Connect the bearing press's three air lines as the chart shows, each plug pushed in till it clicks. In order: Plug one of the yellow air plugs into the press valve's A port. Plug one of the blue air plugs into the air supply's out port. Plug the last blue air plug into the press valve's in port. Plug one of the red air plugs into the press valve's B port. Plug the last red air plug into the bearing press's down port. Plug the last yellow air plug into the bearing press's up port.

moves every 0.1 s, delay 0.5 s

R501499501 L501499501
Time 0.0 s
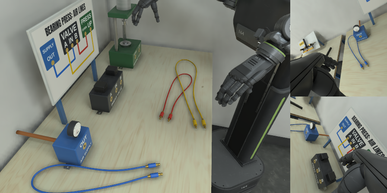C540 R502588472500600500407500463081t513490603i518589604m503590605r489590602l476588586e540557554 L561595362500600500593500537081t513510603i518411604m503410605r489410602l476412586e651574346

hold
Ri501500500r500491501l500498501
Rm501500500r500464495l502480506
Ri502500500m502500500r502446473l505455497
Rr502456456l506448473
Rl503467461
R501500501l502489470
Rl500500486
Ri500499500r500501495l501501495
R507506496499501500500t500506501i500491501m500494500r500501496e499497496
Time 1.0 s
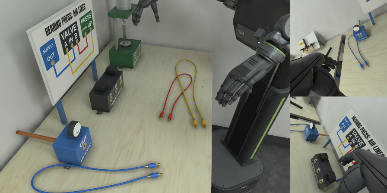C540 R502588472500600500407500463081t513490603i520589604m505590605r491536578l481543583e540557554 L561595362500600500593500537081t513510603i518411604m503410605r489410602l476412586e651574346

R516517488499502500500t500511501i500486501m500488500e499492493
R526529479499504500500t500512501i500486501m500488500e497486486
R533538472498505500500t500512500i500488500m500488500e496480478
R538545468498506499500t500512500i500489500m500488500e494477468
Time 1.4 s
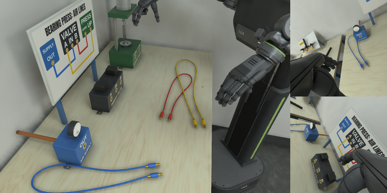C540 R502588472500600500407500463081t513489603i520589604m505590605r491533559l482532552e540557554 L561595362500600500593500537081t513510603i518411604m503410605r489410602l476412586e651574346

R540548466497507499500t500512500i500490500m500488500e494474459
R541549466497507499500t500513500i500490500m500488500e493476450
R541550467497507499500t500510500i500494500m500493500e492485444
R541550467497507499500t500503500i500496500m500495500e492491438
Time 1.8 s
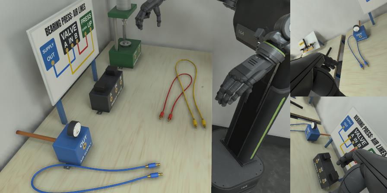C540 R507594467500600499406500466063t513501605i520574606m505578605r491534556l482533550e540554550 L561595362500600500593500537081t513510603i518411604m503410605r489410602l476412586e651574346

R540551467497507499500t500503500m500496500e492501434
R540552467497506499500t500503499i500496499m500497499l500500499e496504429
R540552467497506499500t501514497i499492498m500493498r500500498l500500498e497515429
R539553468497507499500t500503500i500498500m500498500r500500499l500499500e499527431
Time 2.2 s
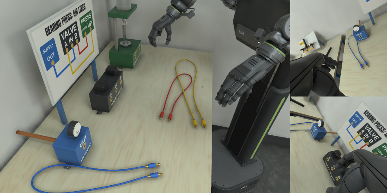C540 R520609456501600497404500473035t513515605i520561606m505563605r491534556l482533550e537546536 L561595362500600500593500537081t513510603i518411604m503410605r489410602l476412586e651574346

R539553468497507500500t500498501i500503501m500501501r500500501e501537434
R538554469497507500500r500500501l500500501e503545440
R537554469497506500500e508549443
R535555470497506500500e510559451
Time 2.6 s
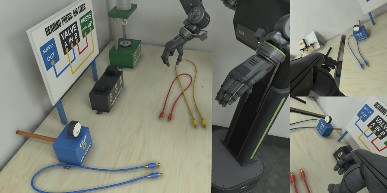C540 R533627445501600494402500480026t513520604i520557605m505559605r491534556l482533550e536547513 L561595362500600500593500537081t513510603i518411604m503410605r489410602l476412586e651574346

R533556472497506500500e513560457
R527553477497506500500e514555467
R520547483497505500500e515546474
R512534490497504500500
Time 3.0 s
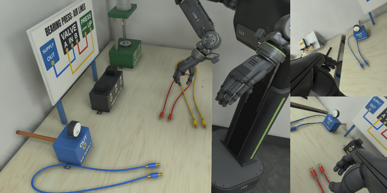C540 R545644434501600491401500488025t513521605i520558606m505558605r491534556l482533550e537560492 L561595362500600500593500537081t513510603i518411604m503410605r489410602l476412586e651574346

R507520496
hold
R501502501
hold
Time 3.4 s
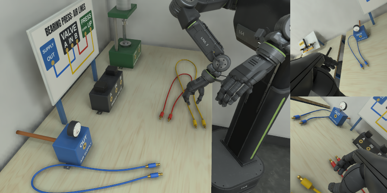C540 R555662425501599489400500495026t513520605i520558606m505558605r491534556l482533550e542578480 L561595362500600500593500537081t513510603i518411604m503410605r489410602l476412586e651574346

hold
hold
hold
hold
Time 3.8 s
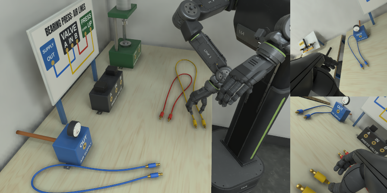C540 R557669423500599487400500498026t513520605i520558606m505558605r491534556l482533550e543583478 L561595362500600500593500537081t513510603i518411604m503410605r489410602l476412586e651574346

R501499502
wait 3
R500507499t500501500i500499500m500499500
R499515496500501500500e504518498
R500522494e506525497
R500524493e507528498
R500521495e506526500
R500516497500501500500e505520500
R500510499e503513501
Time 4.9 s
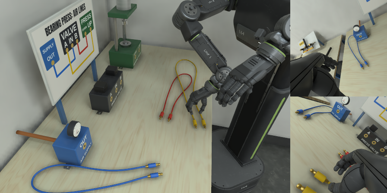C540 R557671422500599487400500498025t513521605i520558606m505558605r491534556l482533550e544585478 L561595362500600500593500537081t513510603i518411604m503410605r489410602l476412586e651574346

hold
hold
hold
hold
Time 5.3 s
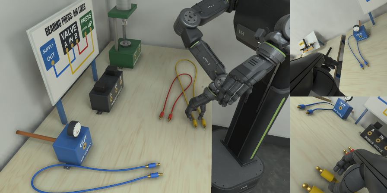C540 R557678420500599487400500499024t513521605i520558606m505557605r491534556l482533550e545593478 L561595362500600500593500537081t513510603i518411604m503410605r489410602l476412586e651574346

Rt500506500i500494500m500496501
hold
Ri500493500m500495500
Rt500505500i500493500m500494500
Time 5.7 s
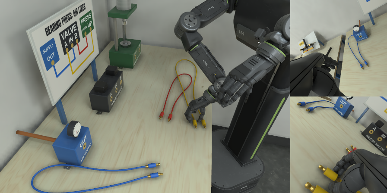C540 R557679420500599487400500499024t513521605i520558606m505557605r491534556l482533550e546594478 L561595362500600500593500537081t513510603i518411604m503410605r489410602l476412586e651574346

Rt500501500i500498500m500494500
Ri500499499m500495500
Rt500500499m500495500
Rt500503499i500498499m500499500
Rt501512496i499493498m500497498r500500499l500500499
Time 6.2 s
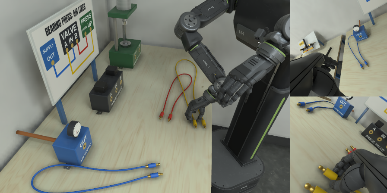C540 R557679420500599487400500499014t513526605i520552606m505554605r491534556l482533550e546594478 L561595362500600500593500537081t513510603i518411604m503410605r489410602l476412586e651574346

Rt502521493i498489497m500494497r500500497l501500498
Rt503526489i498486495m499490495
Rt503525490l501500498
R501495501500503500500r500500498l501500498e502491493
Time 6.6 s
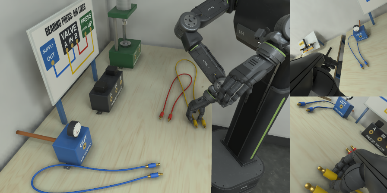C540 R557679420500599487400500499012t513525605i520551606m505548605r491534556l482533550e546594478 L561595362500600500593500537081t513510603i518411604m503410605r489410602l476412586e651574346

R501486502500510500500r500500498e506477483
R501477503500517500500r500500498l500500498e509464477
R501471503500522500500e512457475
R501468504500525500500i496487495m500489495r500500498l500500498e514456476
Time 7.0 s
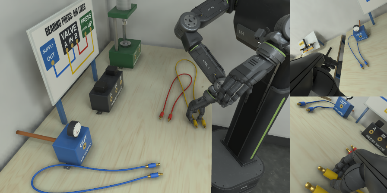C540 R557679420500599487400500499009t512528604i521550606m505548605r492534553l482533548e546594478 L561595362500600500593500537081t513510603i518411604m503410605r489410602l476412586e651574346

R502467504500526500500e517458477 Le500501500
R502467504501526500500e517459481
R502467504501526500500r500501498l500501499e518462483
R502472504501522500500e515471487
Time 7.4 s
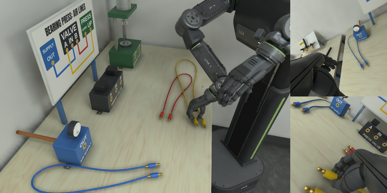C540 R557675420499599487401500511009t512528604i521549606m505549605r492533551l482533546e548585472 L561595362500600500593500537081t513510603i518411604m503410605r489410602l476412586e651574346

Re510482492
hold
Rt504525490i498486495r500501499l500501499
hold
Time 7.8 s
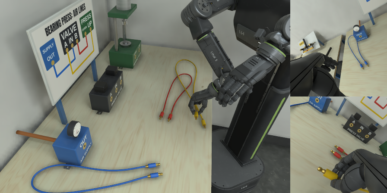C540 R557665421495599488408501538009t512528604i520550606m506548605r492533549l482533545e553572466 L561595362500600500593500537081t513510603i518411604m503410605r489410602l476412586e650574346

hold
hold
B502503496
B506510485
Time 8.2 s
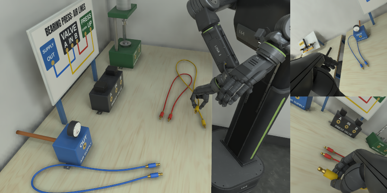C540 R557659422494599489415500552009t512528604i520550606m506548605r492534548l482534544e555567464 L561595362500600500593500537081t513510603i518411604m503410605r489410602l476412586e651574346

B511519472
R499500499 B516528459
B521535449
B525541440
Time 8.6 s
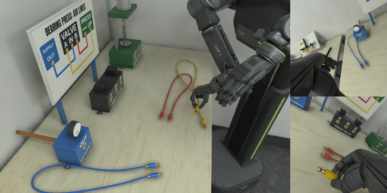C540 R557659422494599489415500552009t512528604i521549606m506549605r492535547l482535543e555567464 L561595362500600500593500537081t513510603i518411604m503410605r489410602l476412586e650574345

B528545433
B530547428
B531548426
B531548427
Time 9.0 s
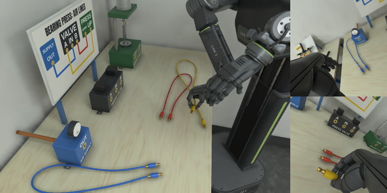C540 R550659420492599490420500561009t512528604i521549606m506549605r492535547l482535543e552567461 L548595360500600500596500527081t513510603i518411604m503410605r489410602l476412586e632574332

B529547430
B527543436
B523537444
B519531454
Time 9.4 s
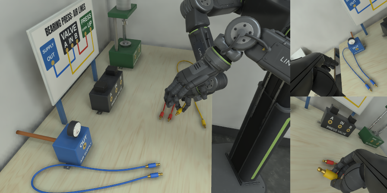C540 R533659417490599492437500578009t512528604i521549606m506549605r492535547l482535543e545567457 L516595359500600500600500504081t513510603i518411604m503410605r489410602l476412586e595574314

B514523465
B508515478
hold
hold
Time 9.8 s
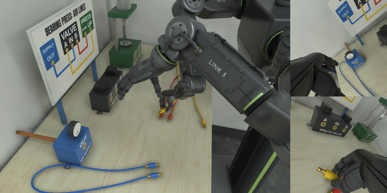C540 R519659417489599494452500588009t512528604i521549606m506549605r492535547l482535543e538566455 L492596363500600500599500486081t513510603i518411604m503410605r489410602l476412586e559574305

hold
hold
hold
hold
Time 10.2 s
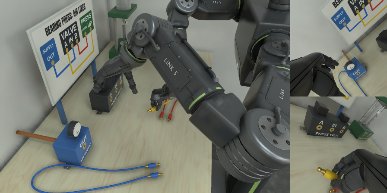C540 R512659419489599495460500592009t512528604i521549606m506549605r492535547l482535543e535566455 L480596368500600500597500477081t513510603i518411604m503410605r489410602l476412586e545574303

hold
hold
hold
hold
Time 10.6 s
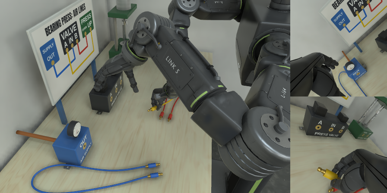C540 R513659419489599495460500592009t512528604i521549606m506549605r492535547l482535543e535567455 L482595368500600500597500477081t513510603i518411604m503410605r489410602l476412586e546574303

hold
R498498504493503497500e496505520
R494496507487506494500e493512540
R490496512481509492500e493518556
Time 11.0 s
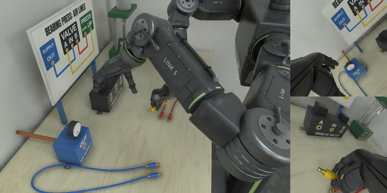C540 R513659419489599495460500592009t512528604i521549606m506549605r492535547l482535543e535567455 L481595368500600500597500477081t513510603i518411604m503410605r489410602l476412586e546574303

R487497515480510492500e496525560
R485499516479512492500e500526558
R483500517480513493500t503519493i497489496m499491496r499501499e503517548
R482502518481515494500t503521492i497488495m499490495e504508538
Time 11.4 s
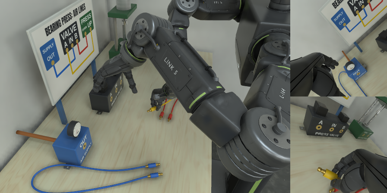C540 R512659419490599492461504592009t512528604i521549606m506549605r492535547l482535543e534568460 L481595368500600500597500477081t513510603i518411604m503410605r489410602l476412586e546574303

R480503519482516495500t503519493i498489496m499491496e505505532
R479504520483518496500t503520493i498488496r500501500
R477505521483519496500
R475507522485520497500t504522491i497488495m499490495
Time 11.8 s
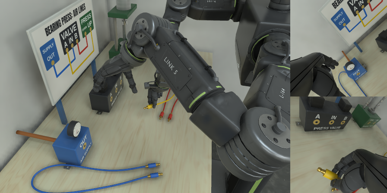C540 R507658423498595468476530592009t512528604i521549606m506549605r492535547l482535543e533575478 L481595368500600500597500477081t513510603i518411604m503410605r489410602l476412586e546574303

R474509522486521498500t504525490i497486495m499488495
R473512521488522499500t504526489i497486494m498488494
R473514519489522499500m498488494
R474516518491522500500
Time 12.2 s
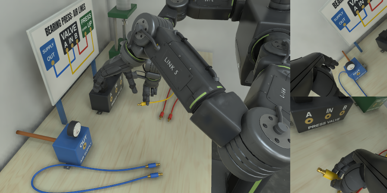C540 R500660428496587451496549587009t511528605i521549606m506549605r491536547l482535543e535577489 L481595368500600500597500477081t513510603i518411604m503410605r489410602l476412586e546573303

R476517514492521500500
R484513510495515501500
R492507506
hold
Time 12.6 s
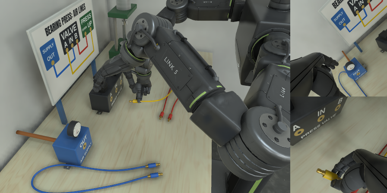C540 R492662434486580442515560579008t510528605i521548606m505549606r491536547l482535543e537583495 L481595368500600500597500477081t513510603i518411604m503410605r489410602l476412586e546573303

Rt505520494i497490497m500491496
hold
Rt505520493i497490496
Rt504521493i497489496m499490496
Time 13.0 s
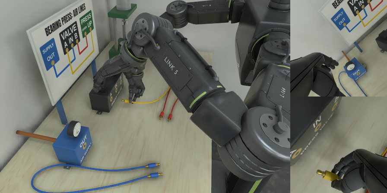C540 R484668438474575440531566569008t510528605i521548606m505549606r491536547l482535543e538589495 L481595368500600500597500477081t513510603i518411604m503410605r489410602l476412586e546573303

R499499501499501499500
R493499502499504497500
R486500504498506495500
R482500505498508494500
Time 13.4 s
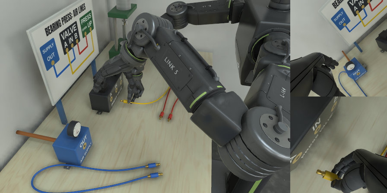C540 R484668438473575440531566568009t510527605i521548606m506549606r491536547l482535543e538589495 L481595368500600500597500477081t513510603i518411604m503410605r489410602l476412586e546573303

R481500505498508495500t505522492i498488495m499489495
R482500505t505524490i497486494m499488494
R486500505t505527489m499487493
R491499503t506528488i496486494m498486493
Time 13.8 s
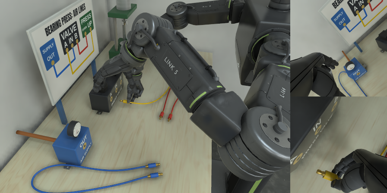C540 R482668438473575440534566567009t510528605i520549606m506549606r491536547l482535543e538590493 L481595368500600500597500477081t513510603i518411604m503410605r489410602l476412586e546573303

hold
hold
R501499501t506526490m499487494
Rt505521493i499489496m500490496
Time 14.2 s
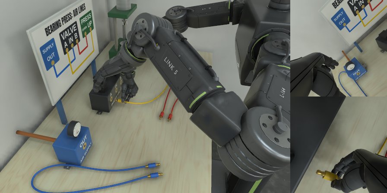C540 R475668440473576441543565563008t509528605i520548606m507549606r491536547l482535543e537592488 L481595368500600500597500477081t513510603i518411604m503410605r489410602l476412586e546573303

hold
R501498502501500500500m501490495
R500497503501500499500
R498497503
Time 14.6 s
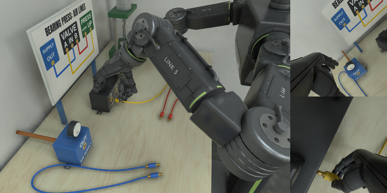C540 R474668440473576441543565563008t509528605i519548606m504549606r491536547l482535543e537593486 L481595368500600500597500477081t513510603i518411604m503410605r489410602l476412586e546573303

R496498503
R494499503
R492500503
R491500503
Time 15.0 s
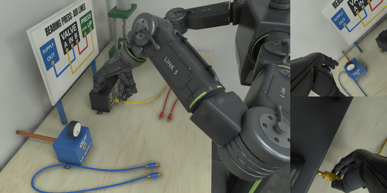C540 R473668441473576441543564563009t509527605i521548606m505549606r491536547l482535543e536592486 L481595368500600500597500477081t513510603i518411604m503410605r489410602l476412586e546573303

R490500503t506524491i497488495m499488494
R488500504t506526490i497487495m499487494
R488500504t507528488i496485494m499486493
R487499505i496486494
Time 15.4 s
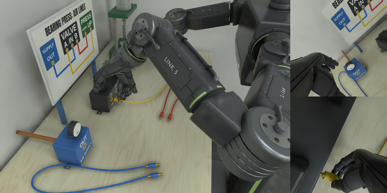C540 R472668441473577441543564564009t509527605i521548606m505549606r491536547l482535543e536593484 L481595368500600500597500477081t513510603i518411604m503410605r489410602l476412586e546573303

R488499504
R490499504t511526489i497485494
hold
hold
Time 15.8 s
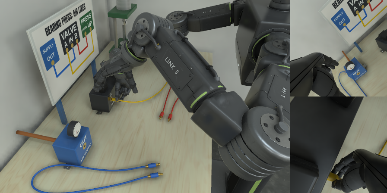C540 R469668442474577441544564564008t506529605i521548606m504549606r491536547l482535543e536595478 L482595368500600500597500477081t513510603i518411604m503410605r489410602l476412586e546573303

hold
hold
hold
hold
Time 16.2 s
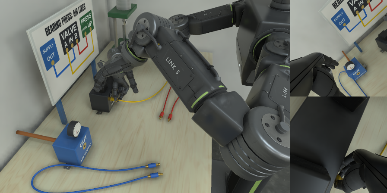C540 R466668442474577441544564564007t503530604i521548606m502551607r491536547l482535543e536596473 L482595368500600500597500477081t513510603i518411604m503410605r489410602l476412586e546574303

Li501500500r500513501l500504502
Li502500500m501500500r500537494l502524506
Lm502500500r502553471l505549493
Lr502541456l506550469
Ll504529462
Ll501507471
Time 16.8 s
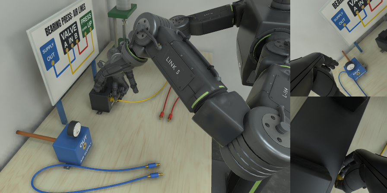C540 R466668442474577441544564564007t503531603i521548606m502551607r491536547l482535543e536596472 L482595368500600500597500477081t513510603i518411604m503410605r489413603l476413586e546574303

Lr500500496l500500490
Rt510521492i496487495m502485493 L499501501t500499500i500504501m500502500r500500496l500500495
R497499503t504509498i498495498m501494498 L503511498500505500500t500493501i500510501m500507500
R500499502t500499500i501500500m500501500 L507524494501511500500t500489501i500514501m500512500
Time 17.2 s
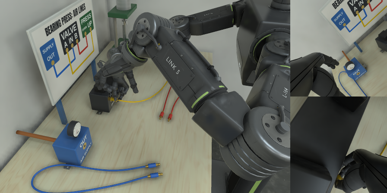C540 R466668442474577441544564564007t503531603i521548606m502551607r491536547l482535543e536596472 L482595368500600500597500477081t513510603i520411604m505410605r491466568l482466570e546574303

R503499501i501501500 L512537490502517499500t500485501i500512500m500512500
R506499500t502498500i501502500m500501499 L516545487502521499500t500487500i500511500m500512500
R508499499t502499500i500503500m500501499 L520548486503523499500t500488500i500511500m500512500
R509498500t502496500i500505500m500503500 L521550485503524499500t500487500i500511500m500512500
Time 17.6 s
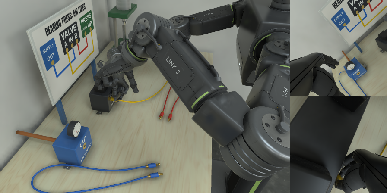C540 R466668442474577441544564564007t503531603i521549606m502551607r491536547l482535543e536596472 L482595368500600500597500477081t513510603i520413605m505412605r491466557l482468551e546574303

R510492505501497501500t506491500i499509499m501508499r500500501l500500502 L520551485503524499500t500488500i500510500m500512500
R512484512503493501500t507492501m502505499r500498505l500499503e502492527 L518552485502524499500t500496500i500505500m500505500
R518475523505488501500t507495501i499504499m503502499r500499504l501497504e504483541 L517552486502523499500t500497500i500504500m500505500
R524467532507483501500r500498505l501498504e505469548 L517552487502523498500m500501500
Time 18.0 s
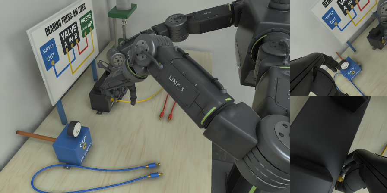C540 R467668442473577442544564564013t503527604i522551606m502554607r491536547l482535543e536595477 L486610364502600502590499456050t513492604i520431606m505428605r491466556l482468550e557575298

R530463540508480502500t503501500r500500503l500500503e509457553 L518552487502524498500t501488497i500507498m500507498r500500498l501499499
R536461544509478503500l500500502e514449552 L518552487502524498500t500498500i501500500m500502500r500500499l501500500e499506500
R539462546509477503500r500500502e520450551 L517553488501524498500i500499500
R540463547509477503500l501500501e525449547 L516553489501524498500t499504501r500500501l500500501
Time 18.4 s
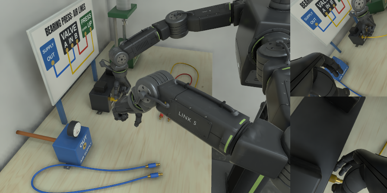C540 R469665444475578442540563567027t509520604i521559605m503560606r491535550l481534545e536592486 L491625360504600504576500436031t513483605i520440606m505438605r491466556l482468550e565575295

R540465547509477504500e530454545 L515553490501524498500
R540465547509477505500r500500501l500500501e535459544 L514553491501524498500
R540466547508477506500e541465544 L512550493501522499500
R540466546507476506500r500499501 L510544496500520499500
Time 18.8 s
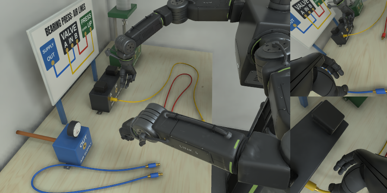C540 R480652459485583446519556581027t512520604i520559605m505559606r492535554l482533549e540577504 L497644355508600505554500416023t513478604i520443605m505442605r491467555l482467550e564577295

R540467546506476507500 L507530498500514499500
R540467545506476508500
R539466545505477508500
R539466544505477509500 L502501500
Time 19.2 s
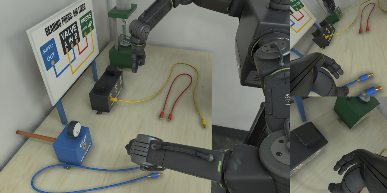C540 R491642472492587451497549587026t512520604i520559605m505559606r492534555l482533550e551562520 L501660352511599504533500406026t513480604i520442605m505442605r491466556l482467550e558582298

R538465543504477509500
R537464542503477509500
R536463541502476509500
R535461540501476510500
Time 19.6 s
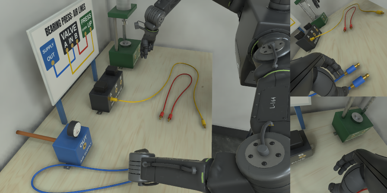C540 R503632487496589455470542586026t512520604i520559605m505559606r492533556l482533550e570557534 L503669351513599503518500402026t512480604i520442605m505442605r491466556l482467550e554585300

R532458537501476510500
R530455535500477510500
R524453528499478509500
R518453521499480509500
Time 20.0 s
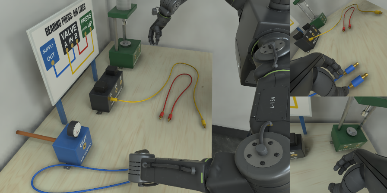C540 R515620501498591458445534576026t512520604i520559605m505559606r492533556l482533550e594560545 L503669351513599503518500402026t512480604i520442605m505442605r491466556l482467550e554585300

R511464512499485506500 L500500500
R506478506499491504500
hold
hold
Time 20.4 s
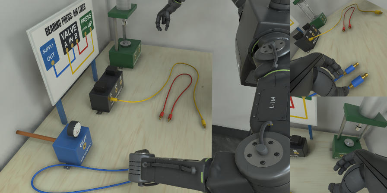C540 R526605514499591458422525557026t512520604i520559605m505559606r492533556l482533550e615569548 L503669351513599503518500402026t512480604i520442605m505442605r491466556l482467550e554585300

R502499500
hold
hold
hold
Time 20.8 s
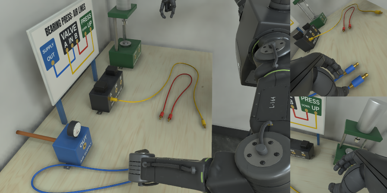C540 R528596517499590457414521546026t512520604i520559605m505559606r492533556l482533550e619572548 L503670351513599502518500402026t512480604i520442605m505442605r491466556l482467550e554585300

R501500499 L502499500
hold
hold
hold
L504507500t500498500i500501500m500501500
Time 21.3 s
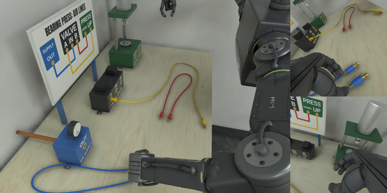C540 R528596517499590456413521545026t512520604i520559605m505559606r492533556l482533550e619572548 L503670351513599502518500402026t512480604i520442605m505442605r491466556l482467550e554585300

L507514500500499501500t500495499m500502499r500500499
L509520501t500499500m500501500r500499500
L509522501r500499500
L508520501500499500500r500500501
L506516500r500501500
L504510500
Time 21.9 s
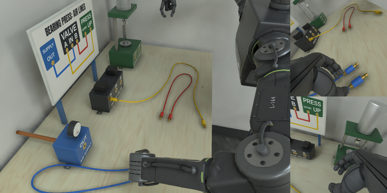C540 R528596517499590457413521545026t512520604i520559605m505559606r492533556l482533550e619572548 L504671351513599502518500402025t513479604i520442605m505442605r491466556l482467550e554586300

hold
hold
hold
Lt500498500i500502500m500503500
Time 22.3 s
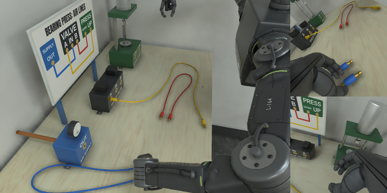C540 R528596517499590457413521545026t512520604i520559605m505559606r492533556l482533550e619572548 L506677352513599503519500402023t512479604i520443605m505443605r492466556l482467550e553588301

Lt500495500i500504500m500505500r500499500
Li500504500
Lt500496500i500505500m500505500
Lt500496500i500505500m500505500
Lt500496500i500505500m500505500
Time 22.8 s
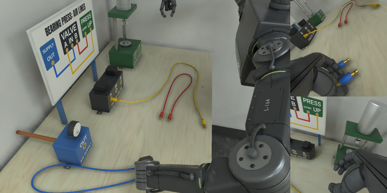C540 R528596517499590456413521545026t512520604i520559605m505559606r492533556l482533550e619572548 L507679352513599503520500402023t512479604i520443605m505443605r492467556l482467550e553589301

Lt500501500i500499500m500505500
Lt501495498i500503499m500502499
Lt502485495i499507497m500505497r500500498l500500498
Lt502476491i498511496m499508495
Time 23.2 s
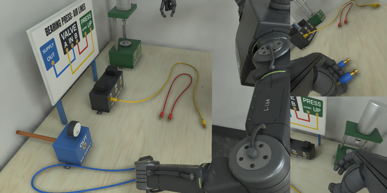C540 R528596517499590456413521545026t512520604i520559605m505559606r492533556l482533550e619572548 L507679352513599503520500402013t513474604i520448605m505449605r492466556l482467550e553589301

L501499499500499500500t502476491i498512496m499510495r500500497l501500498
L501494500499492500500l501499498
L500488500498484500500r500500498
L499483500498479500500t503477490i498513495m500511495r500500498l500500498
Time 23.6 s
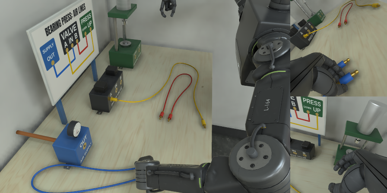C540 R528596517499590456413521545026t512520604i520559605m505559606r492533556l482533550e619572548 L507679352513599503520500402011t513474604i520449605m505452605r492466556l482467550e553589301

L498481501498476500500t503476490r500500498l500500498
L497481502498475500500
L496482502498475500500r500500498l500500498
L495483503499475500500
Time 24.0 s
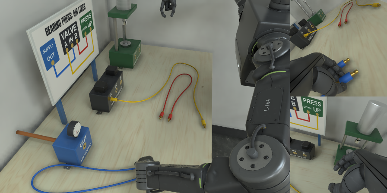C540 R528596517499590457413521545026t512520604i520559605m505559606r492533556l482533550e619572548 L507678352513599503524499403009t512472604i520450605m505452605r492466553l482467547e555587300

L494483504499475500500
L493483504499475499500r500499498l500499499
L492484505499475499500
L491485505499475499500
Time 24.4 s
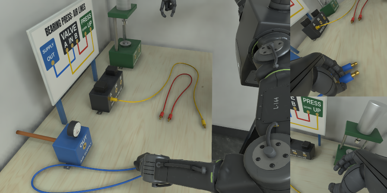C540 R528596517499590456413521545026t512520604i520559605m505559606r492533556l482533550e619572548 L506673352512599503549496413009t512472604i521450605m507451605r492466551l482466545e559583297

L490486506498475499500
L488487506498475499500
L487488506499475499500
L486490506499475499500
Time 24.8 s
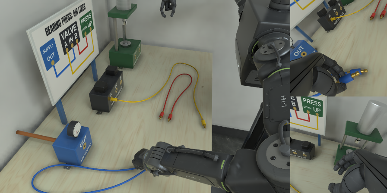C540 R528596517499590457413521545026t512520604i520559605m505559606r492533556l482533550e619572548 L504668353512599504571494430008t511472604i521451605m507451605r492466548l482466544e562580296

L487491507499475498500
L486492507499474498500
L486493507499474498500
L485494507499475498500
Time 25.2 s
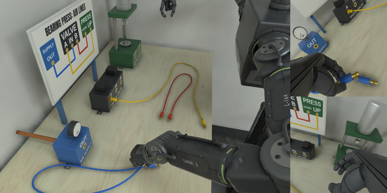C540 R528596517499590457413521545026t512520604i520559605m505559606r492533556l482533550e619572548 L500663355513599506589491455008t511472604i521451605m507451605r492465548l482465543e561580296

L485495507499475498500e480507510
L485496507499475498500
L485497508499475498500
L485498507500475498500
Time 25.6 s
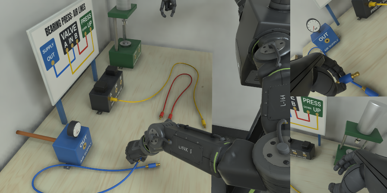C540 R528596517499590457413521545026t512520604i520559605m505559606r492533556l482533550e619572548 L495661357513599509598489482008t511472604i521451605m507451605r492465548l482465543e557582298

L485498507500475498500
L485499507500475498500t506476490m497513494r500499499l500499499
L485500507500475498500
L485501507500475498500t505476490
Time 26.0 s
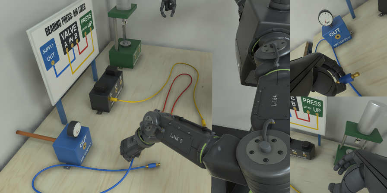C540 R528596517499590457413521545026t512520604i520559605m505559606r492533556l482533550e619571548 L490659359513599511599486506008t511472604i521451605m507451605r492465548l482465543e551585301

L485502507500475498500
L486502507500476498500e477507520
L486502507500476498500e477504520
L486503507501476499500e477501521
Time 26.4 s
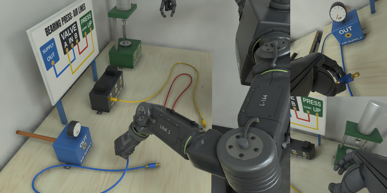C540 R528596517499590457413521545026t512520604i520559605m505559606r492533556l482533550e619571548 L485659362512598515593483534008t511472604i521451605m505451606r492465547l482465543e544588306

L486504506501475499500e476496522
L486505506501475499500e475493524
L485505505501475498500e475490525
L486505505501475498500e476490526
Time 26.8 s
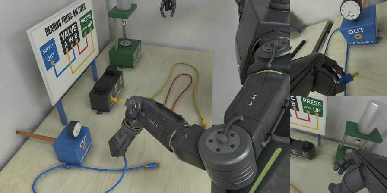C540 R528596517499590457413521545026t512520604i520559605m505559606r492533556l482533550e619572548 L480660364510598519579481558008t510472604i521451605m504451606r492464547l482465543e537591312

L486506505501475499500e477490527
L487507505501475499500e478490528
L487508504502475499500e480490527
L488509504502476499500e480491529
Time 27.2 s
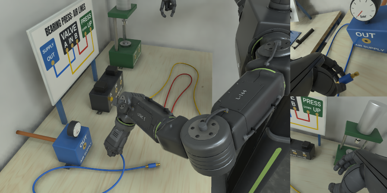C540 R528596517499590457413521545026t512520604i520559605m505559606r492533556l482533550e619572548 L475662367506597522560479577008t510472604i521451605m504451606r492464547l482465543e530589319

L489509503502477499500e482492528
L492506502501483500500
hold
hold
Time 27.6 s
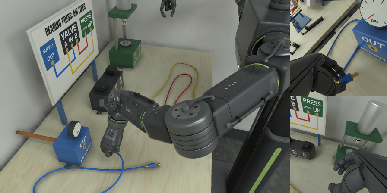C540 R528596517499590457413521545026t512520604i520559605m505559606r492533556l482533550e620572548 L470664368501597525535476590008t510472604i521451605m504451606r492464547l482465543e523586327

hold
hold
hold
L488501501500497499500e491497517
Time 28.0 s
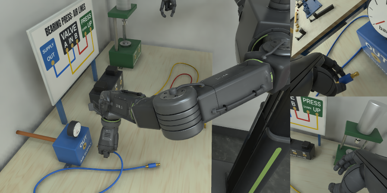C540 R528596517499590456413521545026t512520604i520559605m505559606r492533556l482533550e620572548 L466667370496596527513474596008t510472604i521451605m504451606r492464547l482465543e518584333

L476501503500494499500e487495528
L472500505e485495533
L476499505e489498527
L482498504e492499521
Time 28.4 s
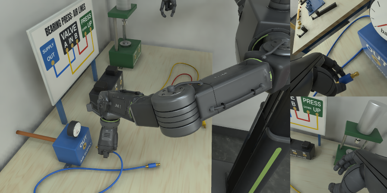C540 R528596517499590456413521545026t512520604i520559605m505559606r492533556l482533550e620572548 L466667370495596526511474596008t510472604i521451605m504451606r492464547l482465543e518584333

L487498502e494502516
L489498502e495504514
L490499501
L490500502500500500500
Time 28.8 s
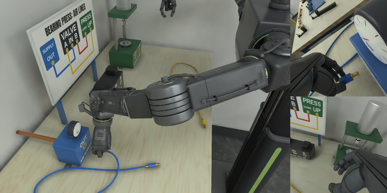C540 R528596517499590456413521545026t512520604i520559605m505559606r492533556l482533550e619572548 L458668371495596526506474596008t510472604i521451605m504451606r492464547l482465543e514582342

L489500503
L488499503
L488499504
L487499503
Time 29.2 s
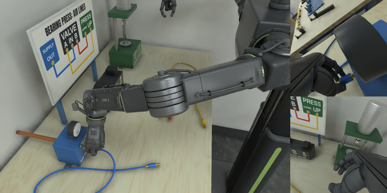C540 R529596517499590456413521545026t512520604i520559605m505559606r492533556l482533550e620572548 L453667372495596526506474596008t510472604i521451605m504451606r492464547l482465543e513583346

L487500503
L488500503
hold
hold
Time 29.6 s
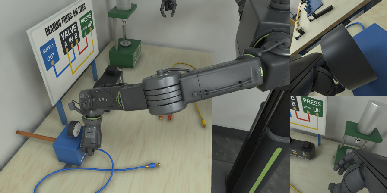C540 R529596517499590456413521545026t512520604i520559605m505559606r492533556l482533550e619572548 L451667372496596526506474596008t507471604i521451605m503450606r492464547l482465543e512585349

hold
hold
L496500501t505488497i498506498m501508497
L500500500t501500500i500501500m500501500
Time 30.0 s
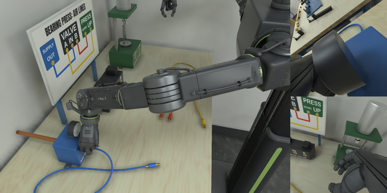C540 R529595517499590456413521545026t512520604i520559605m505559606r492533556l482533550e619571548 L450667372496597526505475597008t505471603i521451605m502450606r492464547l482465543e512586352

L502500500t500501500i500499500m500499500
L505500499t501501500i500498500m500499500
L507499499t501502500i500498500m500499499
L508497498500501500500t501502500i500498500m500498499
L507492496499508500500t503507500i500493500m501493499r500500502l500501503
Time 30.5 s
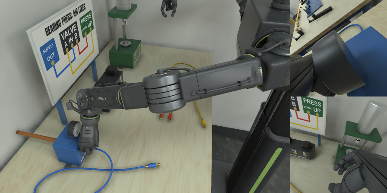C540 R529596517499590456413521545026t512520604i520559605m505559606r492533556l482533550e619571548 L449667373496597526506475597009t505472604i521451605m502449607r492464547l482465543e512586351

L506487495499516501500t505506500i499493499m502494499r500501503
L506484493498522501500t505504501i499495500r500501506l501503504
L507482493498524501500t504502500m502499499r500501505l500501503
L509482493498525501500t502500501e507483477
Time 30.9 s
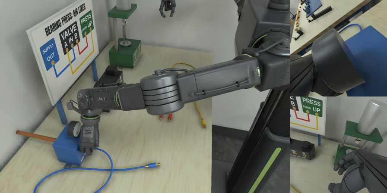C540 R528596518499590456413521545026t512520604i520559605m505559606r492533556l482533550e620572548 L450667373495596526506474596015t506474604i521448605m502447606r492464547l482465543e512584349

L511482494499525501500t502500500l500500502e509482476
L513484494499525501500r500501502l501500503e510484475
L514485493499525501500e512487475
L516487493499526502500e513487475
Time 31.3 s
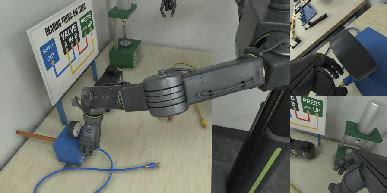C540 R528596517499590456413521545026t512520604i520559605m505559606r492533556l482533550e620572548 L452663371499597524526477594026t511480604i520441605m504441605r492466552l482467547e514580342

L517488493499526502500e515492473
L518489494499525502500e517497472
L519490494499525502500e518502472
L519492494499525502500
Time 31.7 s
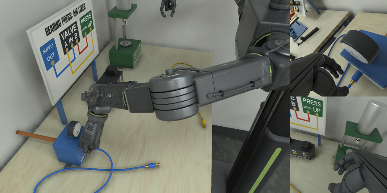C540 R528596517499590456413521545026t512520604i520559605m505559606r492533556l482533550e620572548 L456658369505597522552479583026t513480604i520441605m505441605r492466555l482467550e517575334

L520493495500526502500
L520495495500526502500
L521496495500525502500
L521497495500525502500
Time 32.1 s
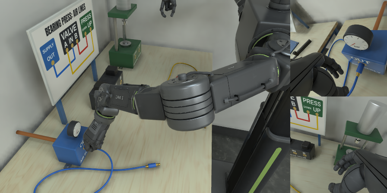C540 R528596517499590456413521545026t512520604i520559605m505559606r492533556l482533550e620572548 L462654367508598518574481565026t513480604i520441605m505441605r492467555l482467550e523573325

L521498495500525502500e523507476
L521499495500525502500e524507478
L521500495501525502500e523507479
L521501496501526502500e521504482
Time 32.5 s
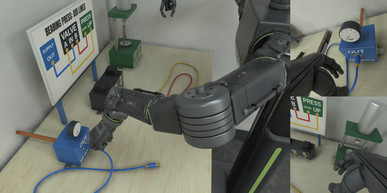C540 R528596517499590456413521545026t512520604i520559605m505559606r492533556l482533550e620572548 L468652365511598515590484541026t513480604i520441605m505441605r492467555l482467550e530573316

L521501497501526502500e520502483
L521502497501526502500e521503485
L522503497501525502500e522505486
L521504496502525502500
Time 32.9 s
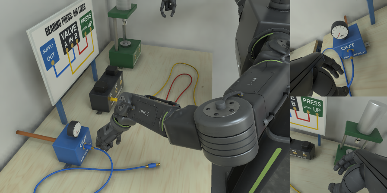C540 R528596517499590456413521545026t512520604i520559605m505559606r492533556l482533550e619572548 L475652364512599511598486514026t513480604i520441605m505441605r492467555l482467550e538575309

L521505496502525502500
L520506496502525502500
L520507497502525502500
L520507497502525502500
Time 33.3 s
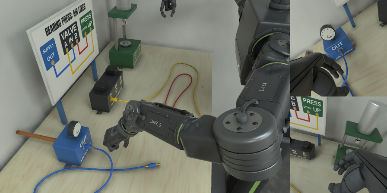C540 R528596517499590456413521545026t512520604i520559605m505559606r492533556l482533550e619572548 L481653363513599508598488485026t513480604i520441605m505441605r492467555l482467550e545576304

L520508497502526502500
L519508497502526502500
L519509497502526501500
L518510498502525501500
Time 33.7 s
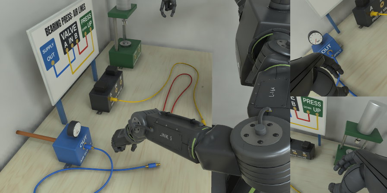C540 R528596517499590456413521545026t512520604i520559605m505559606r492533556l482533550e619572548 L489655362513599506589491455026t513480604i520441605m505441605r492467555l482467550e551577301

L517511498503525501500
L516513498503526501500
L515514499503526501500
L514515499502526501500
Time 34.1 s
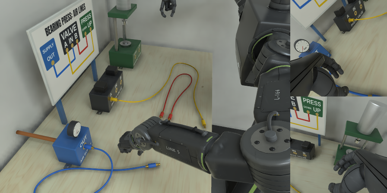C540 R528596517499590456413521545026t512520604i520559605m505559606r492533556l482533550e619572548 L494658361513599505575494434026t513480604i520441605m505441605r492467555l482467550e554578299

L513516500502526500500
L510517500503526500500
L508517500503524500500
L505512500502518500500
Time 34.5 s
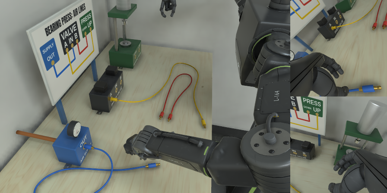C540 R528596517499590456413521545026t512520604i520559605m505559606r492533556l482533550e619572548 L500663360513599504550497413026t513480604i520441605m505441605r492467555l482467550e554579299

hold
hold
hold
hold
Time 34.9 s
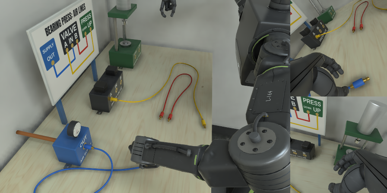C540 R528596517499590457413521545026t512520604i520559605m505559606r492533556l482533550e619572548 L503668360514599503527499404026t513480604i520441605m505441605r492467555l482467550e549581302

hold
L502508501500499501500t500499500i500501500
L504516502500498501500t501491498i499505499m500504499r500499499l500500499
L505522502500498501500t500498500i500501500m501500500r500499500l500501500
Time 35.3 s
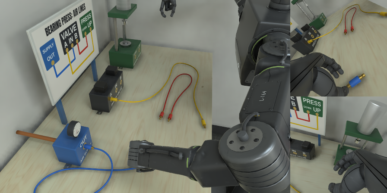C540 R528596517499590457413521545026t512520604i520559605m505559606r492533556l482533550e619572548 L503669360514599502518500402026t513480604i520441605m505441605r492467555l482467550e548582303

L506523502t501491498i499505499m500504499r500500499l500500499
L505520502500499501500t499504501i500499500m500500501r500500501l500500501
L505516502m500500501
L503510500i501497501
hold
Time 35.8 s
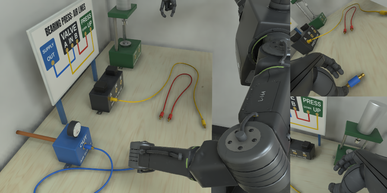C540 R528596517499590456413521545026t512520604i520559605m505559606r492533556l482533550e619572548 L504673361513599502519500402019t513475603i519444605m505443604r492466555l482467550e546583304

Ll500500499
hold
hold
Lt500495500i500506500m500504501
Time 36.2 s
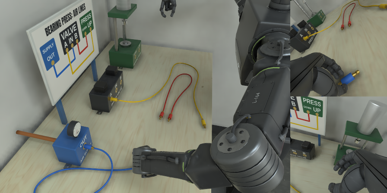C540 R528596517499590457413521545026t512520604i520559605m505559606r492533556l482533550e619572548 L505679362513599503520500402022t512478604i520444605m505443605r492466555l482467551e545586305

hold
Lt500495500i500506499m500504500
Lt500496500i500507500m500505500
Lt500498500i500504500m500505500
Lt500501500i499500500
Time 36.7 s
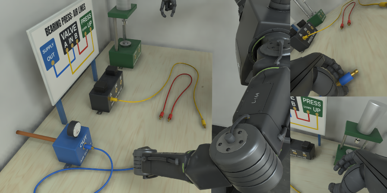C540 R528596517499590456413521545026t512520604i520559605m505559606r492533556l482533550e619572548 L505679362512599503520500402023t512479604i520443606m505443605r492466556l482467550e545586305

Lm500505500
Lm500505500
hold
Lt501494499i500503499m500501500
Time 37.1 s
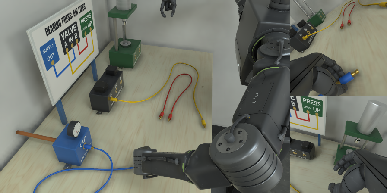C540 R528596517499590456413521545026t512520604i520559605m505559606r492533556l482533550e619572548 L505679362512599503520500402013t512474605i521449606m505448605r492466556l482467550e545586305

Lt501484496i499508498m500504498r500500498l500500499
Lt502476491i499511496m499507496l500500498
L501496500499496500500t502476490i498512495m499510495r500500497l501500498
L501487502497490500500t503476490i498513495m499511495l501500498
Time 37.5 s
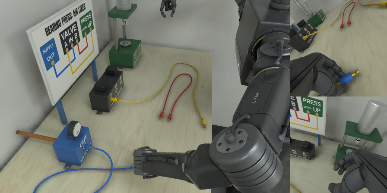C540 R528596517499590456413521545026t512520604i520559605m505559606r492533556l482533550e619572548 L505679362512599503520500402013t512476605i520449606m505453605r492466556l482467550e545586305

L500478505496483499500t503480492i498511496m499509496r500500498l501499498
L501473510495479499500t502482494i498510497r500500498l500500498
L501472516494476499500t503480492i498511496m499510495r500500498l500500498e511491493
L500474521494475499500t503477491i498513495m500511495r499500498l500500498
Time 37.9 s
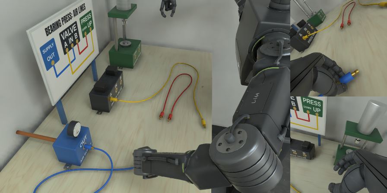C540 R528596517499590456413521545026t512520604i520559605m505559606r492533556l482533550e619572548 L505679362513599503520500402009t512473604i520450605m505452605r492466554l482467548e545586305

L499476524494475498500t503476490r499500498
L497479526495474498500i497513495r500500498l500499498
L497481528495474498500m499512494r500499498
L497484529495474498500
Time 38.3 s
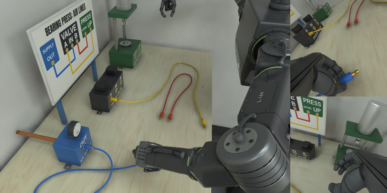C540 R528596517499590457413521545026t512520604i520559605m505559606r492533556l482533550e619572548 L505673363513599500538495408009t512472604i520450606m504452605r492466551l482467546e549582302

L497486530495474497500
L497488530495474497500
L497489531496474496500
L497490532496474496500
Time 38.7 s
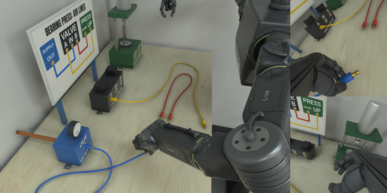C540 R528596517499590456413521545026t512520604i520559605m505559606r492533556l482533550e619572548 L505666371517599497561487422009t512472604i521451605m505452605r492466549l482466544e547581303

L497492532496474496500
L498493532496474495500
L498494532497475495500e468502535
L497494532497475494500e468498538
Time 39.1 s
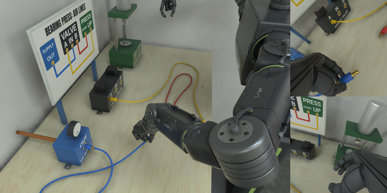C540 R528596517499590457413521545026t512520604i520559605m505559606r492533556l482533550e619572548 L504661381521598496580480443009t512472604i520450605m504452605r492465548l482466543e540582308

L497495532498475494500e470498540
L497496531498475494500
L497497531498475494500e476499538
L497498531499475494500e477494541
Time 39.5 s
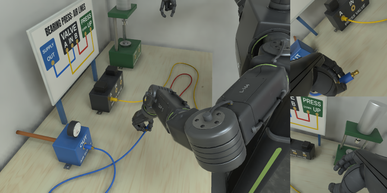C540 R528596517499590457413521545026t512520604i520559605m505559606r492533556l482533550e619572548 L502659391527596499592474470009t511472604i520451605m504452605r492465548l482466543e530583317

L497498532499475494500e477486545
L496499531500475494500e480485544
L496499531500475494500e483486543
L496500531501475494500e486487542
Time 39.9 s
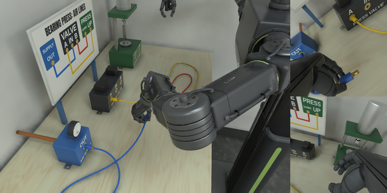C540 R528596517499590457413521545026t512520604i520559605m505559606r492533556l482533550e619572548 L501658402534594505594466497009t511472604i520451605m504452605r492465548l482466543e520583329

L496501530501475494500e489493539
L496501530502475494500e491494538
L495502530502475495500e493496536
L495502530503475495500
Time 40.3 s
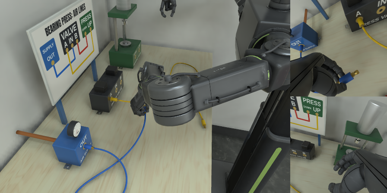C540 R528596517499590457413521545026t512520604i520559605m505559606r492533556l482533550e619572548 L500657413538591515588460524009t511472604i520451605m504452605r492465548l482466543e514579343

L495503530504475495500
L495504530504475495500
L495505530504475495500
L494506529505475495500
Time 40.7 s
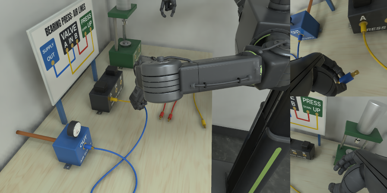C540 R528596518499590456413521545026t512520604i520559605m505559606r492533556l482533550e619572548 L498658423538588527575453547009t511472604i520451605m504452605r492465548l482466543e510576355

L494507529505475496500
L493508528506475496500
L492510527506474497500e503515522
L491512526506474497500e504515522
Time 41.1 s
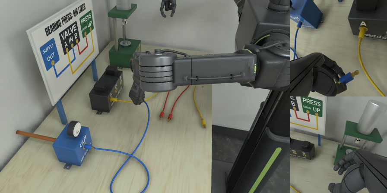C540 R528596518499590456413521545026t512520604i520559605m505559606r492533556l482533550e619572548 L496659434534585540557447563009t511472604i520451605m504452605r492465548l482466543e509579364

L488514523506475498500e505518519
L486516519506475498500
L488515513505480499500
L492510507504487499500
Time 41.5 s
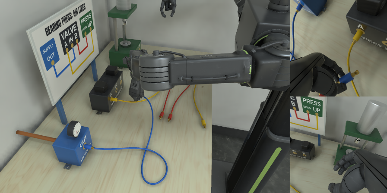C540 R528596518499590456413521545026t512520604i520559605m505559606r492533556l482533550e619572548 L493662446523580555531440574009t511472604i520451605m504452605r492465548l482466543e509585372

hold
Lt503479492i498512496m500510495r500499499l500499499
Lt503482494i498510497m501508496
hold
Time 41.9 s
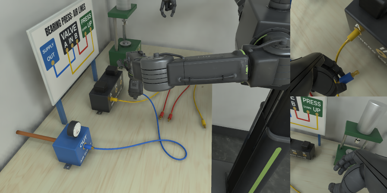C540 R528596518499590456413521545026t512520604i520559605m505559606r492533556l482533550e620572548 L488666452511577563511436576009t511472604i520451605m504452605r492465548l482466543e511590377

Lm500509496
Lr500499500
hold
L501499498
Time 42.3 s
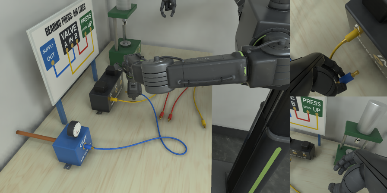C540 R528596517499590456413521545026t512520604i520559605m505559606r492533556l482533550e620572548 L487668454506575566504434575009t511473604i520451606m504452605r492465547l482465543e511592378

hold
hold
hold
L488499501501499503500
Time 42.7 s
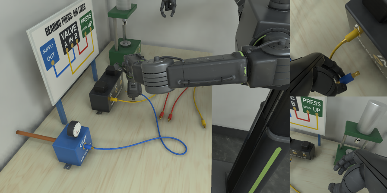C540 R528596518499590456413521545026t512520604i520559605m505559606r492533556l482533550e620572548 L487668454506575566504434575009t511473605i520451606m505452605r492464547l482465542e511592378

L476499503501498505500
L473499504501498505500
L477499504t503480493i499511496m500510496
L486499502t504478491i498512495m500511495
Lt503480493i498511496m500510496
Lt503481493i498510496
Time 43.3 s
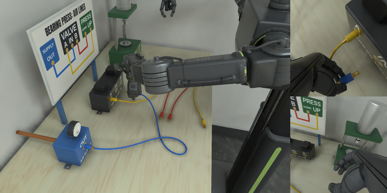C540 R528596517499590456413521545026t512520604i520559605m505559606r492533556l482533550e620572548 L485668454504575566505433574009t511473605i520451606m505452605r492464547l482465542e511592379

Lm498509496
hold
hold
L500501499
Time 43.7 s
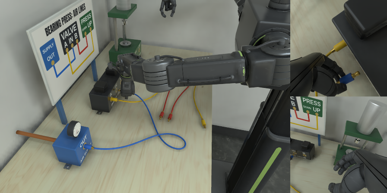C540 R528596518499590456413521545026t512520604i520559605m505559606r492533556l482533550e620572548 L477668455501574567506433574009t511473605i520451606m506452606r492464547l482465542e512593382

L499502499501501501500
L497502499
L495501499
L493499501500500500500
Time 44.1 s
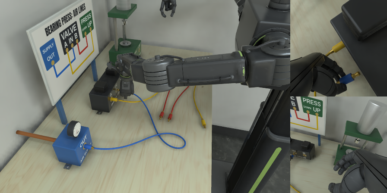C540 R528596517499590456413521545026t512520604i520559605m505559606r492533556l482533550e620572548 L477668455501574567506433574009t511473605i521452606m505452606r492464547l482465542e512593382

L492497502
L490497502
L489497502t504480493i497510496m500510495
L488498503t505477492i497512496m500511495
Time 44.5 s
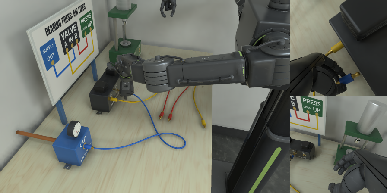C540 R528596518499590456413521545026t512520604i520559605m505559606r492533556l482533550e620572548 L476669455501574567507433574009t511473605i521452606m505452606r492464547l482465542e512594382

L487499503t505475490i497513495m500512493
L487499503t506475490m500513493
L486499502t507475490i497514494
L487499502
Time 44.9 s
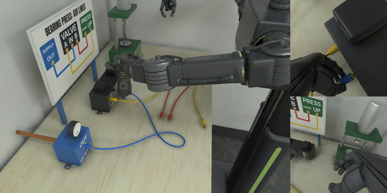C540 R529596517499590456413521545026t512520604i520559605m505559606r492533556l482533550e620572548 L474668456501574567507433574009t510473604i521451606m504452606r492464547l482465542e513594385

hold
hold
hold
hold
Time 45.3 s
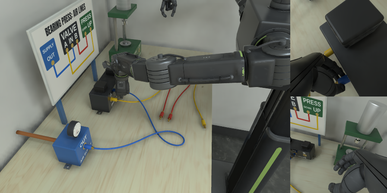C540 R529595517499590456413521545026t512520604i520559605m505559606r492533556l482533550e619571548 L471668457502574567507433574008t508472604i520451606m506452606r492464547l482465542e514595389

hold
R499509485502497499500 L498499499t507487497i499507498m498508497
R498519471503494499500 L500499499t501500500i500500501m499500500
R495530455504492499500 L502499498t501501500i500499500m500499500
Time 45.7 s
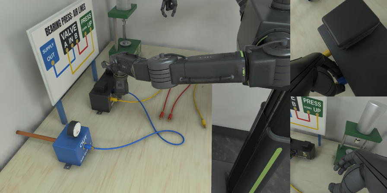C540 R529595517499590456413521545026t512520604i520559605m505559606r492533556l482533550e619571548 L470668457502574567507433574009t505472604i519451606m508450607r492464547l482465542e515596390

R495537446504492500500 L503499498t501501500i500499500m500499500
R497540440505493500500e468482500 L505499497t501502500i500498499m501498499
R498542438505494500500 L505497497i500497499m501497499
R498543438505495500500 L505488493499504501500t504507500i500492499m500492499r500502502l500501503
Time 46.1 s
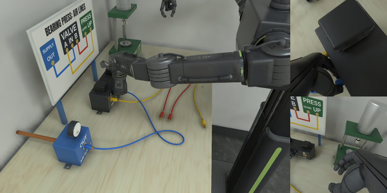C540 R529597516500590457413521544026t512520604i520559605m505559606r492533556l482533550e618571548 L469668457501574567507433574009t503472604i519451606m508450607r492464547l482465542e514595389

R497544438505496500500 L504477487497507502500t506506500r500501503l500501502e492482486
R497545438505496501500 L504464477496512503500t506504500m498496499r500502506l501502505e488471474
R497545438505497501500 L506455468494516504500t505501500r500500504l500501502
R497546438505497502500 L508449459494519506500m498500499r500500502l501502503
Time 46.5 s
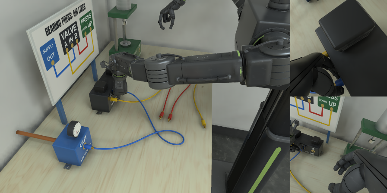C540 R527609499504593463410519538026t512520604i520559605m505559606r492533556l482533550e608566548 L470668457501574567507433574014t504475604i519449606m508448606r492464547l482465542e514595387

R497546438505498502500e415513459 L510447452493521507500m499500500r500500502l500501502e493452450
R497547439505498502500e418521452 L511449446493522507500m499500500e499451447
R497548440505498503500e424529446 L513453442493523508500e504449446
R497549441506498504500e432537440 L514457439494523508500i501500500r500500502l500500501e510453442
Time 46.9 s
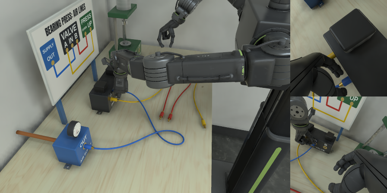C540 R525626478506595470408517535026t512520604i520559605m505559606r492533556l482533550e586560543 L471659451505577564517437575027t510481604i519442605m507441605r492466552l482467547e510587379

R497550442506499504500e440541435 L515460438495523508500e516460439
R497552445506499505500e448536429 L516462436496523508500l500500501e521471437
R498552450506499506500e458536430 L517464436497523509500e527478433
R498548460506499506500e473540442 L517466435497523510500
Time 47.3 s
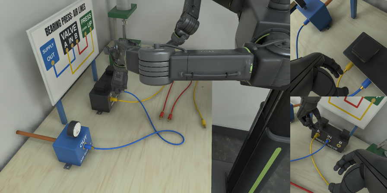C540 R524639461506597475407514534026t512520604i520559605m505559606r492533556l482533550e560565529 L474644437512582557537444574027t512481604i519441605m506441605r492466554l482468548e509571362

R499541471505500506500e485539458 L517467435498523510500
R500528484e494530476 L517468435498523510500
R501515493502500503500 L517468436499524510500
L517467437500524510500
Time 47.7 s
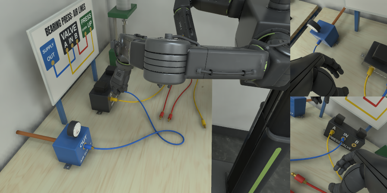C540 R523656443502598482406508533026t512520604i520559605m505559606r492533556l482533550e542577507 L479632417516586549560452564027t512481604i520441605m505441605r492466556l482468549e516560341

L517465438501524510500
L516461440502524510500
L515457445503523510500
L512454457503522509500
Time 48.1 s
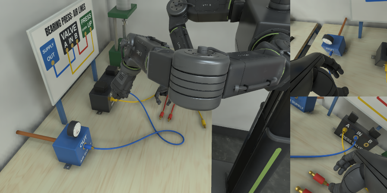C540 R523669434497599488405501533026t512520604i520559605m505559606r492533556l482533550e538587496 L485620393518589542582463544027t512481604i520441605m505441605r492466556l482468550e531559318

L509454470503519508500
L506466484502513505500
hold
L502492498
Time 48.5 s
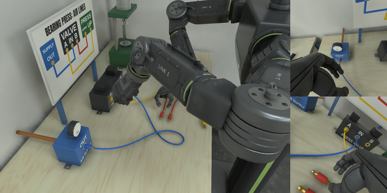C540 R523670434496599488405500532026t512520604i520559605m505559606r492533556l482533550e538588496 L489610375518590539593471523027t512481604i520441605m505441605r492466556l482468550e551567301

hold
hold
hold
hold
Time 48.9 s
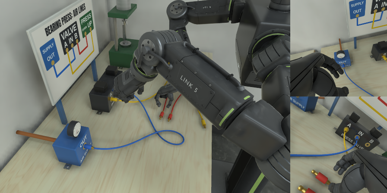C540 R523670434496599488405500532026t512520604i520559605m505559606r492533556l482533550e538588496 L492597366518590539598479504027t512481604i520441605m505441605r492466556l482468550e559571297

hold
R500499501 L502499503
R500499502
hold
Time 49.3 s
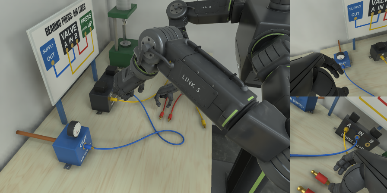C540 R523670434496599488405500532026t512520604i520559605m505559606r492533556l482533550e538588496 L492596365518590539598479503027t512481604i520441605m505441605r492466556l482468550e559571297

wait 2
R501507499t500501500i500498500m500498499
R501515497t500504499i499498500m500497499
R501522495499500501500t500501500m500499500
R501523495t501506499i499498499m500497499r500500499
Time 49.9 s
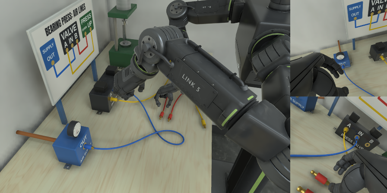C540 R522669434496599488405500532026t512520604i520559605m505559606r492533556l482533550e538588496 L492596366518590539598479503027t512481604i520441605m505441605r492466556l482468550e559571297

R500520496t500499500i501500500m501500500r500501500e501515491 L501499501
R500516497i500501500e500510492
Rt500497501
hold
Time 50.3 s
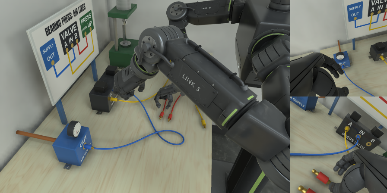C540 R522673433496599488405500533022t513522604i520557605m505557605r492533556l482533550e538591495 L492596366518590539598479503027t512481604i520441605m505441605r492466556l482468550e559571297

hold
Rm499501501
hold
hold
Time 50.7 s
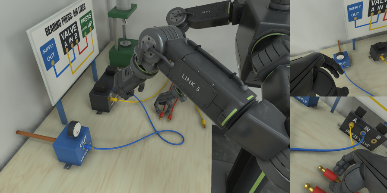C540 R522679432496599487405500532023t513522604i520557605m506557605r492534556l482533550e539595493 L492596366518590539598479503027t512481604i520441605m505441605r492466556l482468550e559571297

R501501501t500506500i500496501m500496501
Ri500496500m500496500
Rt500506500i500495500m500495500
Rt500506500i500494500m500495500
Rt500505500m500495500
Rt500500499i500500499m500496500
hold
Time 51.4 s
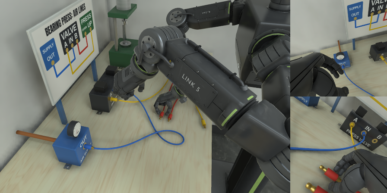C540 R522679432495599488405500532020t513524605i519556606m505556605r492534556l482533550e539595493 L492596366518590539598479503027t512481604i520441605m505441605r492466556l482468550e559571297

Rt501512497i499492498m500497499r500500499l501500499
Rt502522493i499488497m500494497r500500497l501500498
Rt503527489i498485495m499491495
R502496501500504499500m499490495l501500498
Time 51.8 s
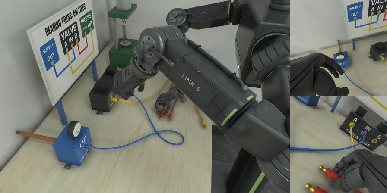C540 R522679432495599488405500532012t513528605i520552606m505551605r492534556l482533550e539595493 L492596366518590539598479503027t512481604i520441605m505441605r492466556l482468550e559571297

R501486501499510497500r500500498l501500498e496488496
R500477503499517495500r500500498e492475492
R498470506498521494500r500500498l500500498e490464489
R496469510498523493500e492462494
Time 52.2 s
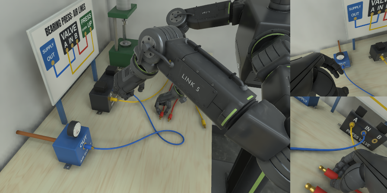C540 R522679432495599488405500532009t513529605i520552606m506550605r492534554l482533549e539595493 L492596366518590539598479503027t512481604i520441605m505441605r492466556l482468550e559571297

R494469514497524493500r500500498l500500498e496466501
R493472517497524493500e499470507
R491475521496525493500e501470510
R489478524495525493500r500501498l500501499e503472513 Le500499500
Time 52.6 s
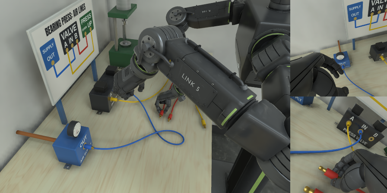C540 R522675432497599487410503543009t512530605i520551606m505550605r492534552l483533547e537589491 L492596366518590539598479503027t512481604i520441605m505441605r492466556l482468550e559571297

R488481526495525493500e505478517 Le500500500
R487485527495525494500e507486520
R486488529495524495500e508485520
R485491530494524495500e507480515
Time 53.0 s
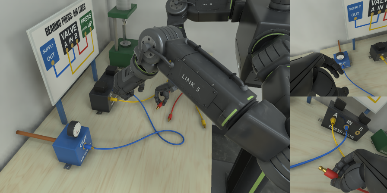C540 R520666437501599484425512565009t512530605i520551606m505550605r492534550l482533545e536578492 L492596366518590539598479503027t512481604i520441605m505441605r492466556l482468550e559571297

R484494531493524496500r499501499l500501499e506479510
R483495530493525496500e507485513
R483498530493525497500
R483501530493525497500
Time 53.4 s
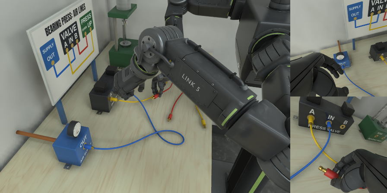C540 R515660445503597478448521583009t512530605i520551606m505550605r492535548l482534544e538572498 L492596366518590539598479503027t512481604i520441605m505441605r492466556l482468550e559571297

R483504530493524498500
R482507529493524498500
R482508527493524499500
R481510525492524499500
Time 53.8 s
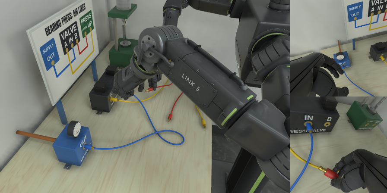C540 R509658454501595470473529592009t512530605i520551606m505550605r491536547l482535543e540567503 L492596366518590539598479503027t512481604i520441605m505441605r492466556l482468550e559571297

R481513523492524500500
R481516521492524501500
R481518518493524502500
R485516513494520502500
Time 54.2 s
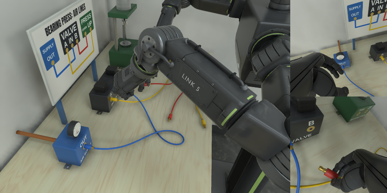C540 R503659463494593463500537593009t512530605i520551606m505550605r491536547l482535543e543571509 L492596366518590539598479503027t512481604i520441605m505441605r492466556l482468550e559571297

R490510508496513501500
hold
hold
hold
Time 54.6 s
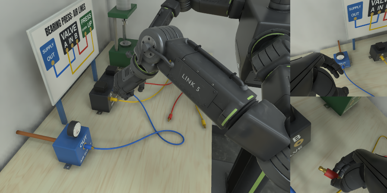C540 R496664470484589458525545586009t512530605i520551606m505550605r491536547l482535543e544577512 L492596366518590539598479503027t512481604i520441605m505441605r492466556l482468550e559571297

hold
R487500503501498504500
R474501505502496507500
R470501506
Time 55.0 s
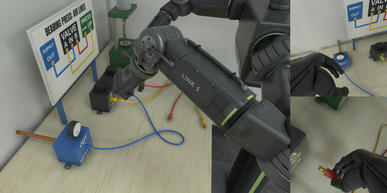C540 R492667472477587457536549579009t512530605i520551606m505550605r491536547l482535543e545580512 L492596366518590539598479503027t512481604i520441605m505441605r492466556l482468550e559571297

R475500506501497504500
R482500505
R487499504
R490499504
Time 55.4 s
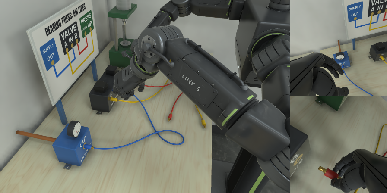C540 R487668473474587457533550580009t512530605i520551606m505550605r491536547l482535543e544580511 L492596366518590539598479503027t512481604i520441605m505441605r492466556l482468550e559571297

R491499503
R490499503
R489499504
R488499504
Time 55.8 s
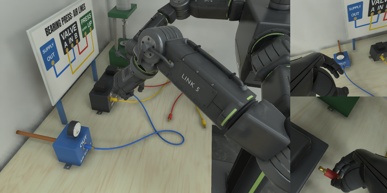C540 R480668474474586457530550581009t512530605i520551606m505550605r491536547l482535543e542582508 L492596366518590539598479503027t512481604i520441605m505441605r492466556l482468550e559571297

R488500504
R487499504
R486499504
hold
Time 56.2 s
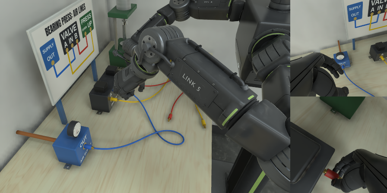C540 R478668475474586457530550581009t511530604i520551606m505550605r491536547l482535543e541584506 L492596366518590539598479503027t512481604i520441605m505441605r492466556l482468550e559571297

hold
hold
hold
hold
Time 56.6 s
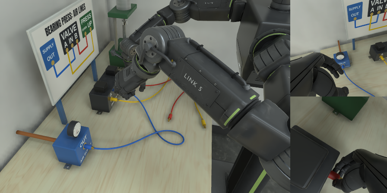C540 R475668476474586457530550581008t508530604i520551606m504551605r491536547l482535543e541585503 L493595366518590539598479503027t512481604i520441605m505441605r492466556l482468550e559571297

R496500502t504512496i499493498m501494498
R499500501t501500500i500499500m500499500
R501500500t500499500i500501500m500501500
R504500499t501499500i500502500m500501500
R507499499t501499500i500502500m500501499e500496503
R508497500500499500500t501498500i500503500m500502500e501494503
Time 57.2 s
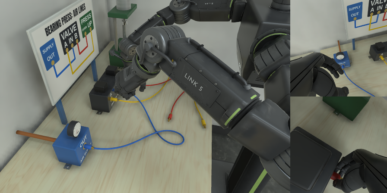C540 R475668476474586457531550581009t507531604i520552606m504551605r491536547l482535543e540586503 L493595366518590539598479503027t512481604i520441605m505441605r492466556l482468550e559571297

R510489503500493500500t502491500i500506500m500507500r500500501l500500502
R511482507500486500500t503492500i500504499m501505500r500498505l500499503
R514476509500480500500t504494500m501502499l501498505
R516472508500476500500t503498500m501499500r500499503
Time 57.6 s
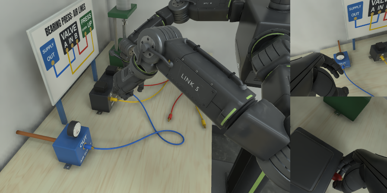C540 R475668475473586457530550581014t507528604i520554606m504554606r491536547l482535543e541585504 L491596366519590539598479503027t512481604i520441605m505441605r492466556l482468550e559571297

R519471505499475500500r500500502l500500502
R521471500499474500500t501500500r500500502l500500501
R522473495499474500500l500500501e512481517
R523476490500474500500r500500502l501499502e510482513
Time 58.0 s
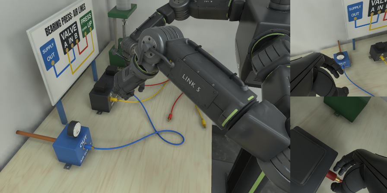C540 R478665476477586455522550584026t510521604i520558605m504559605r491534550l482534545e543580509 L492596366518590539598479503027t512481604i520441605m505441605r492466556l482468550e559571297

R524481484500474499500l500500501e508485509
R523486481500475499500l500500501e505489505
R517492485500482499500r500500501
hold
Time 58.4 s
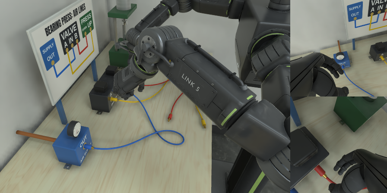C540 R484655477490586450498550587026t512520604i520558605m505558606r491534553l482533548e548574517 L492596366518590539598479503027t512481604i520441605m505441605r492466556l482468550e559571297

hold
R502499500
hold
hold
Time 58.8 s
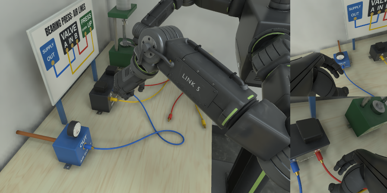C540 R492650472505586450474550583026t512520604i520558605m505558606r491534555l482533550e550569519 L492596366518590539598479503027t512481604i520441605m505441605r492466556l482468550e559571297

B498498503
B494492513
B487484528
B481476542
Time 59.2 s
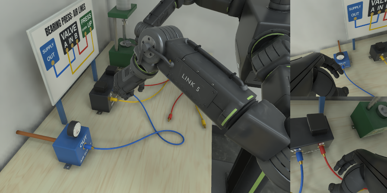C540 R493649471508586450470550581026t512520604i520558605m505558606r491534555l482533550e550569519 L492596366518590539598479503027t512481604i520441605m505441605r492466556l482468550e559571297

B475469553
B471463562
B469460568
B468458571
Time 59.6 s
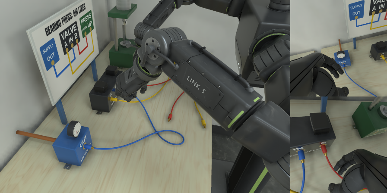C540 R494649467512586451465550579026t512520604i520558605m505558606r491534555l482533550e549569519 L499596362516590540597479509027t512481604i520441605m505441605r492466556l482468550e568571298

B468458571
B470460567
B473464561
B476469552
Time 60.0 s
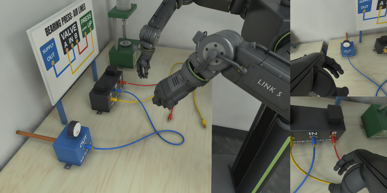C540 R504649457521586454450550571026t512520604i520558605m505558606r491534555l482533550e547569519 L529596355508590542594479527027t512481604i520441605m505441605r492466556l482468550e605571304

B481476540
B488485527
B494493513
hold
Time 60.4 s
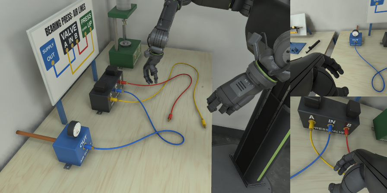C540 R512649449528586458438550561026t512520604i520558605m505558606r491534555l482533550e543569516 L556596353500590543588479544027t512481604i520441605m505441605r492466556l482468550e645571319

hold
hold
hold
hold
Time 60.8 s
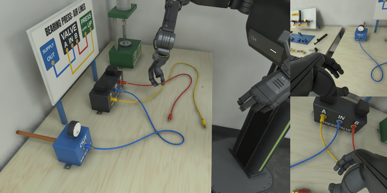C540 R517649446532586461433550555026t512520604i520558605m505558606r491534555l482533550e542569516 L569595355496591542583479551027t512481604i520441605m505441605r492466556l482468550e661571328

hold
hold
hold
hold
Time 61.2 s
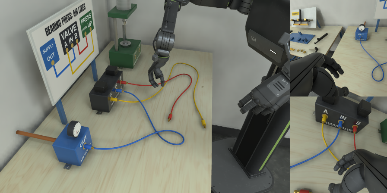C540 R517649446532586461433550555026t512520604i520558605m505558606r491534555l482533550e542569516 L568596354497590543583479551027t512481604i520441605m505441605r492466556l482468550e661571328

hold
R509505494503496505500
R516511487506492510500
R521516481509488514500
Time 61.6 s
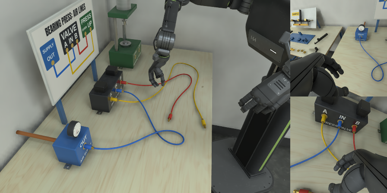C540 R517649446532586461433550555026t512520604i520558605m505558606r491534555l482533550e542569516 L568596354497590543583479551027t512481604i520441605m505441605r492466556l482468550e661571328

R523518478509487515500
R524520478509487516500
R523522479509487517500
R522524481508487518500e502508456
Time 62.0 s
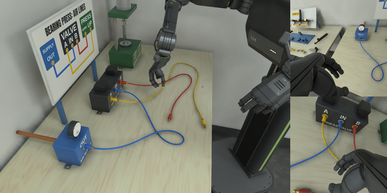C540 R519651444530589464429545554026t512520604i520559605m505558606r491534555l482533550e542569513 L568596354497590543583479551027t512481604i520441605m505441605r492466556l482468550e661571328

R520525482507487518500
R517527485506487517500
R513526488505488516500
R509520493503491511500
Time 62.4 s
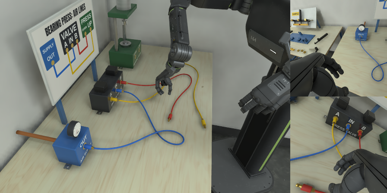C540 R526658437516597479414524545026t512520604i520559605m505558606r491534555l482533550e541570501 L568596354497590543583479551027t512481604i520441605m505441605r492466556l482468550e661571328

hold
R503504499500498503500
hold
hold
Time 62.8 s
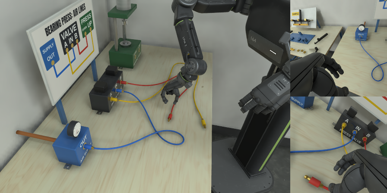C540 R531666433501599486406506535026t512520604i520559605m505558606r491534555l482533550e543575489 L568596354497590543583479551027t512481604i520441605m505441605r492466556l482468550e660571328

hold
R500507499t501502500m500498499e501511499
R500515497t501509498i499496499m500495498r500500499l501500499e501521501
R500522496t501502500i499500500m500499500r501500500l501500500e503528497
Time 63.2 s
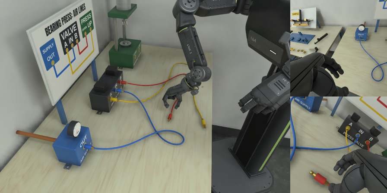C540 R532669431496599487405500531026t512520604i520559605m505558606r491534555l482533550e543577486 L568596354497590543583479551027t512481604i520441605m505441605r492466556l482468550e660571328

R500524496500500500500t501509498i499496499m500496499r500500499l501500499
R500520496t500497501i501501501m500502501r500500501l500500501
R500516497i501500501e503519499
R501509499
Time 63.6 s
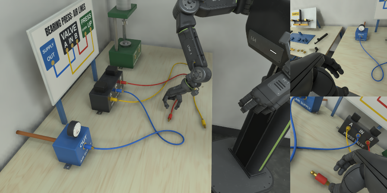C540 R531671431496599488405500531023t513522604i520558605m505556605r491534555l482533550e543579485 L568596354497590543583479551027t512481604i520441605m505441605r492466556l482468550e661571328

hold
hold
hold
Rt500502500i500496500m500498500
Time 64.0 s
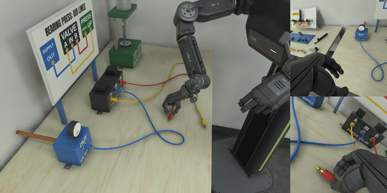C540 R531678429496599488405500531020t513524604i520557605m505556605r492534556l482533550e545587484 L568596354497590543583479551027t512481604i520441605m505441605r492466556l482468550e661571328

Rt500505500i500494500m500495500
Ri500494500
Rt500504500i500494500m500495500
Rt500499500i500498499m500495500
Rm500495500
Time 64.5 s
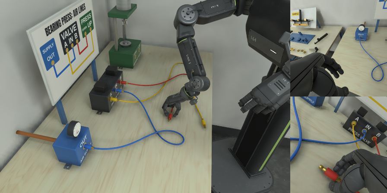C540 R531679429496599488405500531022t513522604i520556606m505557605r492534556l482533550e545589485 L568596354497590543583479551027t512481604i520441605m505441605r492466556l482468550e661571328

Ri499500499m500495500
Rm500495500
Rt500501500m500499500
Rt500511497i499496499m500497498r500500499l500500499
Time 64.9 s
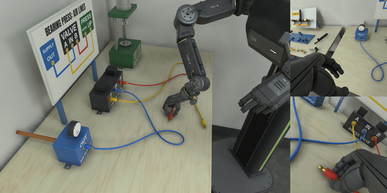C540 R531679429496599488405500531013t513526605i521551606m505551605r492534556l482533550e545589485 L568596354497590543583479551027t512481604i520441605m505441605r492466556l482468550e661571328

Rt501520494i499492498m500494496r500500497l501500498
Rt502524490i498489496m499490494
R500498501500501500500t502523491l501500498
R500490503500504499500i498488496m499489495r500500498l501500498
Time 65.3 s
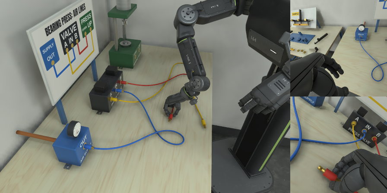C540 R531679429496599488405500531013t513524605i520551605m505546606r492534556l482533550e545589485 L568596354497590543583479551027t512481604i520441605m505441605r492466556l482468550e661571328

R500479507499508498500r500500498
R498469518499514496500r500500498l500500498
R497463530498518494500t503523491m501488494r500500498l500500498e492474526
R496463542498521493500e492463531
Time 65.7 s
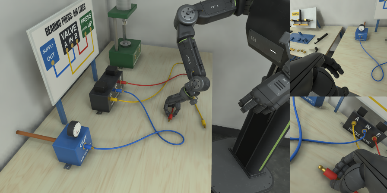C540 R531679429496599488405500531009t513528604i519550605m504547605r492534553l483533548e545589485 L568596354497590543583479551027t512481604i520441605m505441605r492466556l482468550e661571328

R495467551497523493500i499487495r500500498l500500498e494454531 Le500500500
R494473557497524493500e497459537
R494478561497524493500e500469546
R493483563496524493500t503524490r500501498l500501499e502480555
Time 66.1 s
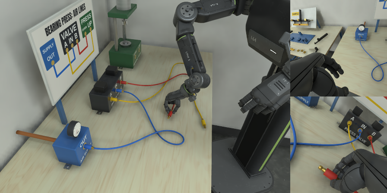C540 R531673432497599487409503540009t513527604i519550605m503546605r492534551l483533546e543584490 L568596354497590543583479551027t512481604i520441605m505441605r492466556l482468550e661571328

R493486564495524494500e506486559
R492489565495524494500e510491562
R493493566495524494500e514495562
R492494565495524495500
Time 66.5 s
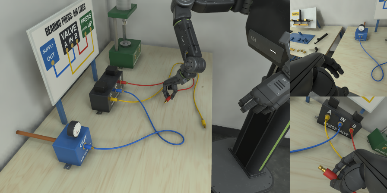C540 R529662450502599483424512564008t513527604i520550605m503546605r492533549l482533544e541571502 L568596354497590543583479551027t512481604i520441605m505441605r492466556l482468550e661571328

R492496565494524495500r499501499l500501500
R492498565494524496500
R492500565494524496500
R491501565493524497500
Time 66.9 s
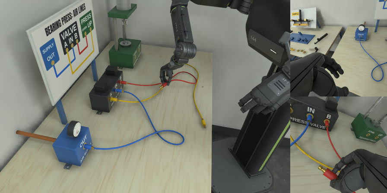C540 R526658468503597478442520579008t513527604i520550605m503546605r492534548l482534543e544567522 L568596354497590543583479551027t512481604i520441605m505441605r492466556l482468550e661571328

R490502565493523497500
R489504564493523498500
R489506564493524499500
R488508563493524499500
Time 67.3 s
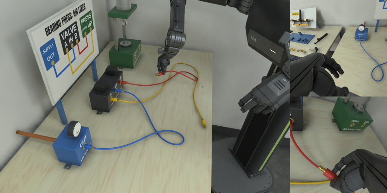C540 R523657488501595470466528590008t513527604i520550605m503546605r491535547l482535543e551568542 L568596354497590543583479551027t512481604i520441605m505441605r492466556l482468550e661571328

R487511562493524500500e527515527
R484514560493523500500e522517520 Le499499500
R482517556493522501500e517516513
R481518545494520502500
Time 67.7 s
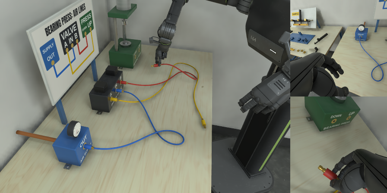C540 R519658509496593463492537593008t513527604i520550605m503546605r491535547l482535543e562571557 L568596354497590543583479551027t512481604i520441605m505441605r492466556l482468550e661571328

R482518533495517502500
R487513519
R493507509499506501500
hold
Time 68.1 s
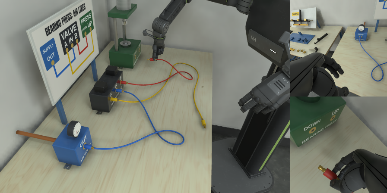C540 R513662528486589457517545588008t513527604i520550605m503546605r491535547l482535543e570576564 L568596354497590543583479551027t512481604i520441605m505441605r492466556l482468550e661571328

hold
hold
hold
hold
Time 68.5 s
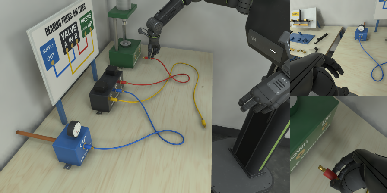C540 R507667539477587456531550581008t513527604i520550605m503546605r491535547l482535543e569579564 L568596354497590542583479551027t512481604i520441605m505441605r492466556l482468550e661571328

hold
R501499499
R501499498
hold
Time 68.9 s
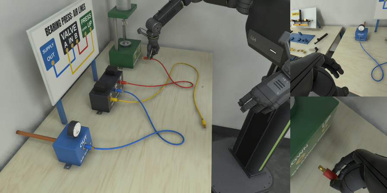C540 R507667539476587456532550581008t513527604i520550605m503546605r491535547l482535543e569579564 L568596354497590542583479551027t512481604i520441605m505441605r492466556l482468550e661571328

hold
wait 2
R496500503501497502500
R491501505501494505500
R487502506502492507500
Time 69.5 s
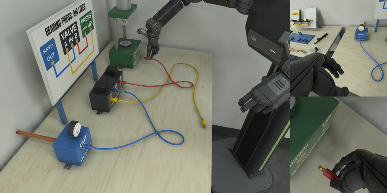C540 R506667539476587456532550581008t513527604i520550605m503546605r491535547l482535543e569579564 L568596354497590543583479551027t512481604i520441605m505441605r492466556l482468550e661571328

R486502506502491507500
R485501506501494506500
R485500506
R489499503
hold
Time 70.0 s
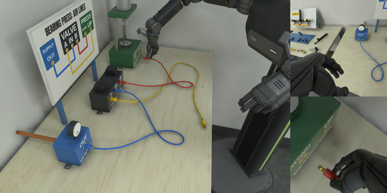C540 R505668539475586456527550582008t513527604i520550605m503546605r491535547l482535543e569579563 L568596354497590543583479551027t512481604i520441605m505441605r492466556l482468550e661571328

hold
hold
hold
hold
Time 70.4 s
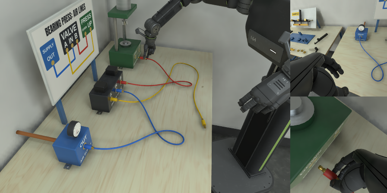C540 R499668541473585455519550584008t513527604i520550605m503546605r491535547l482535543e567580562 L568596354497590542583479551027t512481604i520441605m505441605r492466556l482468550e661571328

R498500502
R494500503501500500500
R491500503
R490499503
R490499503
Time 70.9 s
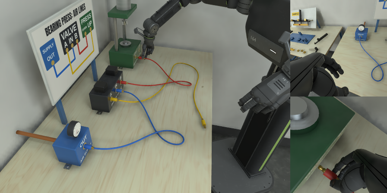C540 R498668541473585455519550584008t513527604i520550605m503546605r491535547l482535543e567580562 L568596354497590542583479551027t512481604i520441605m505441605r492466556l482468550e661571328

R489499503
R487500503
R487500503
R486500504
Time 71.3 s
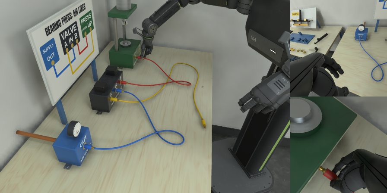C540 R496668542473586456519550585009t512527604i520549605m503546605r491535547l482535543e565580560 L568596354497590543583479551027t512481604i520441605m505441605r492466556l482468550e661571328

R486500504
R487501503
hold
hold
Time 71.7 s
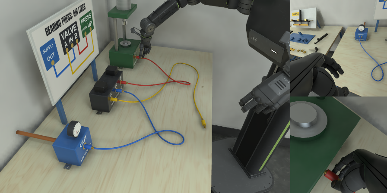C540 R493668543474586456519549585008t508527604i520549605m502547606r491535547l482535543e563581558 L569596354497590543583479551027t512481604i520441605m505441605r492466556l482468550e660571328

hold
hold
R496501501t504513497i499494498m502493497
R499501500t500499500i500499500m500499500
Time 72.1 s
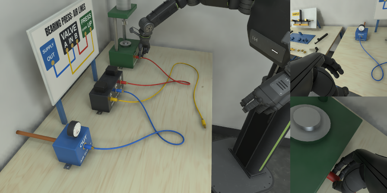C540 R491668543474586456519549585009t507527604i520549605m502547606r491535547l482535543e562582557 L569596354496590543583479551027t512481604i520441605m505441605r492466556l482468550e660571328

R501502499i500501500m500501500
R503501499t500499500i500502500m499502500
R505501499t501499500i500502500m499502500
R507498499500499500500t500499500i500503500m499502500
R512489500500496500500t503494500i500507500m501509500r500500502l500500501
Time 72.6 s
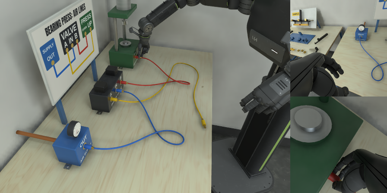C540 R492668543473586456519549585011t506525604i520549605m502547606r491535547l482535543e562582557 L569596354497590543583479551027t512481604i520441605m505441605r492466556l482468550e660571328

R517480499500492500500t504495500i500507500m502509499r500499503l500498504
R525473488501486500500t505497500m503507499r500499506l500499503
R533471474502481499500t503500500
R539473459502477499500t502501500m502501500l501500501e520489517
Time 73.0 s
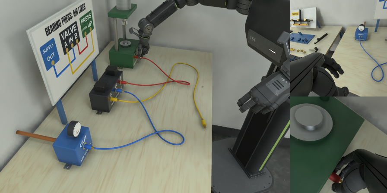C540 R492669543473586456519549585015t507523604i520552605m501550606r491535547l482535543e563581558 L568596354497590542583479551027t512481604i520441605m505441605r492466556l482468550e660571328

R541478449503475499500r500500502l501500501e514491511
R541483442503474500500m501500500e505494505
R540488439503474500500r500500502l500500501e499496499
R539491437503473500500l500500501e492497494
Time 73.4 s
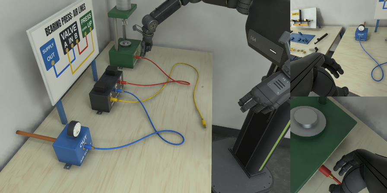C540 R499661540479586454508548587027t511519604i520558605m504558605r491534552l481534546e570578564 L568596354497590542583479551027t512481604i520441605m505441605r492466556l482468550e661571328

R538493436503474500500l500500501e485496488
R537495435503474500500l500500501e477497482
R537497434503474500500l500500501e471496475
R537499434503474501500
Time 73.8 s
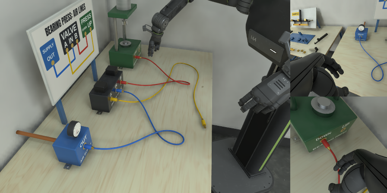C540 R513655523492588453483545588027t512520604i520558605m505559605r491534554l482533547e573576567 L568596354497590543583479551027t512481604i520441605m505441605r492466556l482468550e661571328

R536500434504474502500
R535501435504474502500l501500501
R535503435504474503500e461501449
R534504435503474504500e462501442
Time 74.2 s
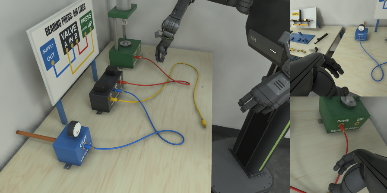C540 R525654502505590457458541581027t512520604i520558605m505559605r491534555l482533549e567575562 L568596354497590542583479551027t512481604i520441605m505441605r492466556l482468550e660571328

R534505434503475504500l500499500e463497432
R534505435504475505500e466494424
R534506436504475506500e472491416
R533508437504475507500e480492411
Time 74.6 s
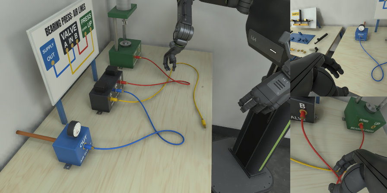C540 R538654478515593466433535565027t512520604i520558605m505559605r491534555l482533550e555575549 L568596354497590542583479551027t512481604i520441605m505441605r492466556l482468550e661571328

R532510438503476508500e489494409
R531511439503476509500e498495408
R531513441503476510500e505502414
R530516443503477512500e511512421
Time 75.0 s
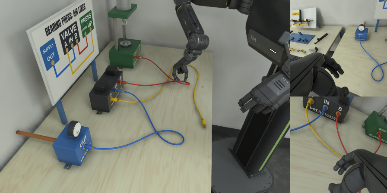C540 R549656457518595475415528545027t512520604i520558605m505559605r491534555l482532550e544573525 L568596354497590542583479551027t512481604i520441605m505441605r492466556l482468550e661570328

R528519447502478513500e516520430 Le499500500
R524523456501480512500
R518524466500483511500
R512519479499489508500
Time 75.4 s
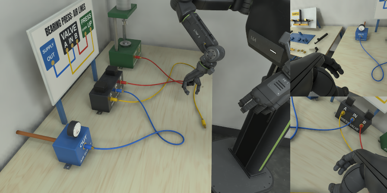C540 R558660440514597482405518524027t512520604i520558605m505559605r491534555l482532550e542572495 L568596354497590543583479551027t512481604i520441605m505441605r492466556l482468550e661571328

Re507509485
hold
hold
hold
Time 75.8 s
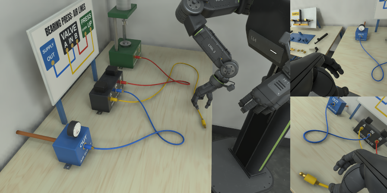C540 R565667424504599487400505502027t512520604i520559605m505559605r491534555l482532550e547578475 L568596354497590543583479551027t512481604i520441605m505441605r492466556l482468550e660571328

hold
hold
hold
R500500503
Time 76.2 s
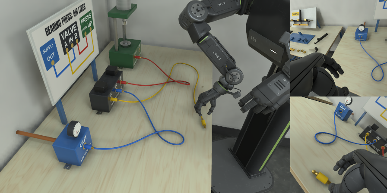C540 R567670422501599486400501497027t512520604i520559605m505559605r491534555l482532550e549581471 L568596354497590543583479551027t512481604i520441605m505441605r492466556l482468550e660571328

hold
hold
R500499502
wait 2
R501511498t501501500i499498500m500499500
R501522496500501501500t501509499i499495499m500496499r500500499
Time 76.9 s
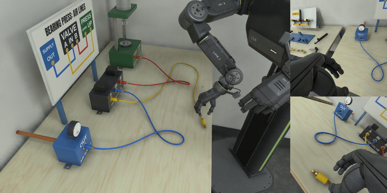C540 R567670422501599486400501497027t512520604i520559605m505559605r491534555l482532550e549581471 L568596354497590543583479551027t512481604i520441605m505441605r492466556l482468550e661571328

R501527494t500502500i499498500m500499500r501500500
R501524495t501509498i500495499m500495499r500500499l501501499e506525496
R501515498t500497501i500502501m500501501r500500501l501500500e504519499
R501508500l500500501
R501502501500500500500i500503500l500500501
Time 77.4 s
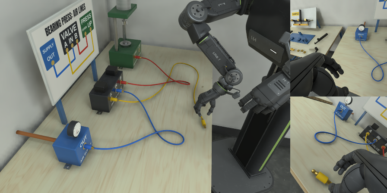C540 R567673421501599487400501497023t513522604i520557605m505558605r491534555l482532550e549583470 L568596354497590543583479551027t512481604i520441605m505441605r492466556l482468550e661571328

Rm500501500
hold
hold
hold
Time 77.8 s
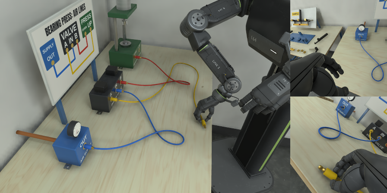C540 R567679420500599487400500498020t513524604i520556606m505556605r492534556l482533550e551589470 L568596354497590543583479551027t512481604i520441605m505441605r492466556l482468550e660571328

R500500501t500506500i500497500m500496500
Ri500496500
Rt500506499m500495500
Rt500506499i500496500m500495500
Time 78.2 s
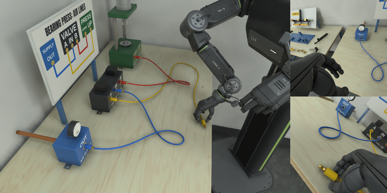C540 R567679420500599487400500498023t513522605i520557605m505557605r492534556l482533550e551590470 L568596354497590543583479551027t512481604i520441605m505441605r492466556l482468550e660571328

R501500501t500503500i500498500
Rt500499500i500501500m500496500
Rt500506498i500497499m500498499r500500499
Rt501515494i499493498m500495497r500500497l500500498
Rt502524490i498488496m499491495
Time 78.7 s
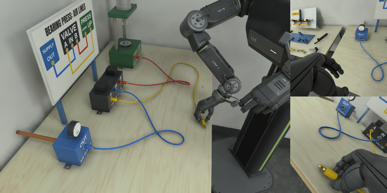C540 R567679420500599487400500498013t513528604i520554605m505552605r492534556l482533550e551590470 L568596354497590543583479551027t512481604i520441605m505441605r492466556l482468550e660571328

Rl501500498
R500496502500501499500m499490495r500500498l501501498
R499486505500504496500t503521491r500500498
R496476512500509493500i499488496r500500498l500500498
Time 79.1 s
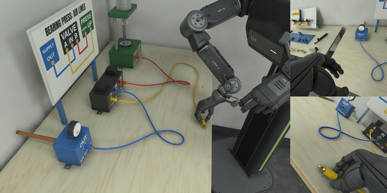C540 R567679420500599487400500498011t513529604i520553605m505550605r492534555l482533550e551590470 L568596354497590543583479551027t512481604i520441605m505441605r492466556l482468550e660571328

R493468524500514490500r500500498l500500498e484475529
R489466537499518488500e481473543
R486468548498520487500r500500498l500500498e481473555
R483472555498522488500e484471559
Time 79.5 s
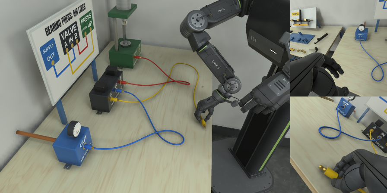C540 R567677421502599487400502500009t512530604i519553605m504550604r492534552l483534547e550589471 L568596354497590543583479551027t512481604i520441605m505441605r492466556l482468550e660571328

R482477561498522489500r500501498l500501498e489467561
R482481564498523490500e493469566
R482484567497524490500e500476571
R481487568497525491500e506487581
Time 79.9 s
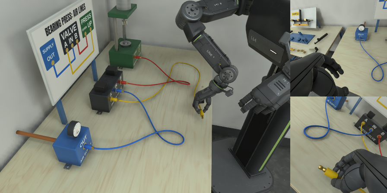C540 R564668430511598485402514517009t512530604i520552605m504550604r492534550l482534545e544581483 L568596354497590543583479551027t512481604i520441605m505441605r492466556l482468550e660571328

R480489570497525492500r500501499e513490586
R480492571497525493500e521493585
R480493572497525494500e530497585
R481495572496525495500e540504585
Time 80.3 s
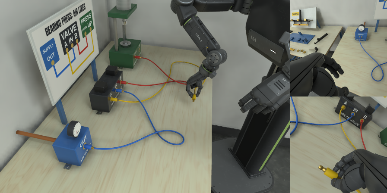C540 R557661449518596478412526540009t512530604i520552605m504550604r492535548l482535543e541572504 L568596354497590543583479551027t512481604i520441605m505441605r492466556l482468550e661571328

R480496572496525496500e549512582
R480498572497525497500e555516576
R480499572497525497500e558517565
R480500572497525497500e557515553
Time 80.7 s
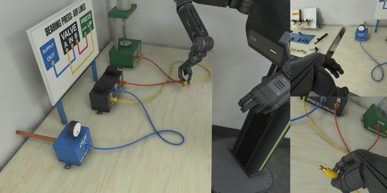C540 R550658472519593469429535561009t512530604i520552605m504550604r492536547l482535543e546569532 L568596354497590543583479551027t512481604i520441605m505441605r492466556l482468550e661571328

R479501571497525498500e555513542
R479502571498525498500e550511533
R478504571498525499500
R478505570498525499500
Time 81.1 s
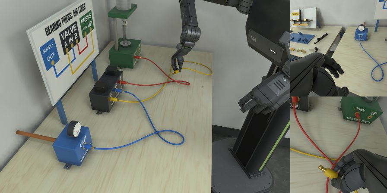C540 R543657494513591460450541577009t512530604i520552605m504550604r492536547l482535543e563573558 L568596354497590543583479551027t512481604i520441605m505441605r492466556l482468550e661571328

R477506569498525499500
R476507569498525500500
R475508568498525500500
R474510566498524500500
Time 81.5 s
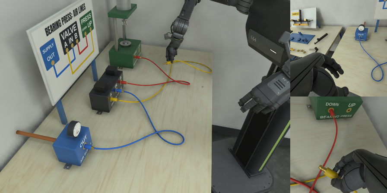C540 R535658517504589455474545586009t512530604i520552605m504550604r492536547l482535543e580577572 L568596354497590543583479551027t512481604i520441605m505441605r492466556l482468550e661571328

R473513562498524500500
R472515555499522501500
R473517543500519501500
R477516529500514501500
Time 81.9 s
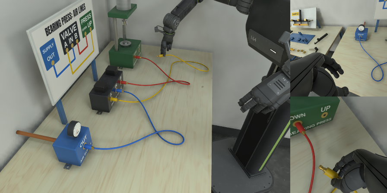C540 R525660542490587452503548588009t512530604i520552605m504550604r492536547l482535543e588578575 L568596354497590543583479551027t512481604i520441605m505441605r492466556l482468550e660571328

R486511515500509501500
R493505506
hold
hold
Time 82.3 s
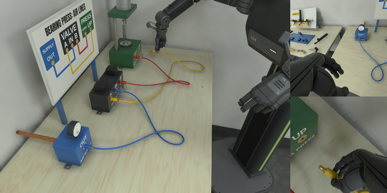C540 R517665558480586454522550584009t512530604i520552605m504550604r492536547l482535543e585579574 L568596354497590542583479551027t512481604i520441605m505441605r492466556l482468550e660571328

R501499500501500500500
hold
hold
hold
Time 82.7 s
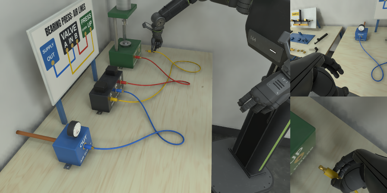C540 R513668562476586455528550582009t512530604i520552605m504550604r492536547l482535543e581579572 L568596354497590542583479551027t512481604i520441605m505441605r492466556l482468550e661571328

hold
R501499499
R502499498
hold
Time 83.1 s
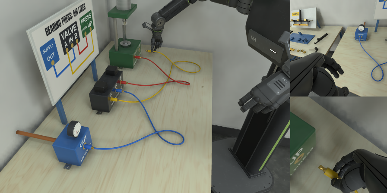C540 R513668562476587456528550582009t512530604i520552605m504550604r492536547l482535543e581579572 L568596354497590542583479551027t512481604i520441605m505441605r492466556l482468550e661571328

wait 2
R488499501500499502500
R476499502501499505500
R473499503
R477500503
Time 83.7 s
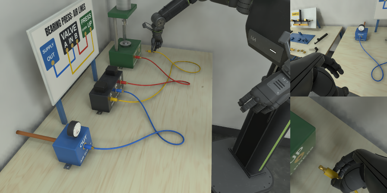C540 R513668561476587456528550582009t512530604i520552605m504550604r492536547l482535543e581579572 L568596354497590542583479551027t512481604i520441605m505441605r492466556l482468550e661571328

R486499502
hold
hold
hold
hold
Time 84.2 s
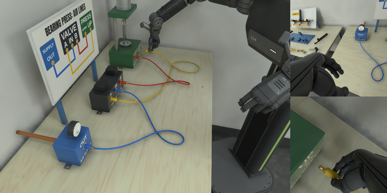C540 R506668562474586456526550583009t512530604i520552605m504550604r492536547l482535543e576580569 L568596354497590542583479551027t512481604i520441605m505441605r492466556l482468550e660571328

hold
hold
R498500502
R494500503
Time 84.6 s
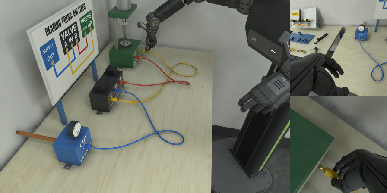C540 R503668562473586456525550583009t512530604i520552605m504550604r492536547l482535543e574580568 L568596354497590542583479551027t512481604i520441605m505441605r492466556l482468550e661571328

R492500503
R490499503
R490499503
R489499503
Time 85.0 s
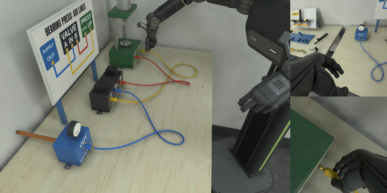C540 R503668562473586456525550583009t512530604i520552605m504550604r492536547l482535543e574580568 L568596354497590542583479551027t512481604i520441605m505441605r492466556l482468550e661571328

R488499503501500501500
R487499503
R487500503
R487500503
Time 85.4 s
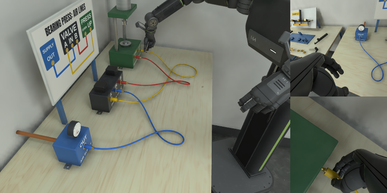C540 R500668563473586456525550583009t511530604i520552605m504550604r492536547l482535543e572581566 L568596354497590543583479551027t512481604i520441605m505441605r492466556l482468550e661571328

R488500503
hold
hold
hold
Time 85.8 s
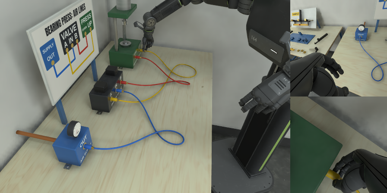C540 R498668564473586457525549583009t508530603i520552605m504551604r492536547l482535543e569581564 L569596354497590543583479551027t512481604i520441605m505441605r492466556l482468550e660571328

hold
R495500500t506517494i499492497m501492497
R498500499t502506498i500497499m501497499
R501500499t500499500i500501500m500501500
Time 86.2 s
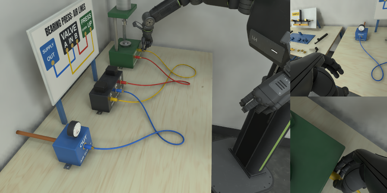C540 R497668564473586457526549583009t507530603i520552605m503551604r492536547l482535543e568582562 L569596354496590543583479551027t512481604i520441605m505441605r492466556l482468550e660571328

R502501499t500498500i500501500
R504500499t500498500i500502500m500501500
R505498499t500498500i500502500m500502500
R509489502499496500500t501493500i500505500m500506500r500500501l500500501
R513479506500491500500t503489501i500509500m501510500r500499504l501498502
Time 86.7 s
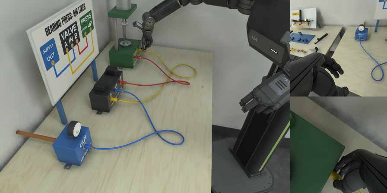C540 R497668564473586457525549583011t507529603i520553605m503552605r492536547l482535543e569581563 L569596354497590543583479551027t512481604i520441605m505441605r492466556l482468550e660571328

R521466508500485500500t504491501i500507500m501508500r500499503l500499504
R528457505500481500500t504494500m502504500r500499506l500499503
R534454497500478500500t503498500
R537455489499477500500l500500501
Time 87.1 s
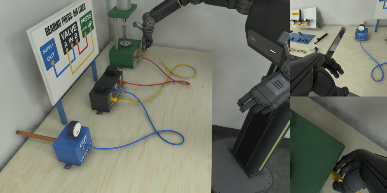C540 R498667564473586457524550583017t507526603i520556605m503555605r492536547l482535543e570581565 L568596354497590542583479551027t512481604i520441605m505441605r492466556l482468550e661571328

R536462482499478500500r500500502l500500501
R531471479500481499500l500500501
R521482484500487499500l500500501
Rl501500502
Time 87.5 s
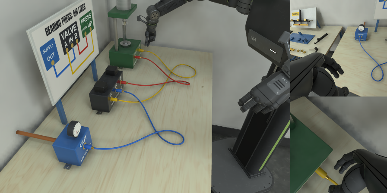C540 R507653565483586452505549587034t512516604i520563605m505562605r492534554l482533547e583578573 L568596354497590543583479551027t512481604i520441605m505441605r492466556l482468550e661571328

hold
R502499499499499500500
Rl500500501
hold
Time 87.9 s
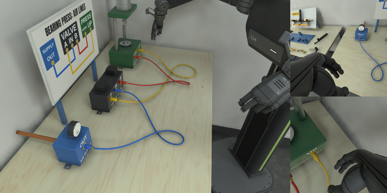C540 R516645560492586450490549586034t512516604i520563605m505562605r492534555l482533548e594578578 L568596354497590543583479551027t512481604i520441605m505441605r492466556l482468550e660571328

hold
R501499499
hold
hold
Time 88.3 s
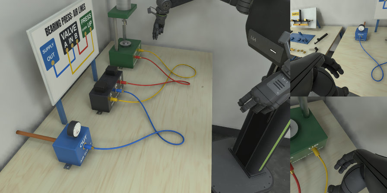C540 R517644559494586449488550586034t512516604i520563605m505562605r492534555l482533550e595578578 L568596354497590542583479551027t512481604i520441605m505441605r492466556l482468550e660571328

hold
hold
hold
hold
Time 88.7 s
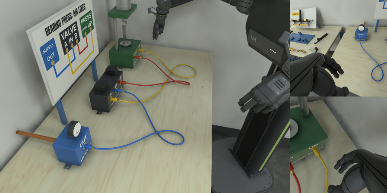C540 R517644559494586449488550586034t512516604i520563605m505562605r492534555l482533550e595578578 L568596354497590542583479551027t512481604i520441605m505441605r492466556l482468550e660571328

hold
hold
hold
hold
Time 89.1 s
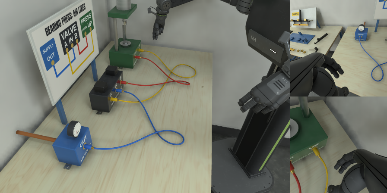C540 R517644559494586449488550586034t512516604i520563605m505562605r492534555l482533550e595578578 L568596354497590542583479551027t512481604i520441605m505441605r492466556l482468550e660571328

done
